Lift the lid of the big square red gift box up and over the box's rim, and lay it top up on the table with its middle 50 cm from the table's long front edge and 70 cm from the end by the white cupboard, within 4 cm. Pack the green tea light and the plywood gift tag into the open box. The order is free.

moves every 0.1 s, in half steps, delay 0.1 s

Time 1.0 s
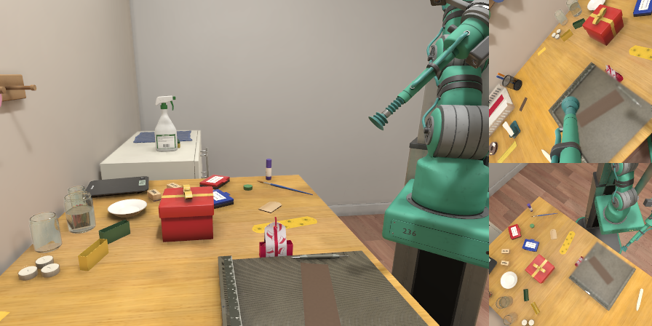C516 R553520380430572498539540583040e636443470

hold
R487504510499502499500
R467512524497504497500
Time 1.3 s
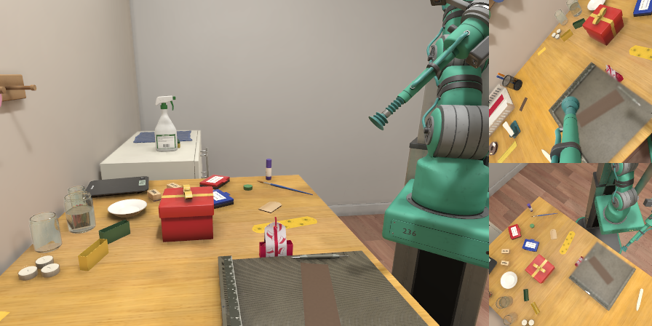C516 R553520380430572498539541583040e636443470

R454518534499504493500
R450520538500504492500
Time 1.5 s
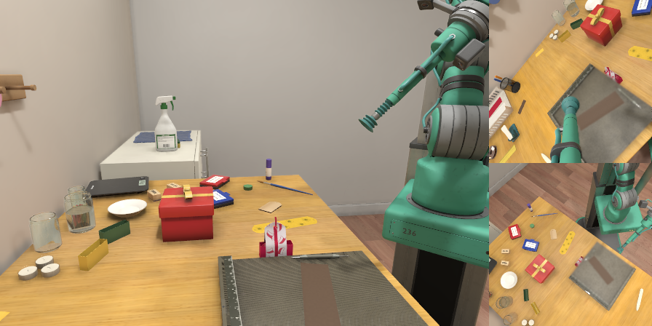C516 R549522383432573498541541582040e640444469

R450520538501506493500
R450520538503506492500
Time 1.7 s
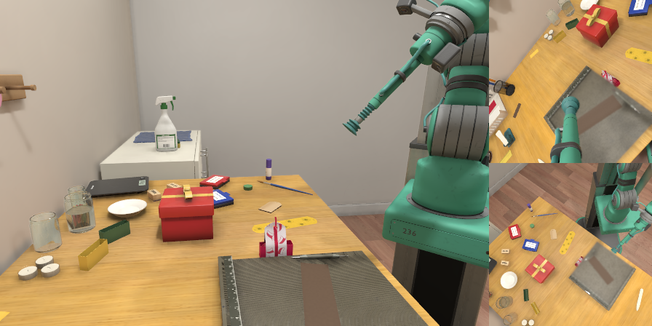C516 R543525388434576499544539581040e646443465

R450520535503506489500
R450520535503506486500
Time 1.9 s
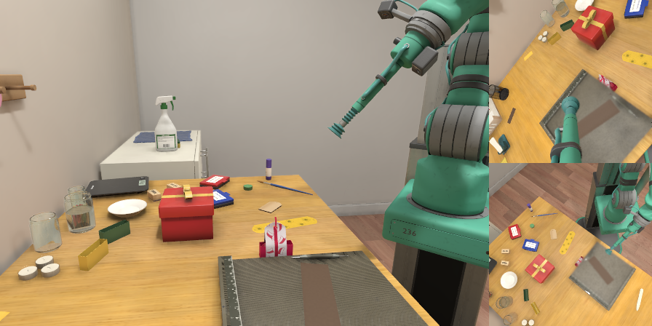C516 R538527392438578501547536580040e650442459

R452522536502506484500
R449522539502506482500
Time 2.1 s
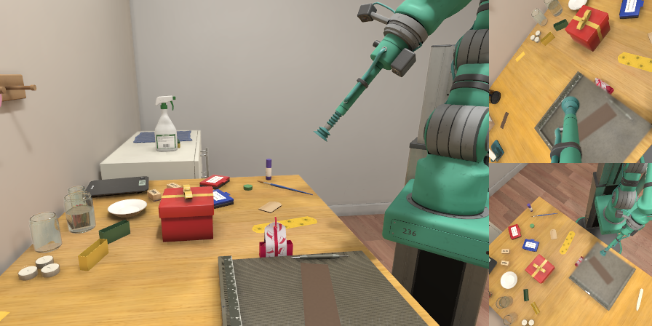C516 R533529396443582503551533579040e650440451

R447524541502506479500
R444526541502506476500
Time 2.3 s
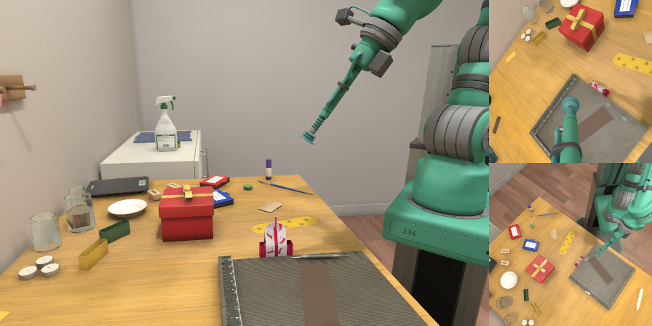C516 R527532400449586505555528578040e647437444

R437530548500506477500
R430536555499504479500
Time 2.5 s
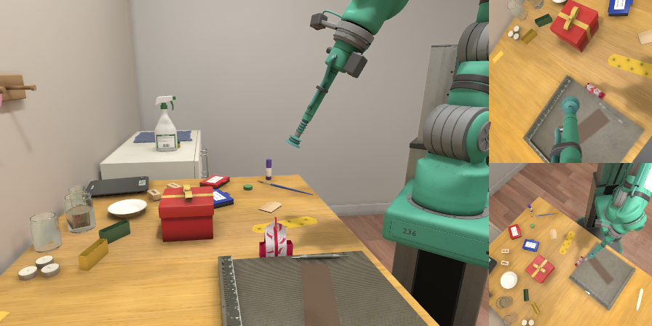C516 R521535405458591506559523577040e640435436

R427538557497504477500
R426538556496504479500
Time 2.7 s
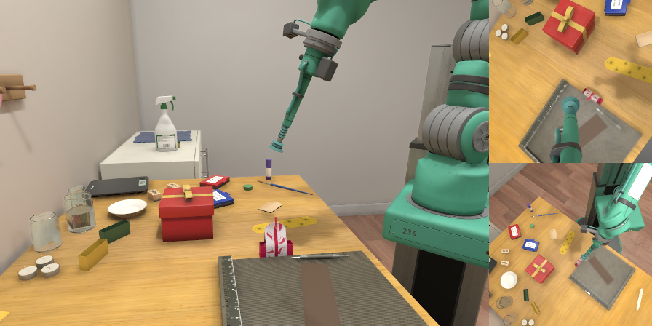C516 R513539411467594505563518576040e629433430

R430540555495504480500
R436540552496504482500
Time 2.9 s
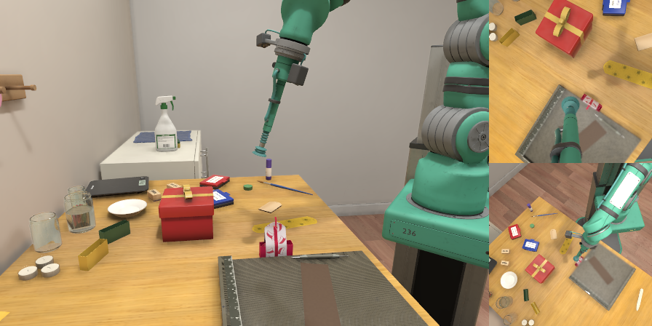C516 R505544417475597503565514575040e616433427

R435542550496504482500
R432544550497504483500
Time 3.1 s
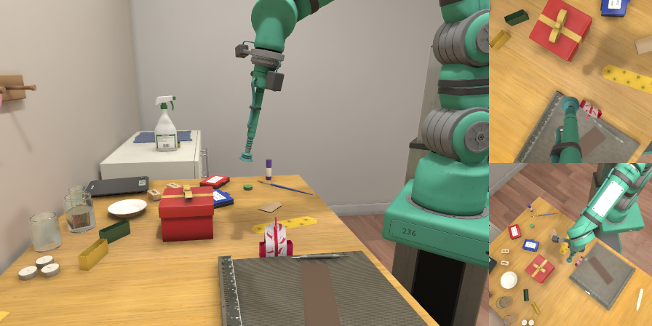C516 R498548423483599501567511573040e603435427

R432550553497506489500
R432554553500510497500
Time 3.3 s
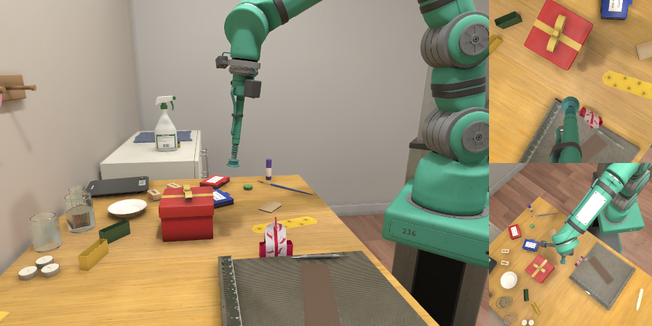C516 R490553428490599500569507572040e590438428

R435556550501512501500
R439558546500512503500
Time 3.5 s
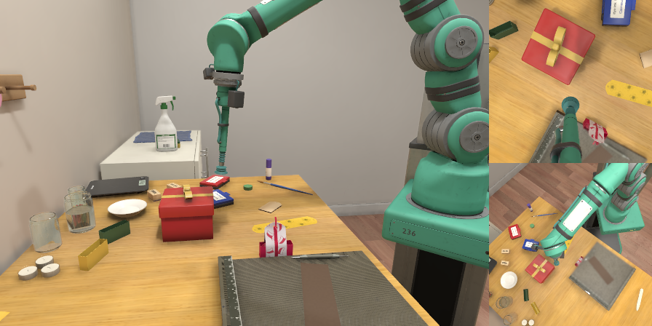C516 R483560434491600500572506569040e580443430

R450554541500512503500
R463546531500512503500
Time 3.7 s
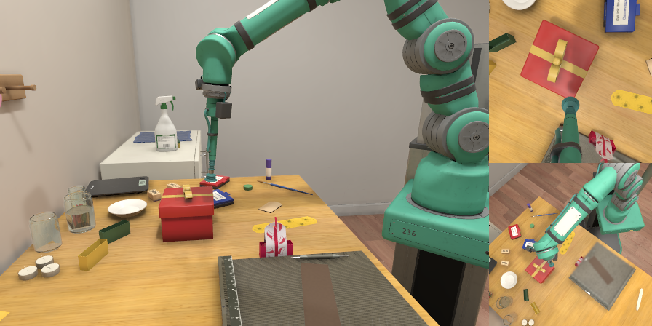C516 R476567439491600500575507566040e571447432

R477528517501508504500
R493512504
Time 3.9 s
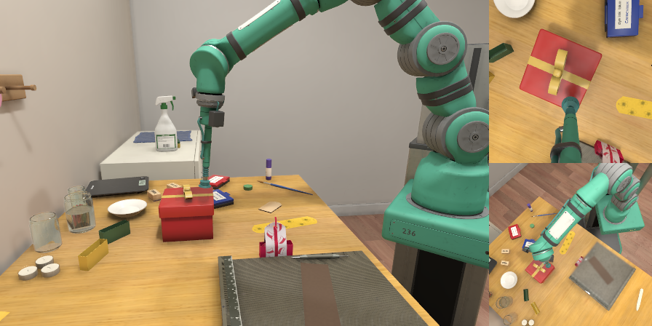C516 R473571442491600500578507562040e566451434

R500498500
hold
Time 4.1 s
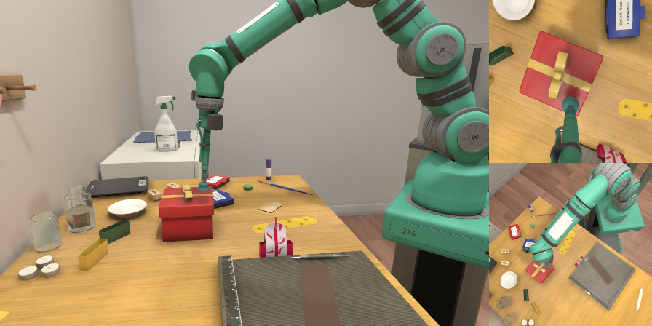C516 R472572443490599501578507562040e565452434

hold
hold
hold
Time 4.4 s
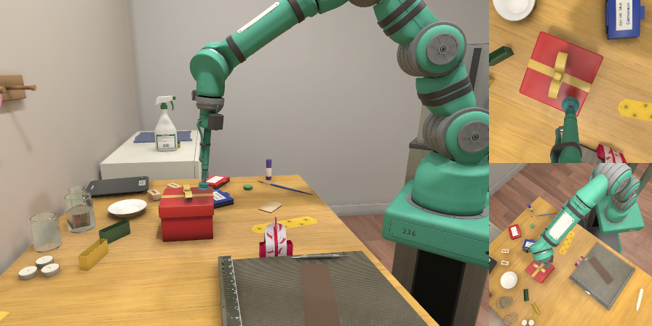C516 R472572443489599501578508562040e565451434

R501496499
hold
R501496499
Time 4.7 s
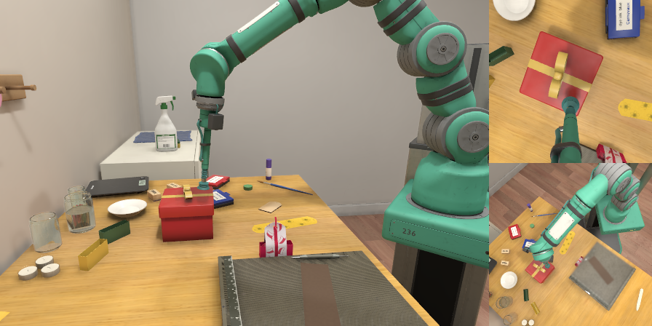C516 R472572443489599501578508562040e566451434

hold
hold
R497518503499500496500
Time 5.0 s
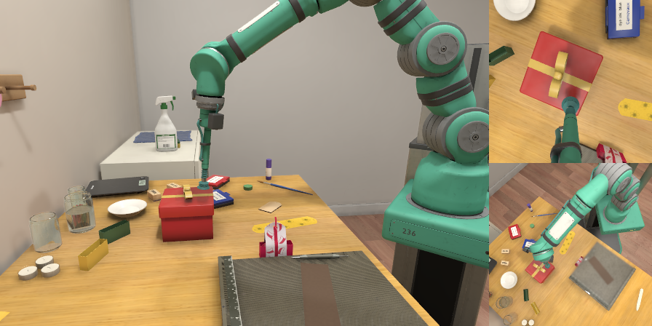C516 R472572442489599501578508562040e566451434

R494536506500500492500
R496540504499502487500
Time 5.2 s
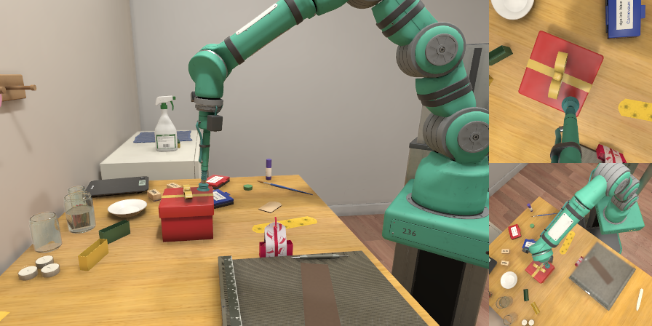C516 R472573443491600501578507562040e564452434

R499530501499502484460
R500524500499500490500
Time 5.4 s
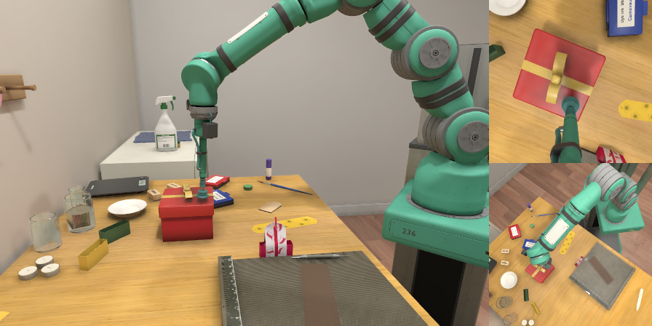C516 R471578443497600500579502561040e560456435

R501518499
hold
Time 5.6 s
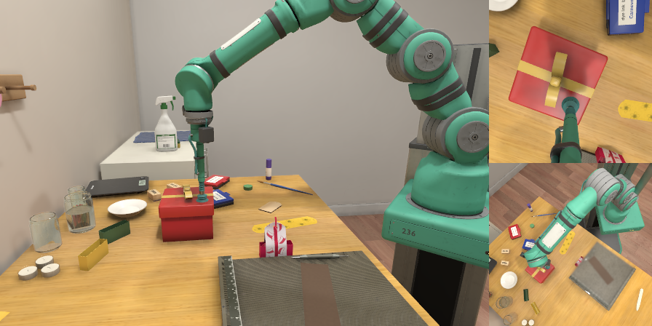C516 R471581443500600500579500562040e556459435

hold
R500500500
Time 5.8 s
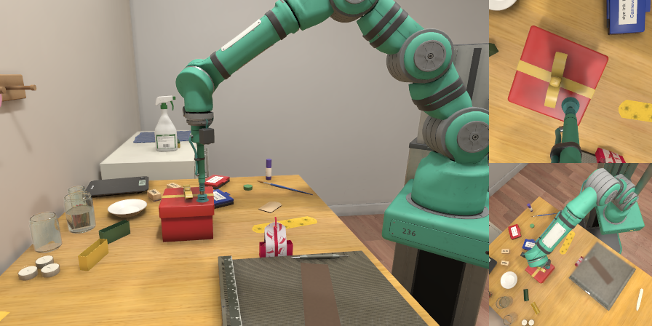C516 R471582443500600500579500562000e556459435

hold
hold
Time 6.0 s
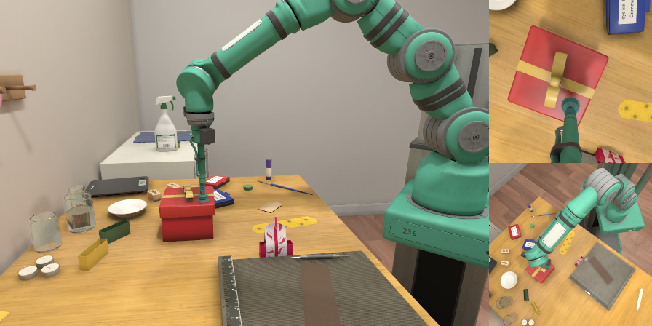C516 R472582443500600500579500562000e556459435

hold
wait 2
R497500500
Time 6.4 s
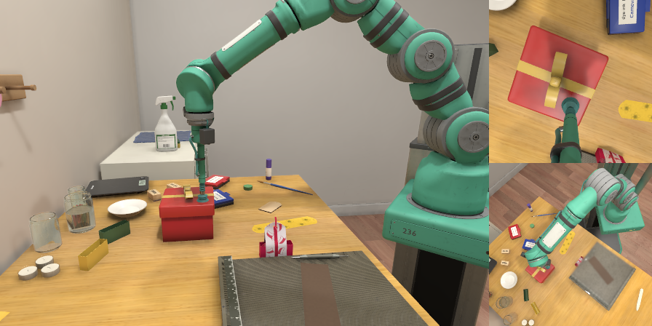C516 R471582443500600500579500562000e556459435

hold
hold
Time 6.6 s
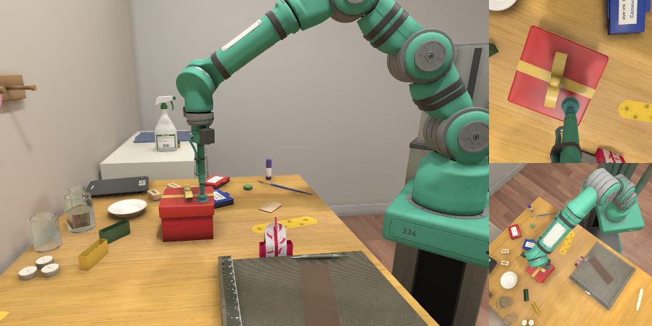C516 R471582443500600500579500562000e555459435

hold
R499490501
R499476501
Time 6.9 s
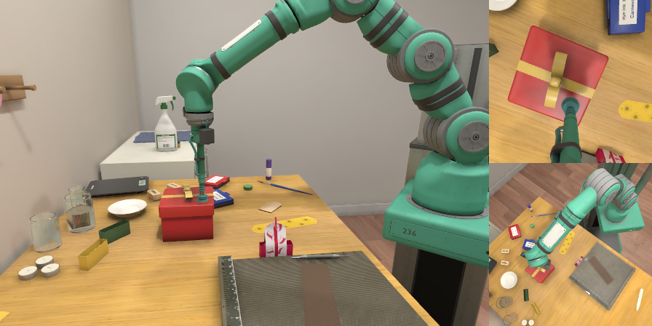C516 R471582443500600500579500562000e555459435

R499460499
R499450499
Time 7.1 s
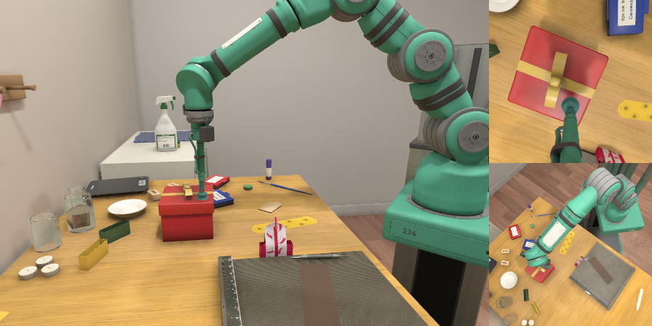C516 R471579443500600500579500562000e556459435

R499452499
R500462500
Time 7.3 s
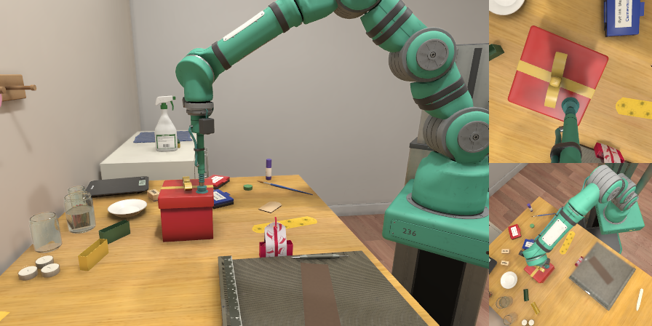C516 R471574443500600500579501562000e558457435

R500478500
R497492500
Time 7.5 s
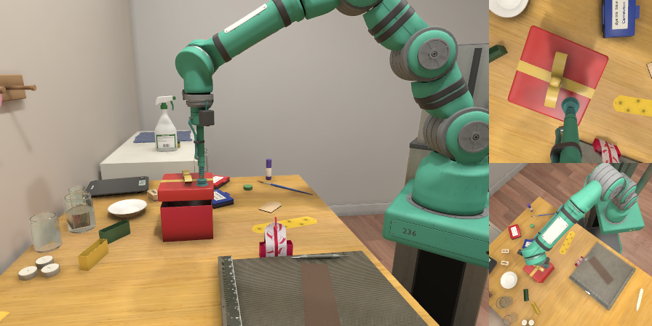C516 R471570443500600500579500562000e560456435

hold
hold
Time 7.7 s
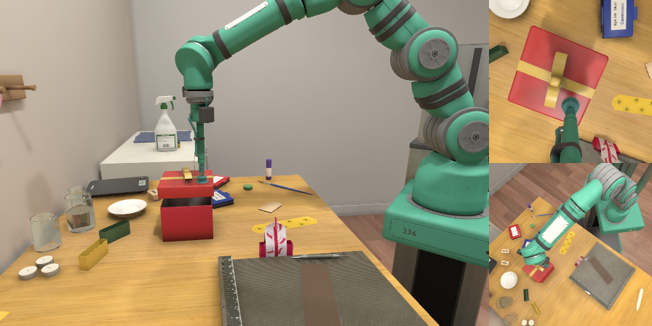C516 R471569443500600500579500562000e560455435

R497494472501500516500
R495488443503500531500
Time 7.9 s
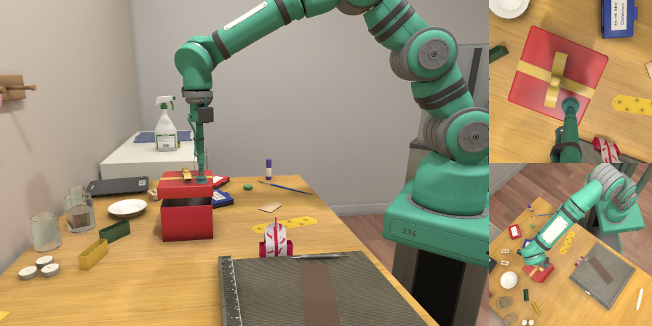C516 R471569443500600500579500562000e560456435

R494484417501500538500
R492488401497500537500
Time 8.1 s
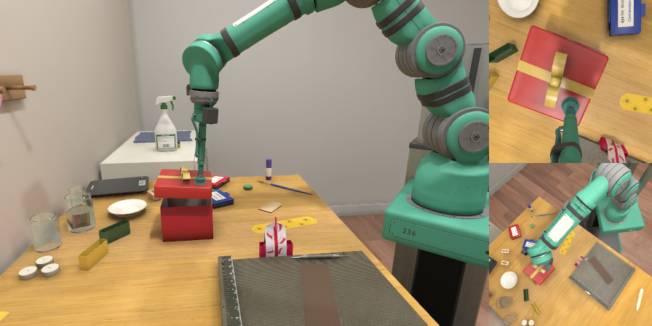C516 R471568437488599501578508562000e566451432

R490492392493498535500
R488498391490498530500
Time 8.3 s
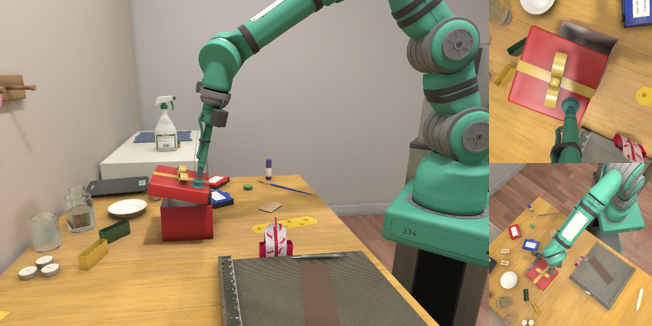C516 R470566427475597501576520562000e574446428

R488502391490498518500
R487506392491498506500
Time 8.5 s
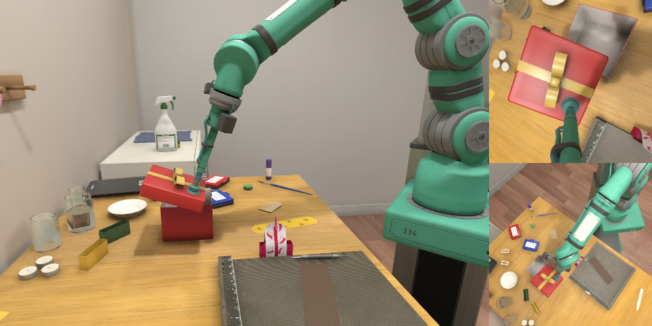C516 R469566415463593497573530561000e578444424

R488518394493498490500
R490532398496498479500
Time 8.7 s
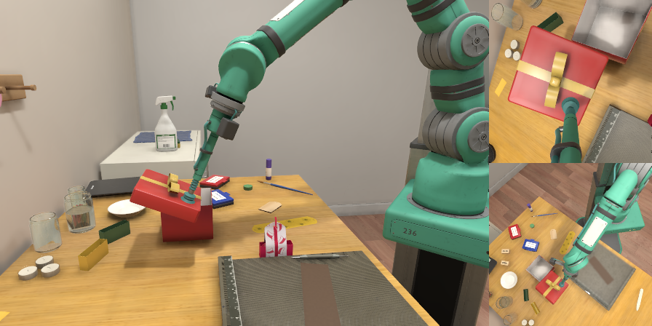C516 R468566403461592495572534561000e578445421

R489548415500498472500
R492558432504498470500
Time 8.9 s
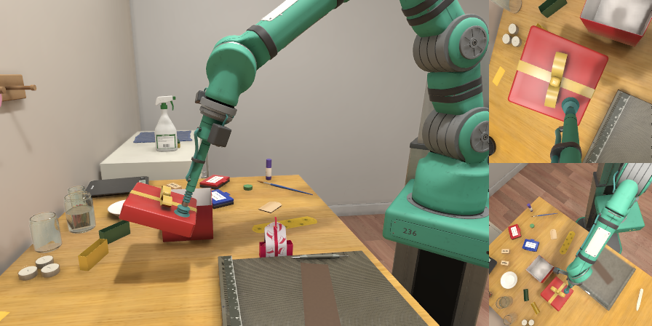C516 R467569392468595493574529561000e572449416

R493568450504500470500
R496576467506500472500
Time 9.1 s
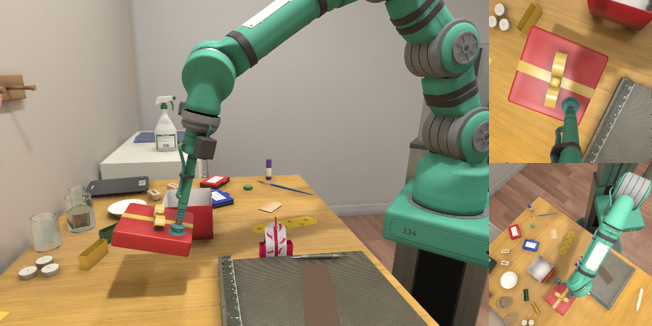C516 R466576384479598495576519562000e563455411

R496580479506500475500
R497574489504500482500
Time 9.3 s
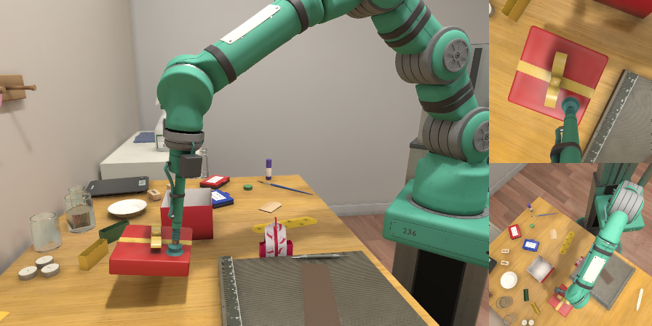C516 R466584380491600497578509562000e554464407

R499562496504500490500
R499542499
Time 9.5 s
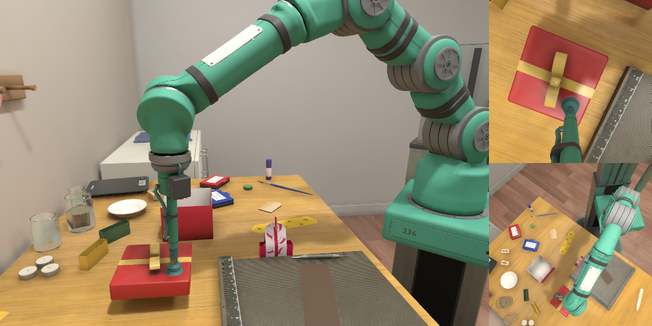C516 R466593379499600499578501562000e548471405

R500528500500500500530
hold
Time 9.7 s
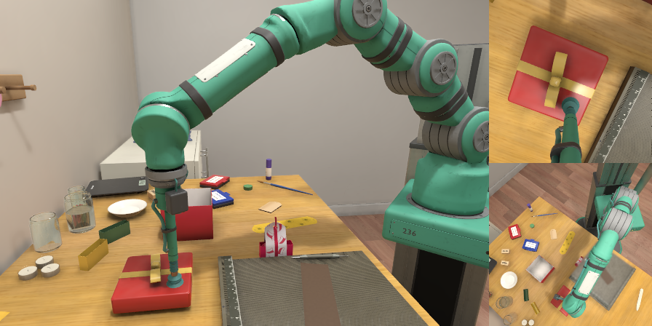C516 R466598379500600501579499562000e546475404

R500504500
hold
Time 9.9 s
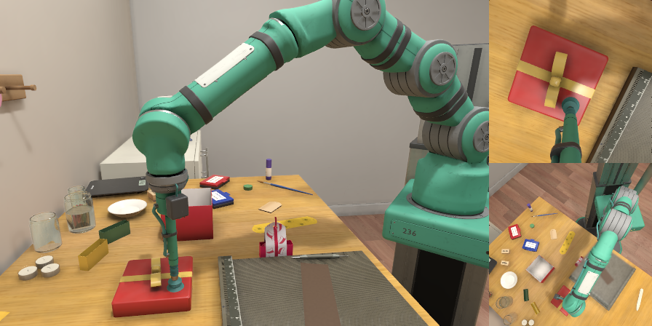C516 R466599379500600500578500562000e545475404

R500500500
hold
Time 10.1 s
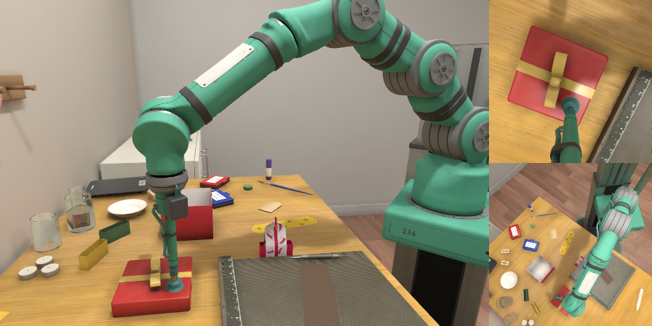C516 R466599378500600500578500562040e545475404

hold
hold
R503472506499502507500
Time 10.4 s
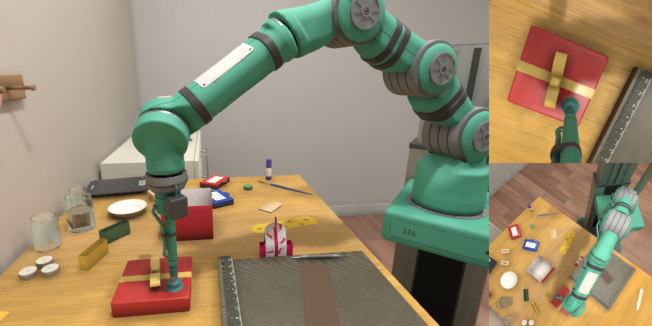C516 R465599378500600500578500562040e545475404

R503442511494502514500
R504420516493504521500
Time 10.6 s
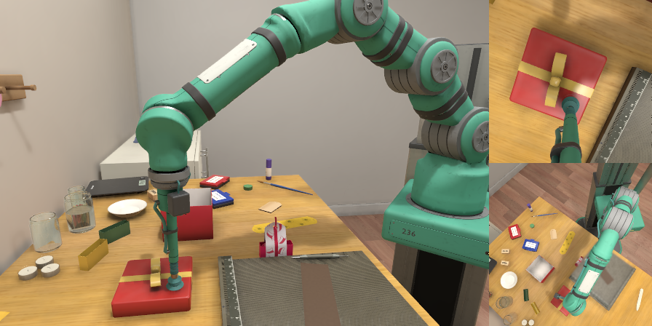C516 R466596379497600499579503561040e547473404

R505418520491506525500
R508420528491506528500
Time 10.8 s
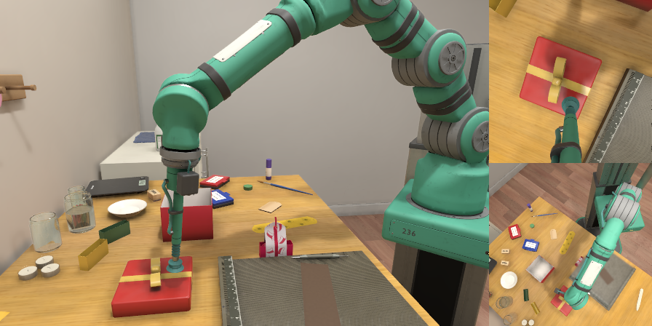C516 R466590380490600497579509560040e553465407

R512426544491506528500
R516432557494508528500
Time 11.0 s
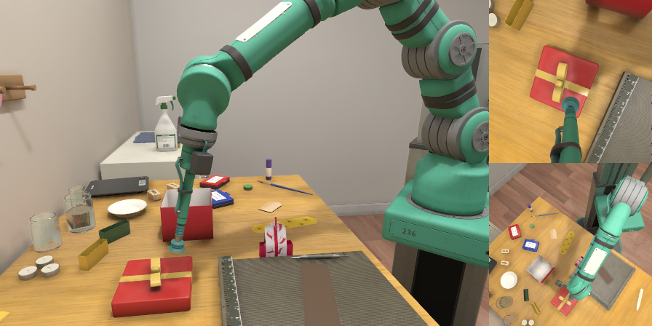C516 R467579384477597493579523557040e562457411

R519444577496510527500
R523460592497510525500
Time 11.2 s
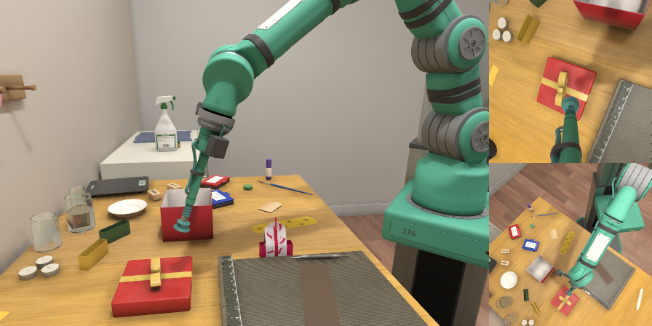C516 R468573390468595492578531555040e571450416

R523476603500512520500
R526488606501514513500e544474533
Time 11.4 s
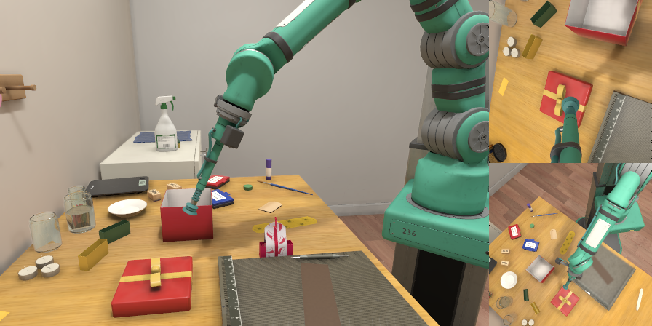C516 R471569399459591492576539551040e580445421

R526496609503514506500
R526500609506514500500
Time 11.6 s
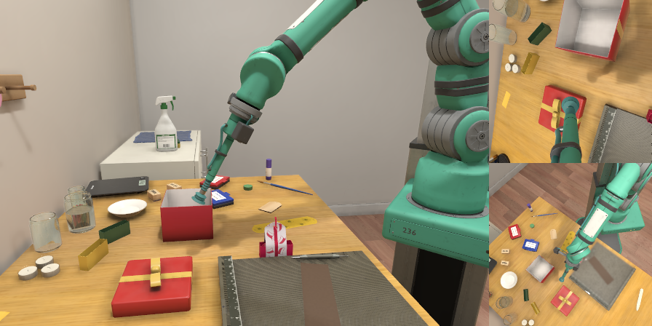C516 R474567414453588495577544547040e585442424

R526500609506516497500
R525498608506516497500
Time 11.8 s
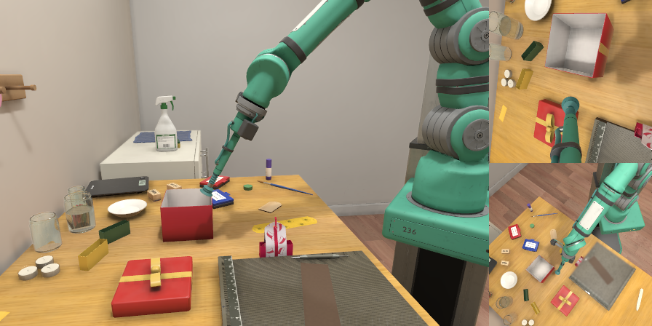C516 R477568426453588498579543543040e588440427

R527500608506516497500
R526500609506516500500
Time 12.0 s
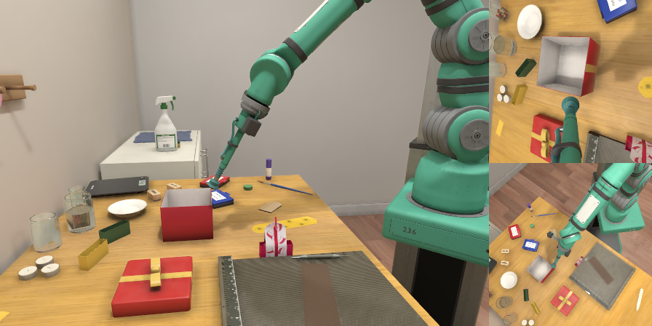C516 R480568438454589502582542539040e590440430

R526498609506516500500
R527498608506516497500
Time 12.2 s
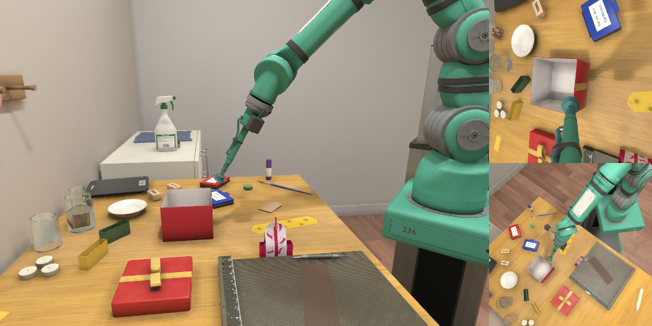C516 R483568450454588506584542535040e592439433

R526498609506516497500
R526498609507516499500
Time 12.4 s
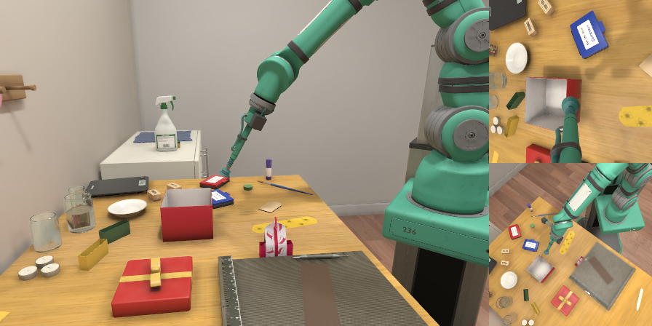C516 R485568459455589509586540532040e593439435

R527500608507516499500
R526500609504516499500
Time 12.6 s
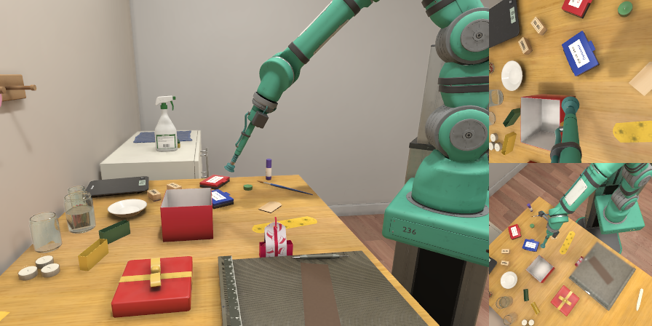C516 R489568474456589514588539526040e593439438

R526504609504514499500
R526512606507514499500
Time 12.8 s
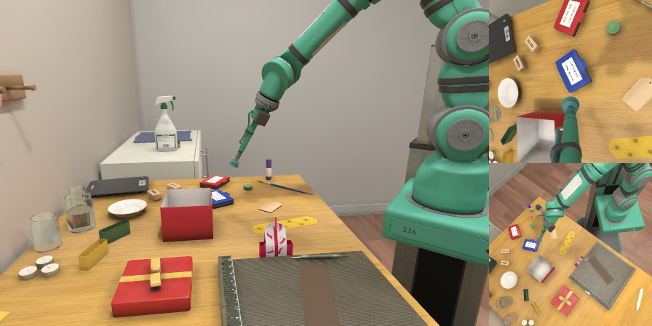C516 R491568486457589517590539521040e593440441

R526524603506514497500
R525534602504514496500
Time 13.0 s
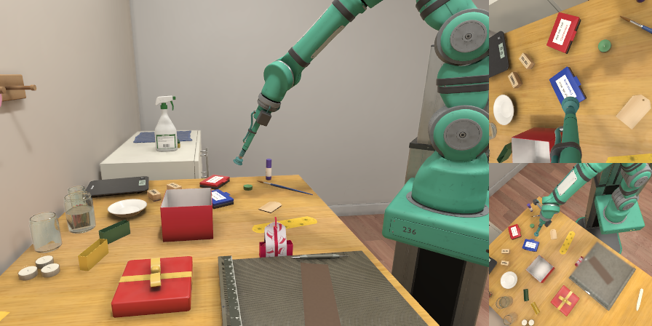C516 R494570497459589521591538518040e592441444

R525546596501514493500
R523558589497512489500
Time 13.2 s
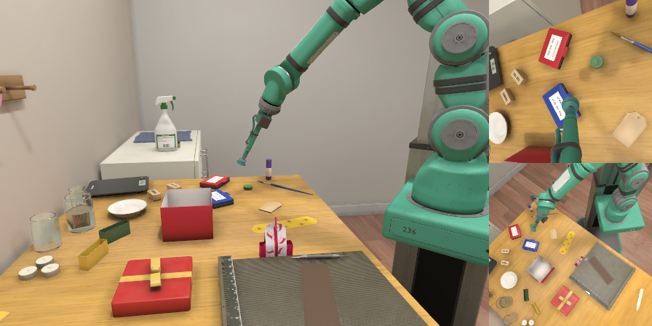C516 R497574508462589524592536513040e589443449

R521568581492510480500
R518572572487510476500
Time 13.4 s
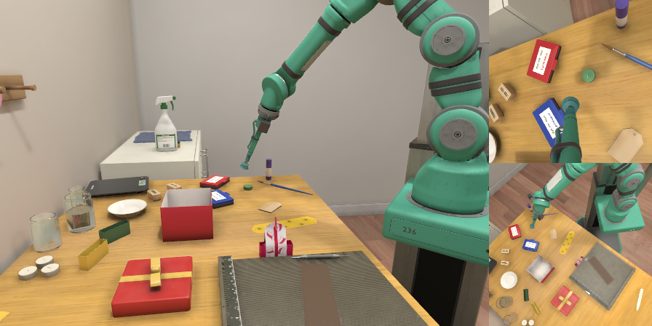C516 R500581518468592523595531509040e584446455

R512562555482510473500
R510550538479508473500
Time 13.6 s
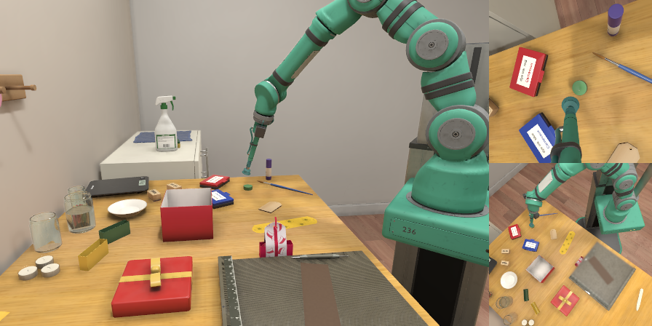C516 R501589525478596518597522504040e578452463

R505528520486504483500
hold
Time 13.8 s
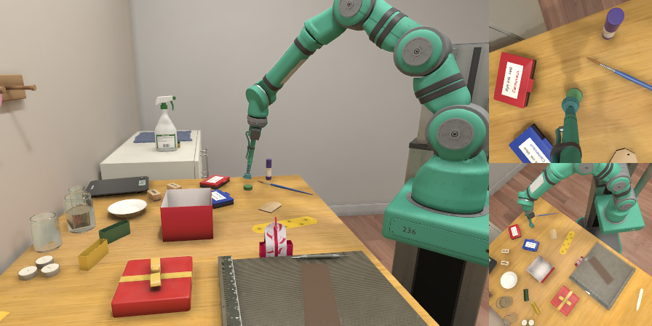C516 R502594529487599510599513500040e572459471

hold
hold
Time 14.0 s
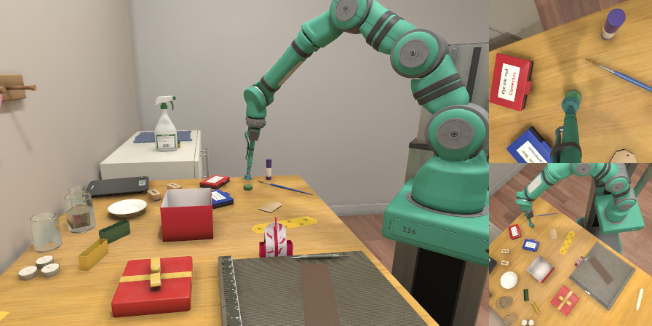C516 R502595529488599509599512499040e570461472

hold
hold
hold
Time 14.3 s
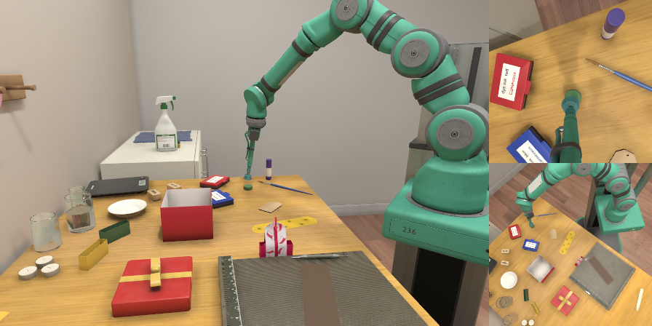C516 R502595529488599510599512499040e570461472

R501496499
hold
R501498499
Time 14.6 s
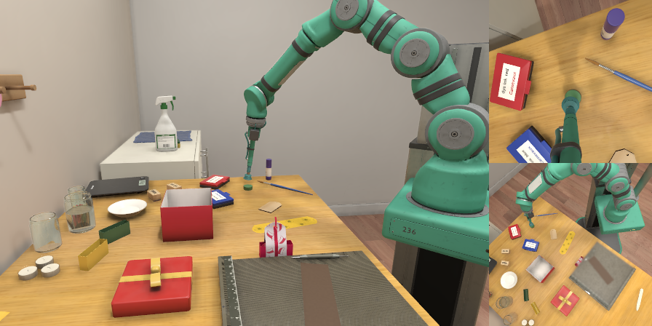C516 R502594529488599510599512499040e570461472

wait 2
R501512504496500493500
R504528510489500486500
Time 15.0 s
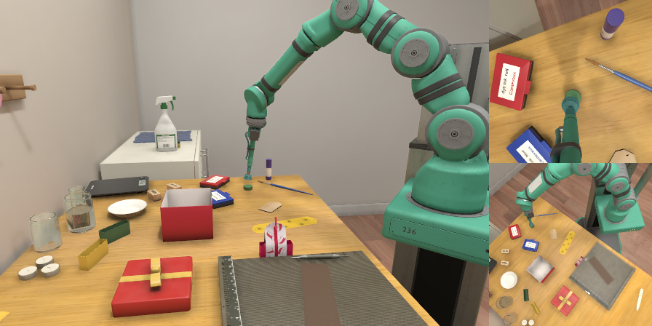C516 R502594529488599510599512499040e570461472

R504532507486500483500
R503524503489500486460
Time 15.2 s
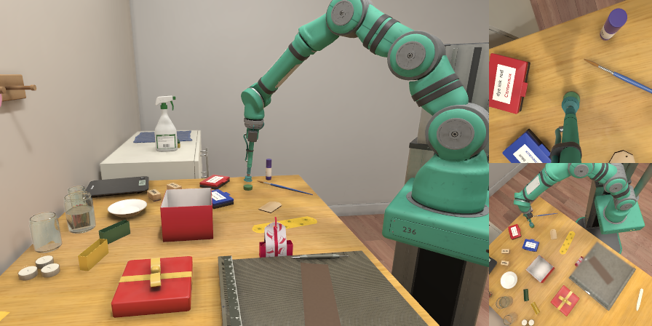C516 R503598530493600506600507499040e567465475

R500518500494500491500
R500514500
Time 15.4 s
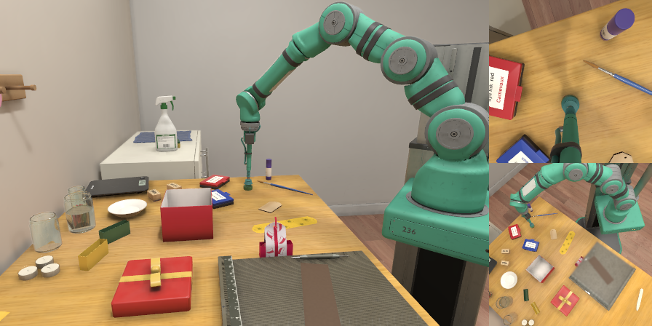C516 R503601531499600501600501499040e564470478

hold
R501500499
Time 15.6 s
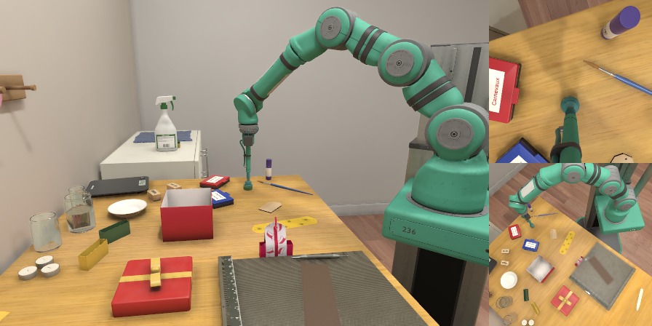C516 R503603531501600500600499499040e563471479

hold
hold
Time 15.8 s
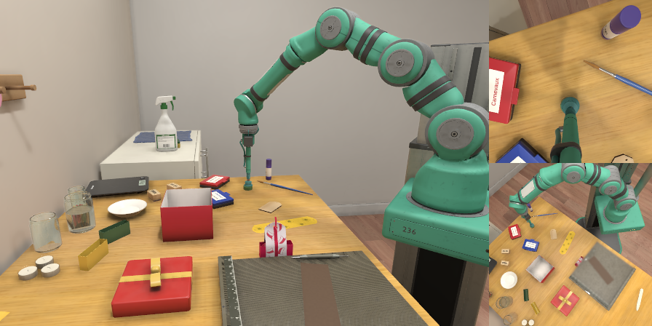C516 R503603531500600500600500499000e563471479

hold
hold
hold
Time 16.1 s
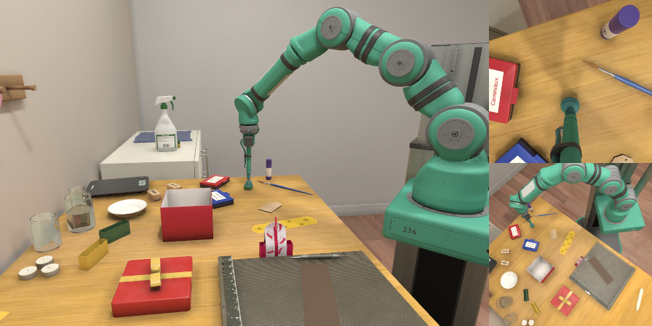C516 R503603531500600500600500499000e563471479

hold
R497500500
hold
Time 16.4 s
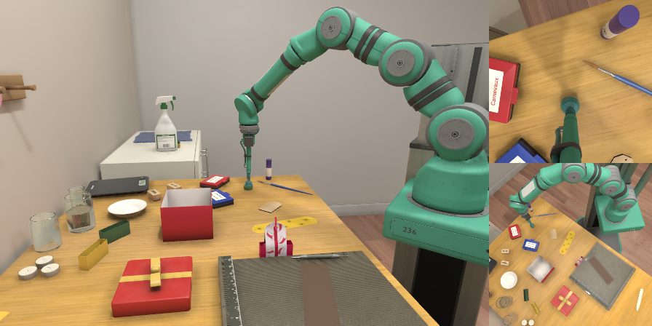C516 R503603531500600500600500499000e563471479

hold
hold
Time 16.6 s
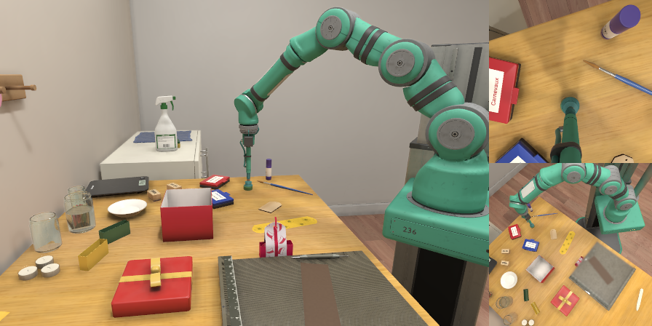C516 R503603531500600500600500499000e563472479

R500484500504500507500
R499466499510500513500
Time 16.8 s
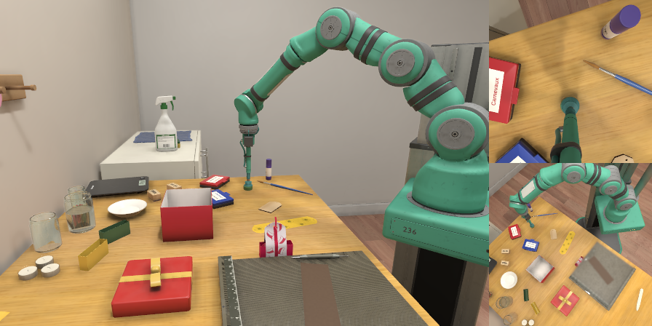C516 R503603531500600501600500499000e563472479

R494444489517500520500
R489434477520500523500
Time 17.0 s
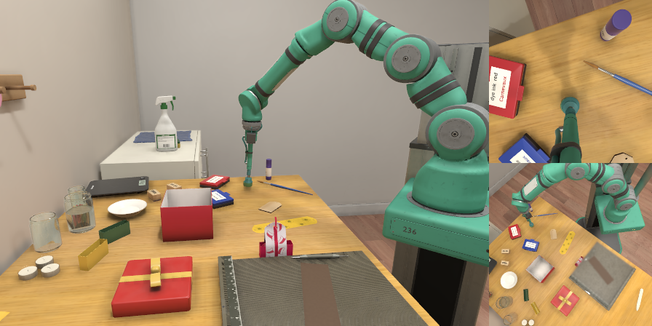C516 R503598530493600506600507499000e566467477

R482430467518500524500
R479440459515500521500
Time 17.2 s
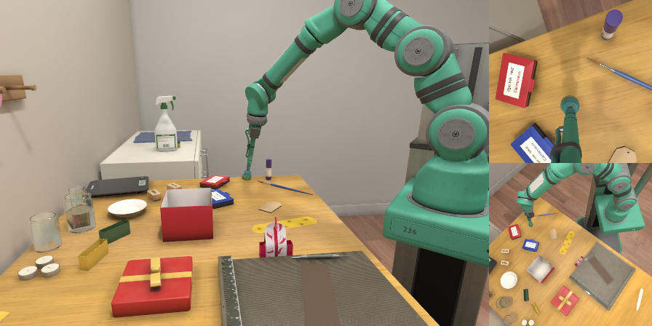C516 R501590528484598514599516500000e572459470

R479452462510500516500
R482464467504498510500
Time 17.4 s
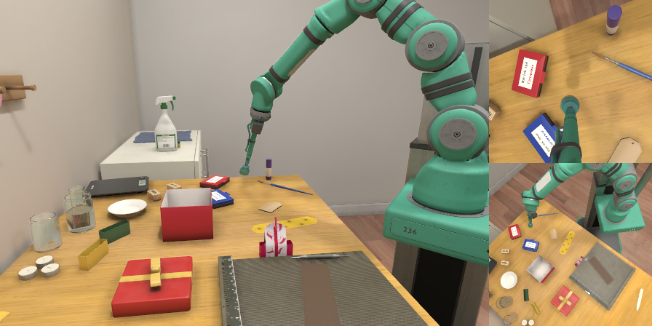C516 R499584523476595519597524501000e577453464

R487482482500498506500
R494496494500500503500
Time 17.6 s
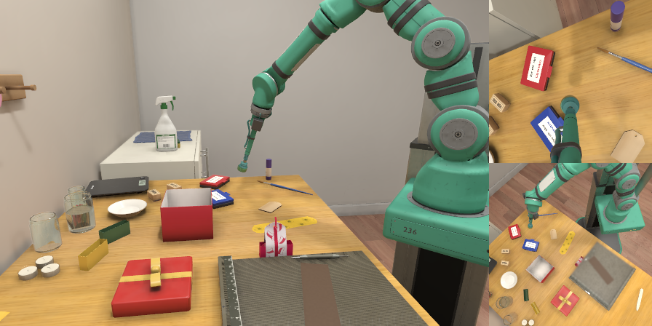C516 R498580520473594520596527502000e579450460

hold
hold
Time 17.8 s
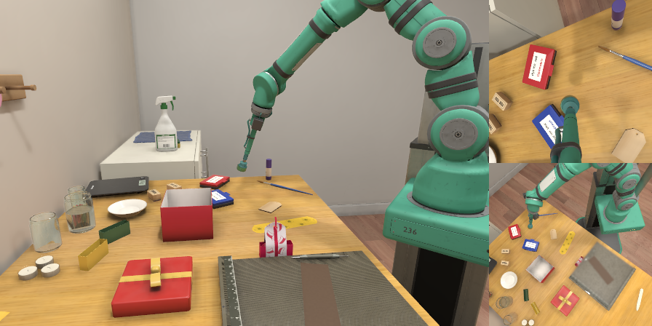C516 R497580520472594520596528502000e580450459

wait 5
R486486480506500511500
R474470456511500520500
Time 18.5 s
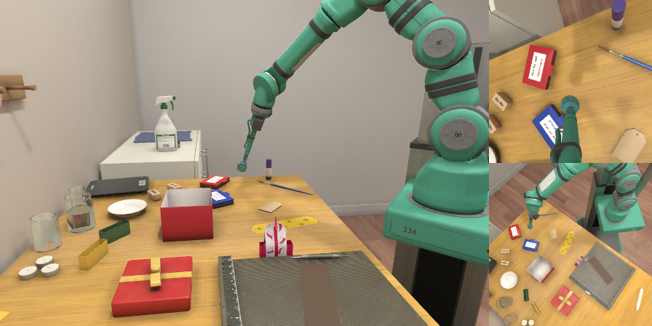C516 R497580520472594520596528502000e580450459

R465456433508498520500
R458454418500498514500
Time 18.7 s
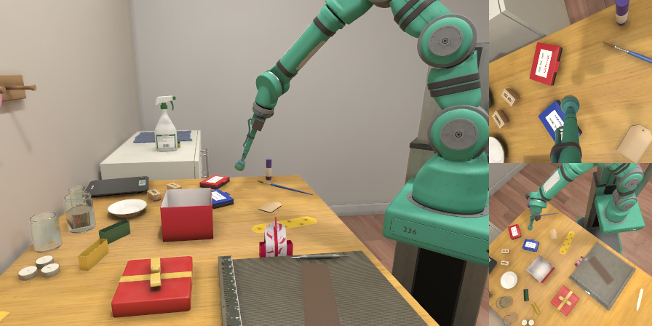C516 R495577515465591524594535503000e583447455

R453458409493498510500
R450464406490496504500
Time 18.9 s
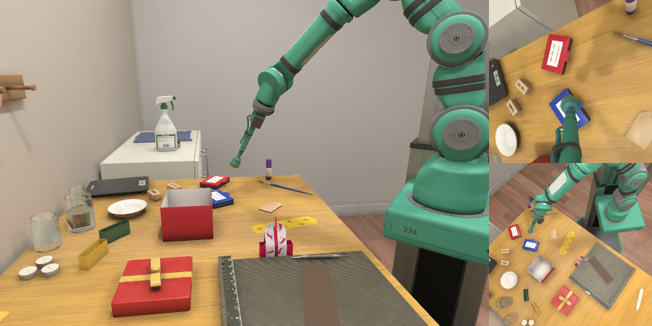C516 R491572506460588525591541504000e586444450

R447474403487496498500
R447482401485498493500
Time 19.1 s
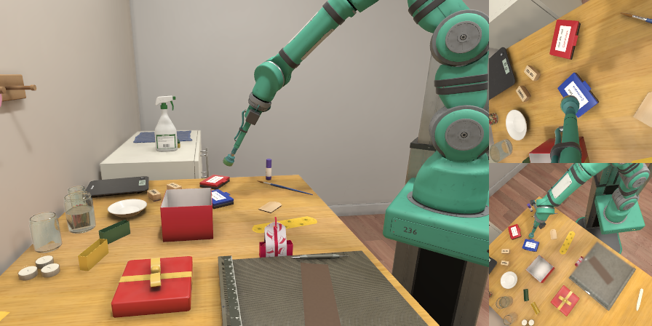C516 R487569499458588523590542504000e587443446

R449492399483498486500
R450500401483498477500
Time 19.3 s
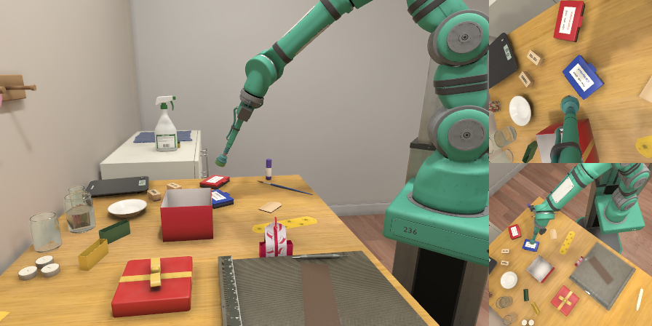C516 R480566485460590517591540502000e584443443

R450512406483498472500
R454526413483498469500
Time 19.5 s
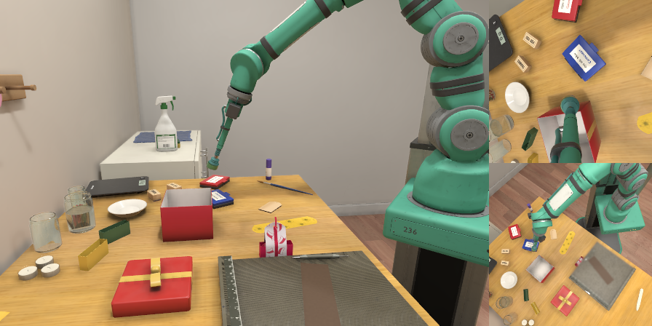C516 R476565477465593513594535501000e579445442

R465550436488498467500
R478574460492500469500
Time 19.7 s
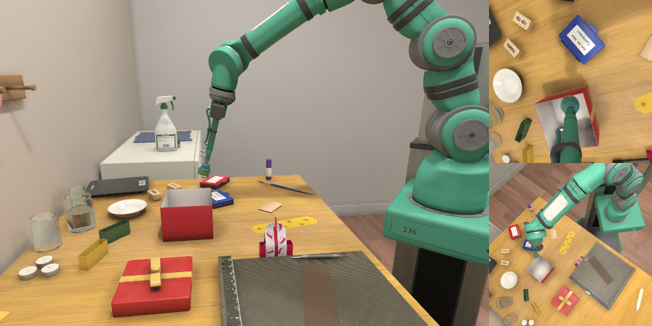C516 R469568465479598506598521499000e569450441

R487594479492500474500
R496602493494500483500
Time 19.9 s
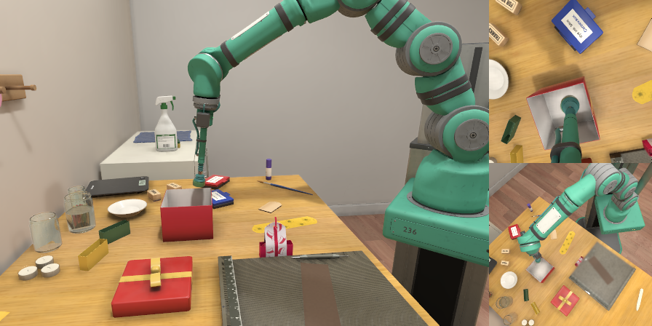C516 R467576460491600502600509499000e558458441

R500598500497500491500
R500582500500500497500
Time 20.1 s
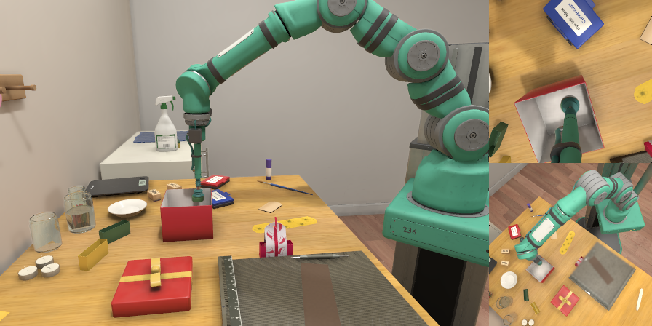C516 R466587459499600500600501499000e551466443

R500560500
R499538499
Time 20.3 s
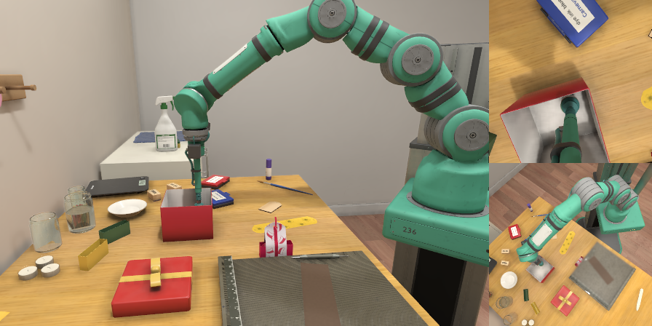C516 R467596459501600500600499499000e547470443

R499520499501500501530
hold
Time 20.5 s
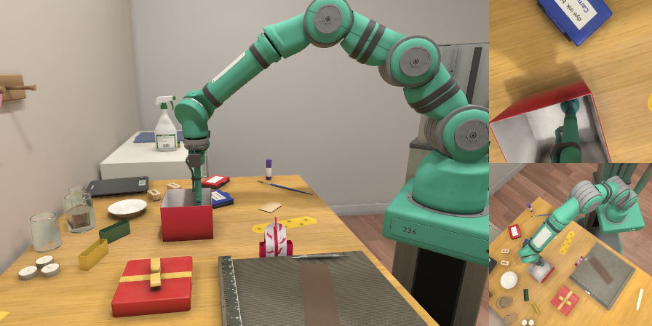C516 R467601459501600500600499499000e545473443

hold
hold
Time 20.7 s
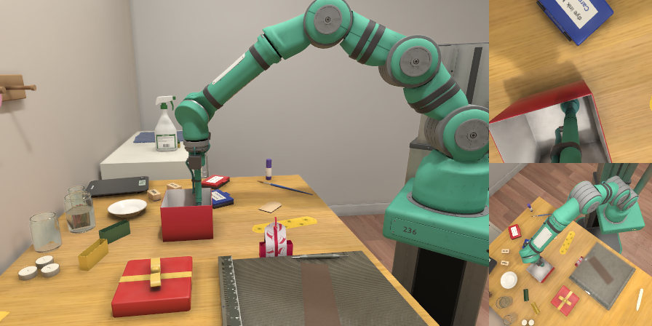C516 R466602459500600500600500499000e545473443

hold
R501498501
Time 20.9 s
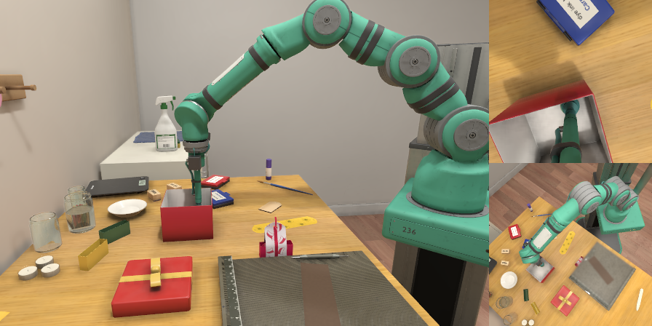C516 R466602459500600500600500499040e545473443

hold
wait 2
R501474499
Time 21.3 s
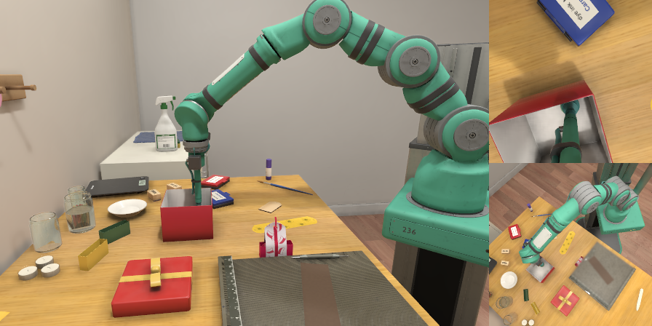C516 R466602459500600500600500499040e545473443

R501446499
R500418500500500506500
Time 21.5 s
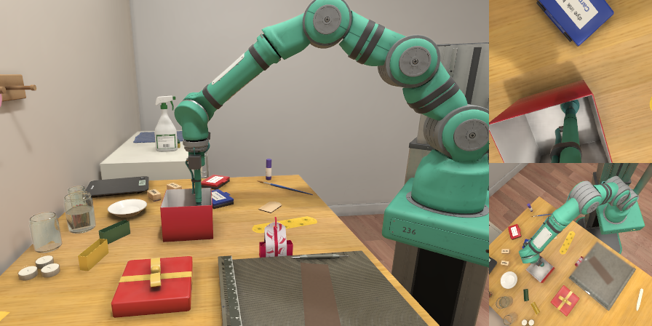C516 R466600459500600500600500499040e546472443

R503406500501502510500
R507404501504502518500
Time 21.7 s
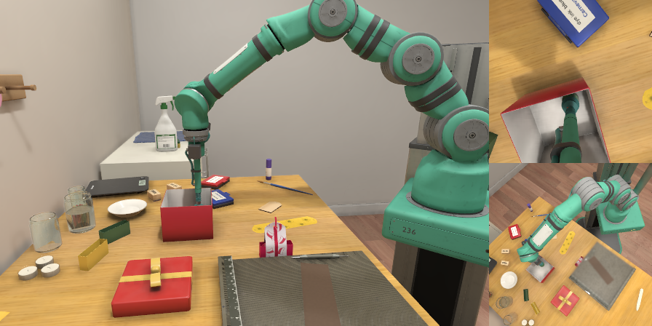C516 R466592459499600500600502499040e549467443

R510412504505504526500
R524426513505504528500
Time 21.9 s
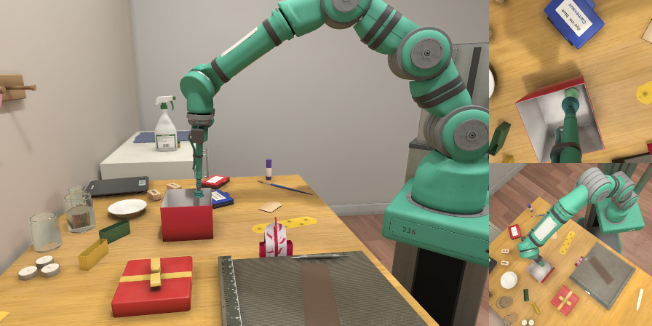C516 R467582459492600502600508498040e557460441

R542446523507504527500
R555460527505506526500
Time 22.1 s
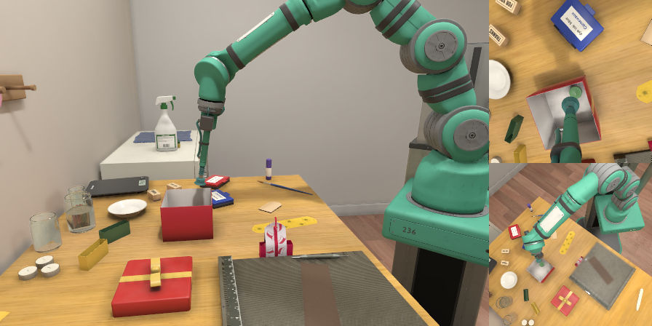C516 R468575460483599504599517497040e566452440

R566472533507506524500
R579486543510506524500
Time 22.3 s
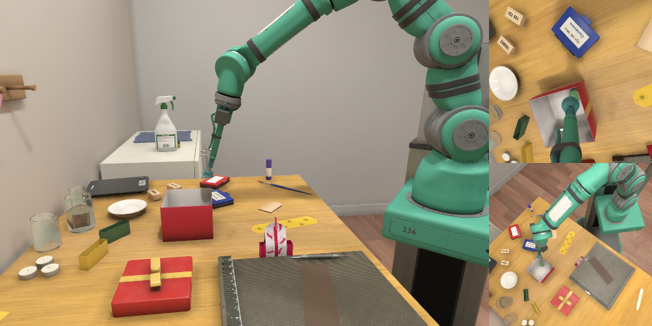C516 R475569463471595507595529495040e577446439

R584502546508508520500
R587516546506510511500
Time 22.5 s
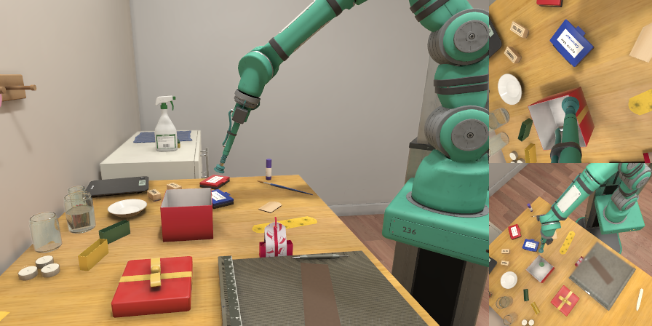C516 R483567468462592511592539494040e588442438

R584532546506510503500
R579544543503508497500
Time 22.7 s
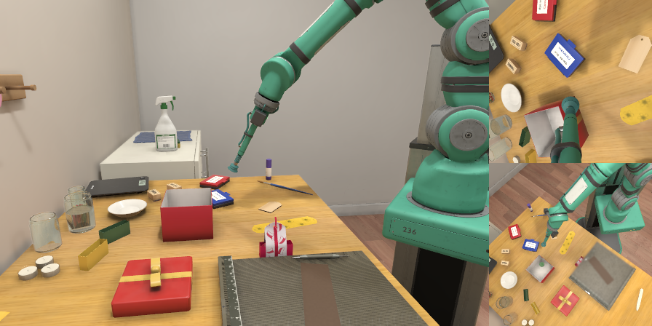C516 R493569473458589514590544492040e596440438

R572558539501508493500
R566568536500508489500
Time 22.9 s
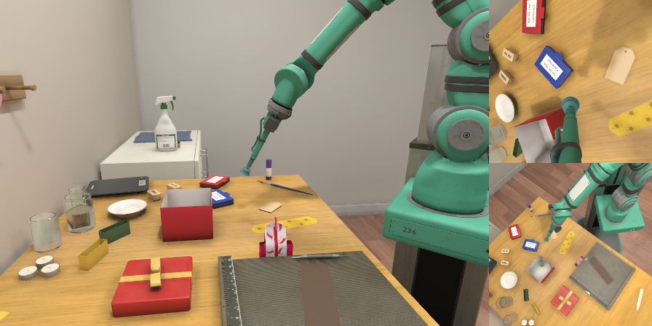C516 R502574478458589516589544490040e599440438

R559576532496508482500
R551576529490508476500
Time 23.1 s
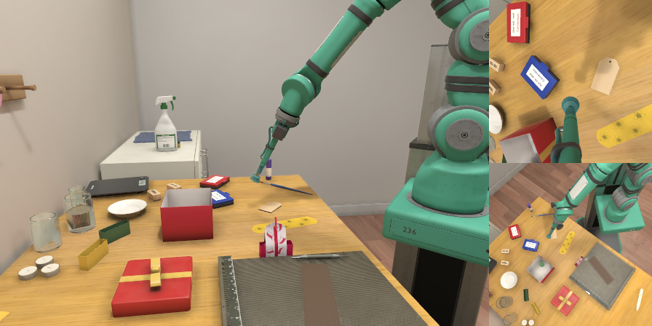C516 R509581482462591517591540487040e597441440

R539568523488506470500
R530554516486506469500
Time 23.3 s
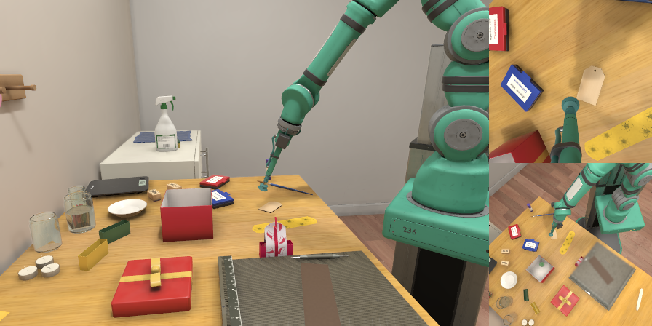C516 R515590485470594515593532483040e592444445

R515532507489504477500
R506512503
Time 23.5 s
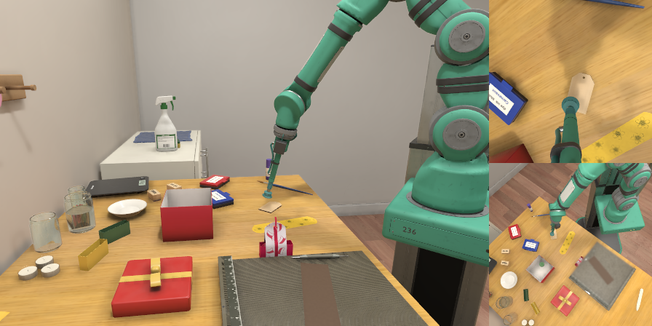C516 R518596487482598510596520480040e585447449

R503500500500500497500
R501498499
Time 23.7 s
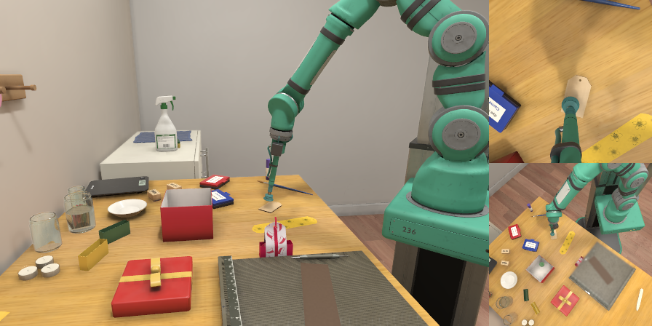C516 R519598487486599508596515479040e583448451

hold
hold
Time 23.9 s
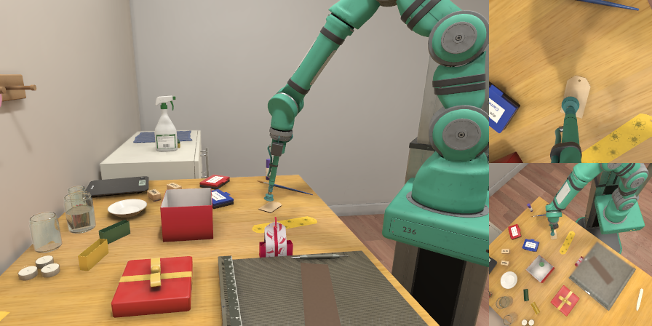C516 R519598487487599508597515479040e583448451

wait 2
R501496499
hold
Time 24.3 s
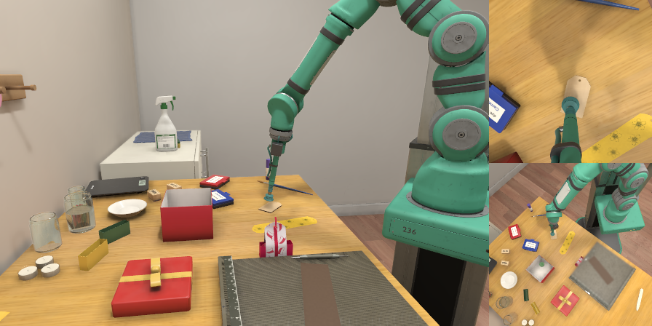C516 R519598487487599508597515479040e583448451

R501498499
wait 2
R506514500496500493500
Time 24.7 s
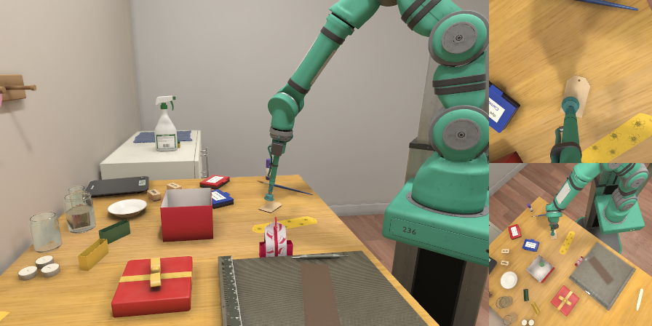C516 R519598487487599508597515479040e583448451

R511528503490500484500
R508532506490500482500
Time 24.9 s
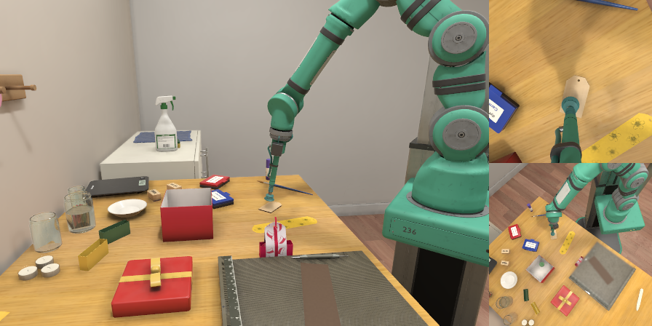C516 R519599487489599507597513479040e581449452

R503524503492500483460
R501518499
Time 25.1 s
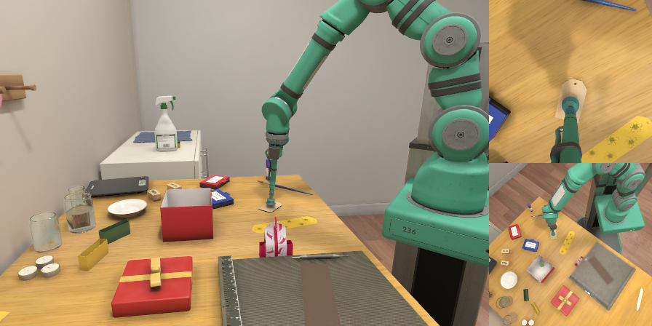C516 R521603488496600503597505478040e577452455

R500514497497500497500
R500508497
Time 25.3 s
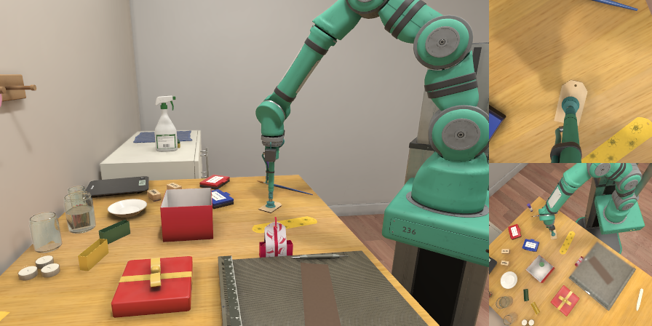C516 R521605488500600500598500478040e574454457

R500502500
hold
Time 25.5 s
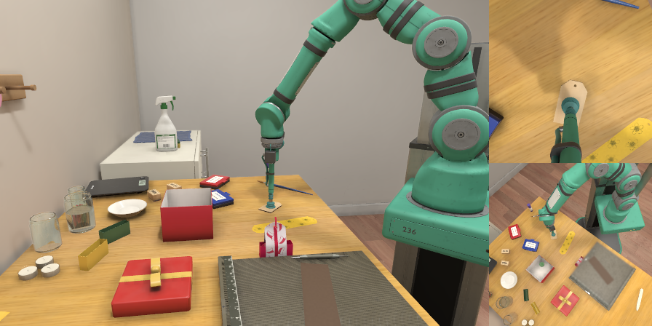C516 R521606488500600500598500478000e573455457

hold
hold
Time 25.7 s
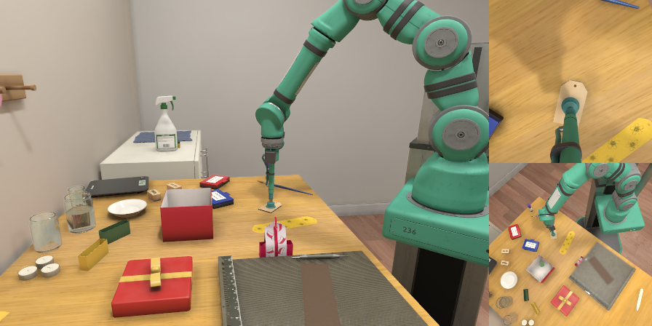C516 R521606488500600500598500478000e573455457

hold
R499484499504498507500
R497464497510498516500
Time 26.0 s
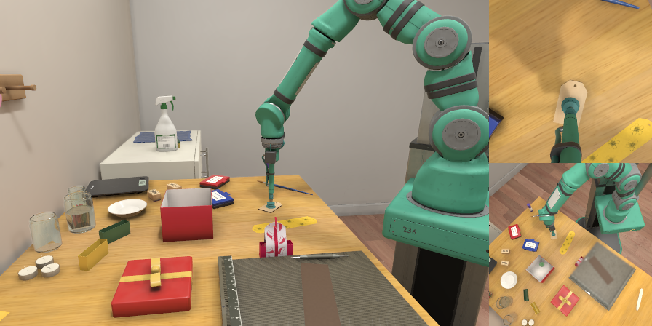C516 R521606488500600500598500478000e573455457

R490442493514496523500
R479430487515492527500
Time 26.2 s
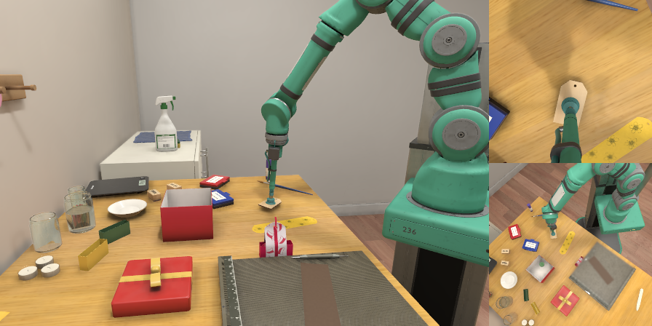C516 R520601487492600504597508479000e577452454

R468430481515490527500
R461438477513490524500
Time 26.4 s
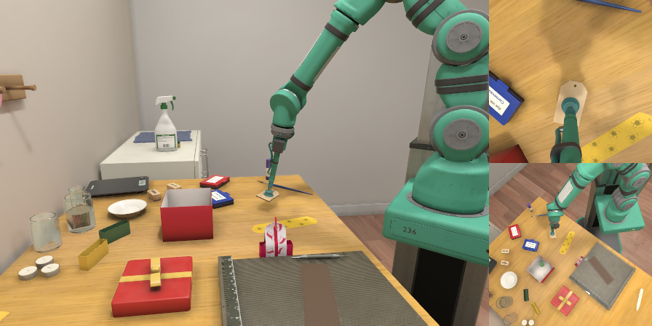C516 R517593486481598510597520484000e585447449

R461452477508490517500
R468466481506492511500
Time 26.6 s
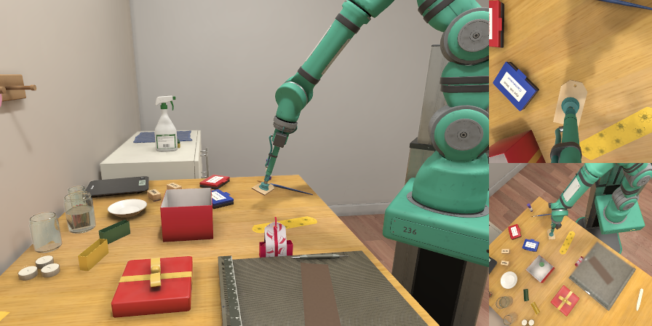C516 R513587483473595514595529488000e591443444

R482482490
hold
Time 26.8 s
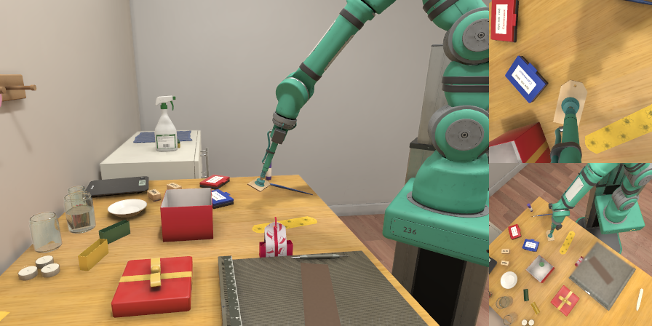C516 R511584482470594515594532491000e593442442

hold
hold
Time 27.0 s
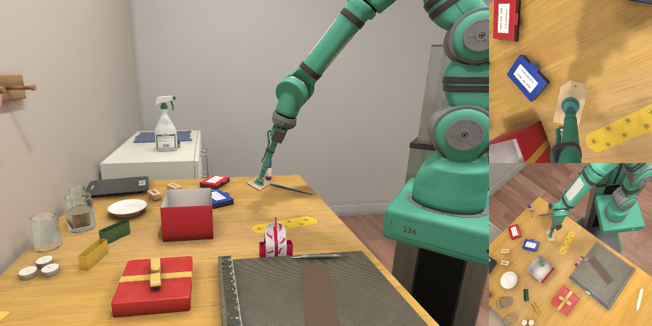C516 R510583481469594515594532491000e594442442

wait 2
R497502500
hold
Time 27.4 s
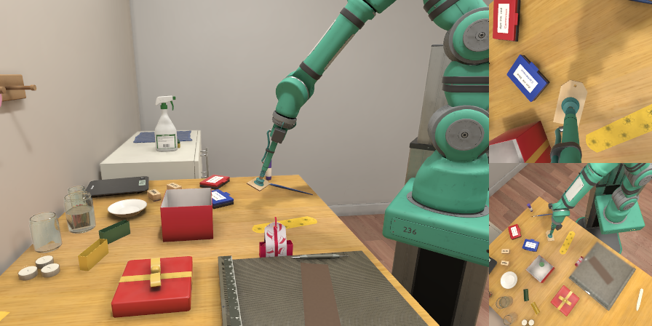C516 R510583481469594515594532491000e594442442

hold
hold
R480482489504494507500
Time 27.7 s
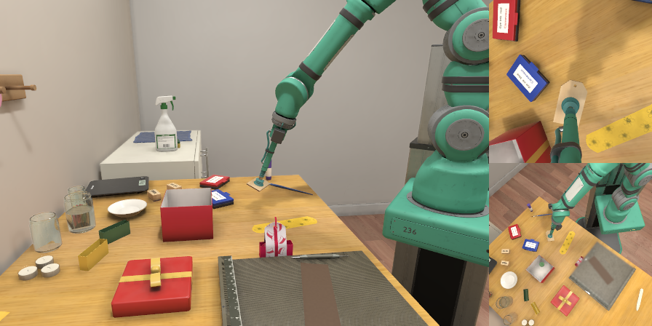C516 R510584481469594515594532491000e593442442

R459464476508486514500
R439452464508480514500
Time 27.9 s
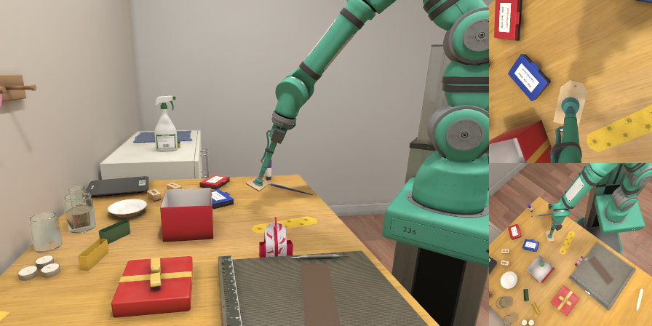C516 R508582480467593515594534493000e594442441

R423448456504478507500
R413450451501476496500
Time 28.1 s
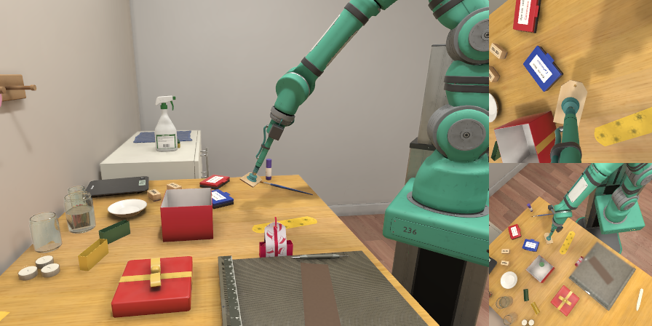C516 R502577477461591516592539502000e596441439

R410458448500474489500
R409470447497472483500
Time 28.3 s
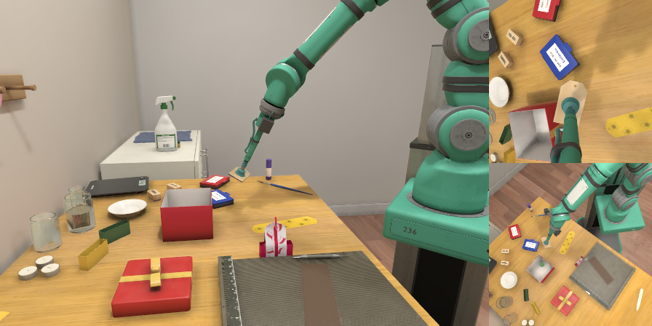C516 R495573473460591514592539508000e593441438

R409478447497472480500
R414490450499476479500
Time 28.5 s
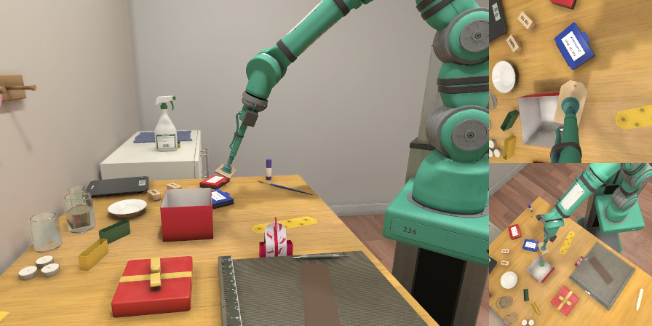C516 R486569467464593511593534517000e586443438

R421498454497478480500
R428506458499480482500
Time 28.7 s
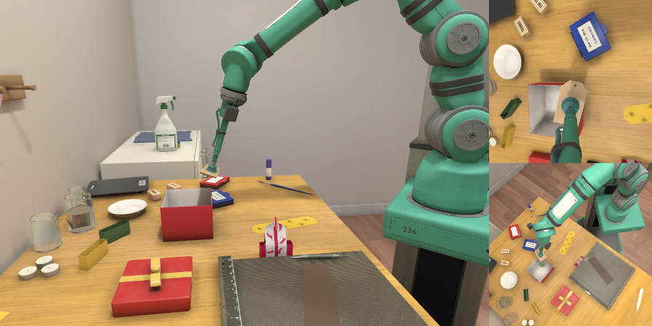C516 R476567462471596507593526526000e576446438

R437518464497482483500
R442528464497484483500
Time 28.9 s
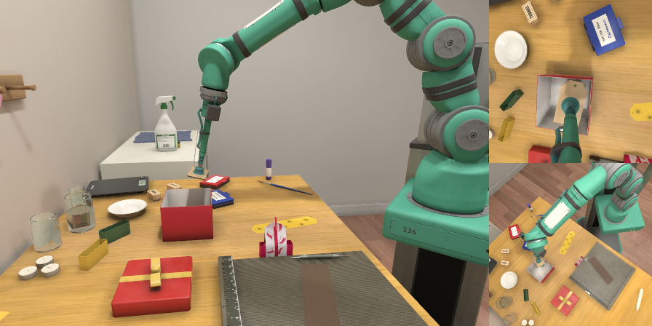C516 R465567456480598504592517535000e566452438

R451540470497484483500
R468566481499486482500
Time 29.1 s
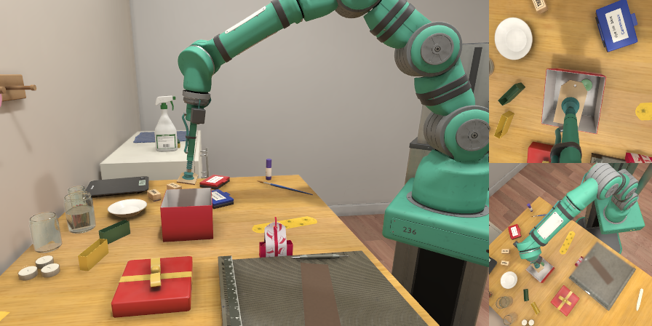C516 R459570452487599502591511541000e557458438

R485592493499488482500
R494602497497492489500
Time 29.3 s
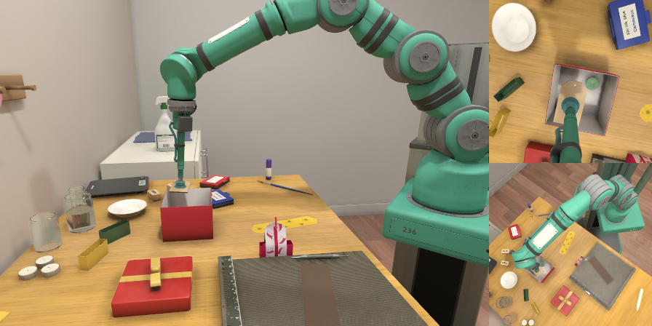C516 R455577450495600501589504546000e548467438

R499600499
R500586500
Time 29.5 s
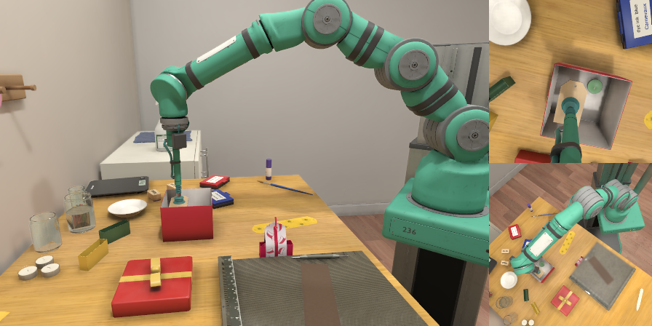C516 R454588449501600500587500549000e542475438

R500568500501500501500
R500544500
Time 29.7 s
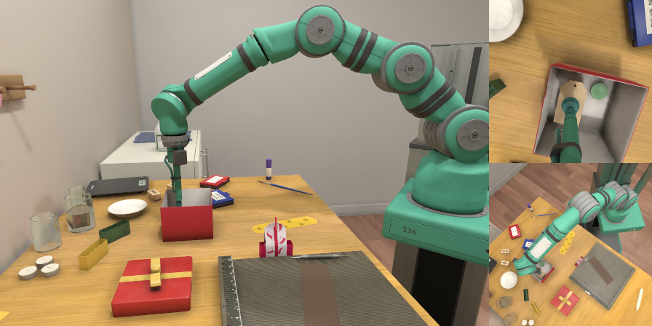C516 R454598449501600499587500549000e540479439

R500526500501500501530
hold
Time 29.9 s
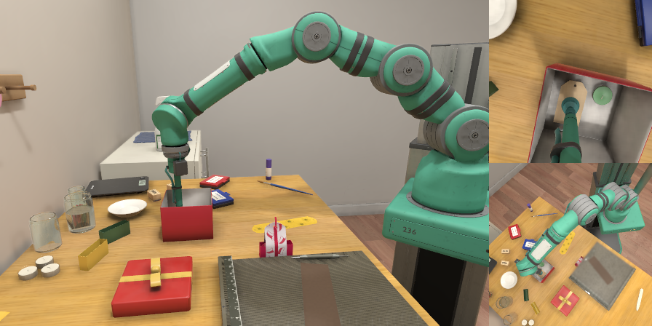C516 R455603449501600500587499549000e538482439

hold
hold
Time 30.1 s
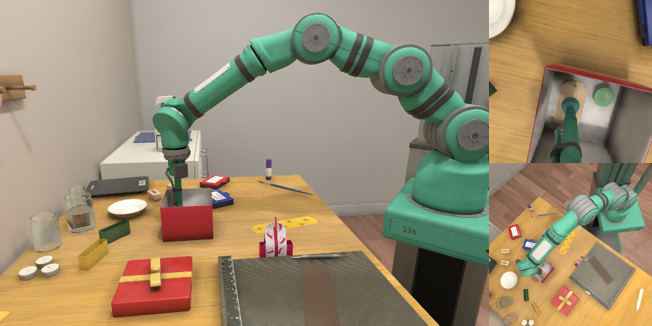C516 R454605449500600500587500549000e538482439

hold
hold
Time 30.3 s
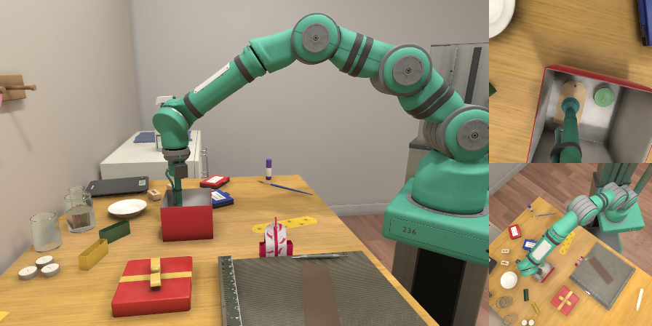C516 R454605449500600500587500549040e538482439

hold
hold
R501474499
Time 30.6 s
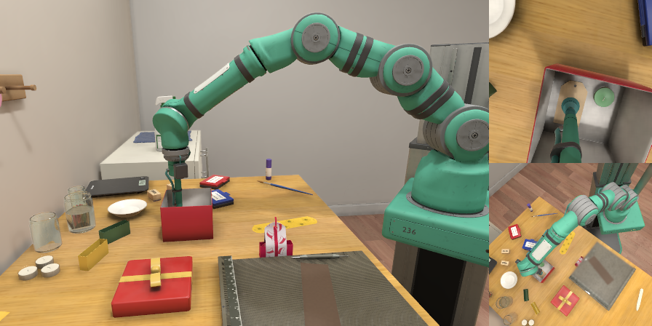C516 R454605449500600500587500549040e538482439

R501446499
R500418500
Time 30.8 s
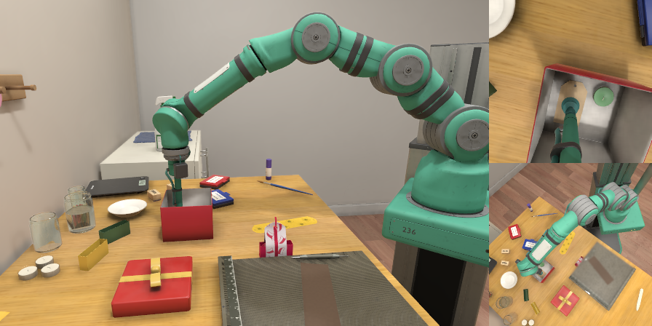C516 R454604449500600500587500549040e539481439

R503404500500500503500
R503402500501500513500
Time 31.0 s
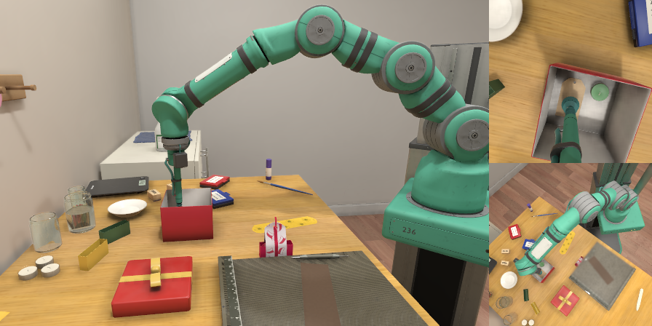C516 R454595449500600500587500549040e541477438

R504412499503500523500
R510422499503500525500
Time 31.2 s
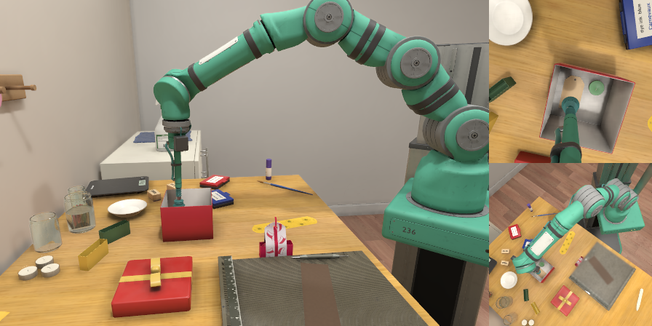C516 R454585449495600501587504549040e546470438

R523432497503500525500
R535442496503500523500
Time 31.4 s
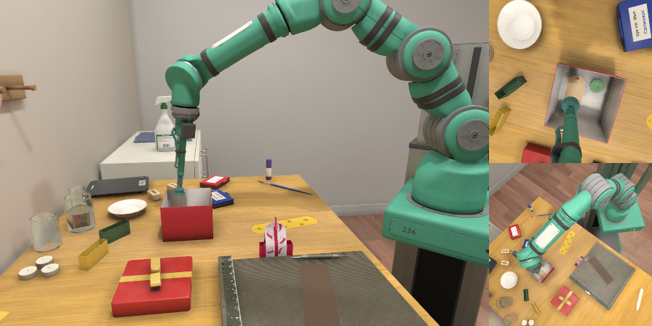C516 R455576449485599502586512549040e554461437

R542446495503500523500
R550454493503500523500
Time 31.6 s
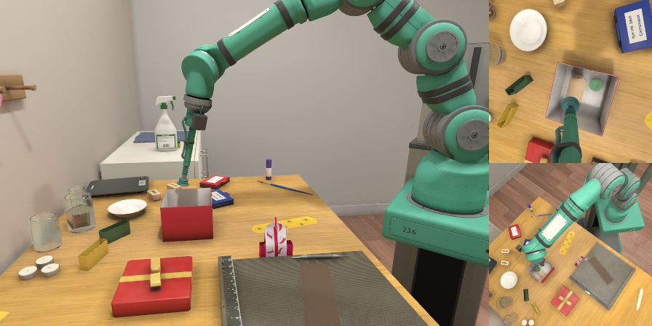C516 R459570449476597503585519549040e563454436

R559460492503500523500
R559466492503500520500
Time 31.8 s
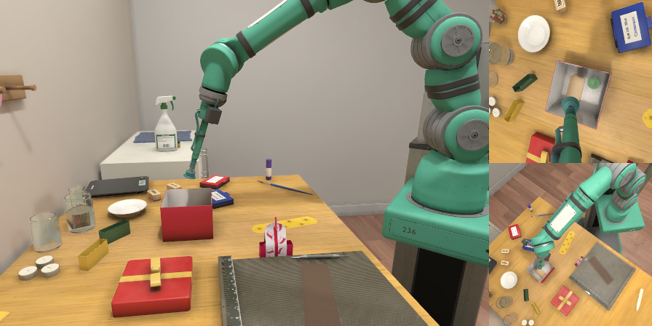C516 R464565448467594504583527550040e574448435

R555472493503500517500
R537484495501500510500
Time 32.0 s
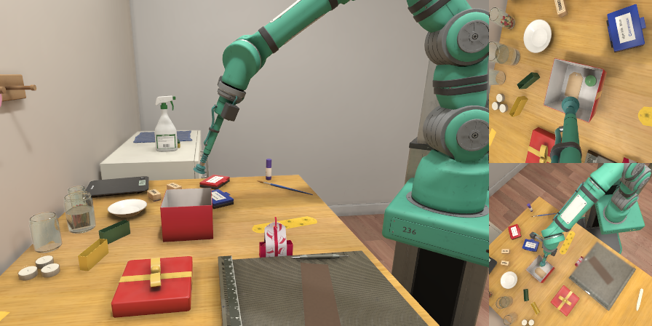C516 R471561447459591505580533550040e584443433

R516494499
Re493482501
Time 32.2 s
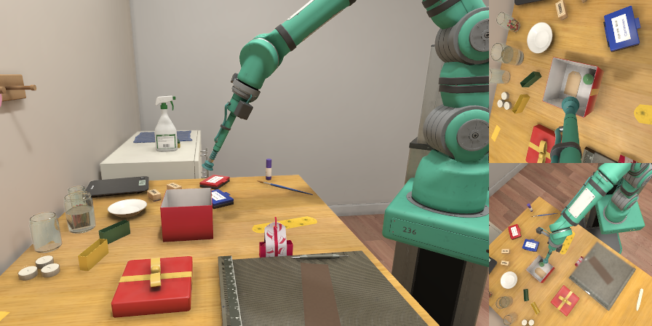C516 R475559447455589506579536550040e591440432

Re490482501
R500498500500500500500
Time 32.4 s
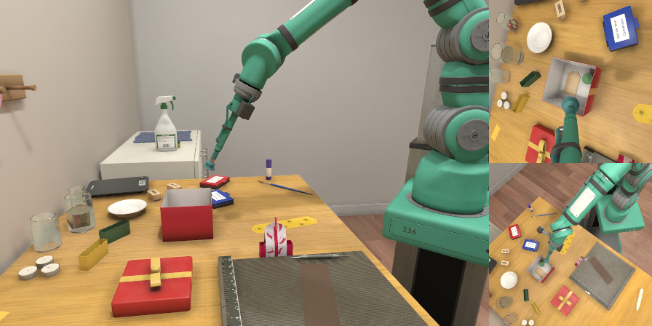C516 R476559447455589506578536550040e591440432

hold
hold
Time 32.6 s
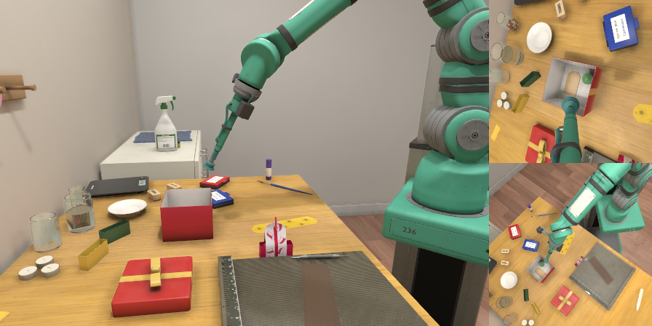C516 R476559447455589505578536550040e591440432

hold
hold
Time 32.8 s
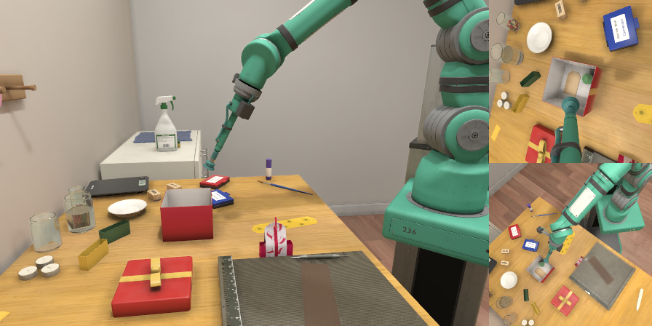C516 R476559447455589505578536550040e591440432

hold
hold
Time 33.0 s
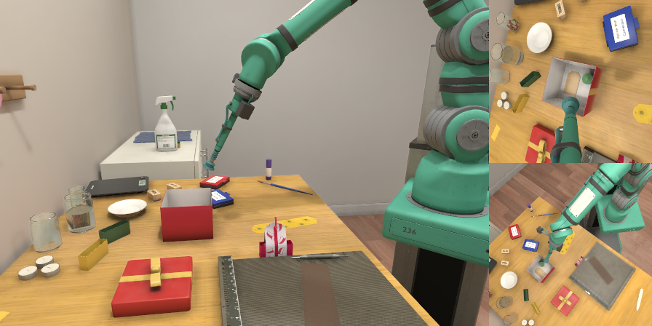C516 R476559447455589505578536550040e591440432

hold
hold
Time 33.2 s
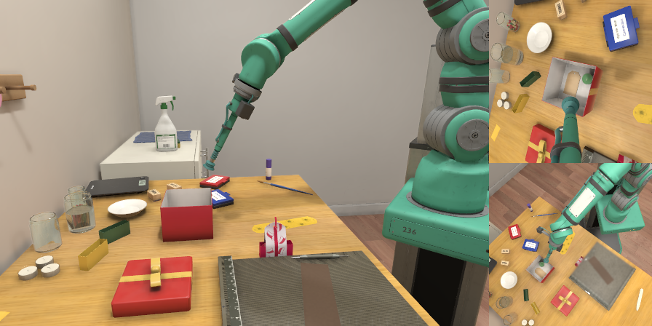C516 R476559447455589505578536550040e591440432

done
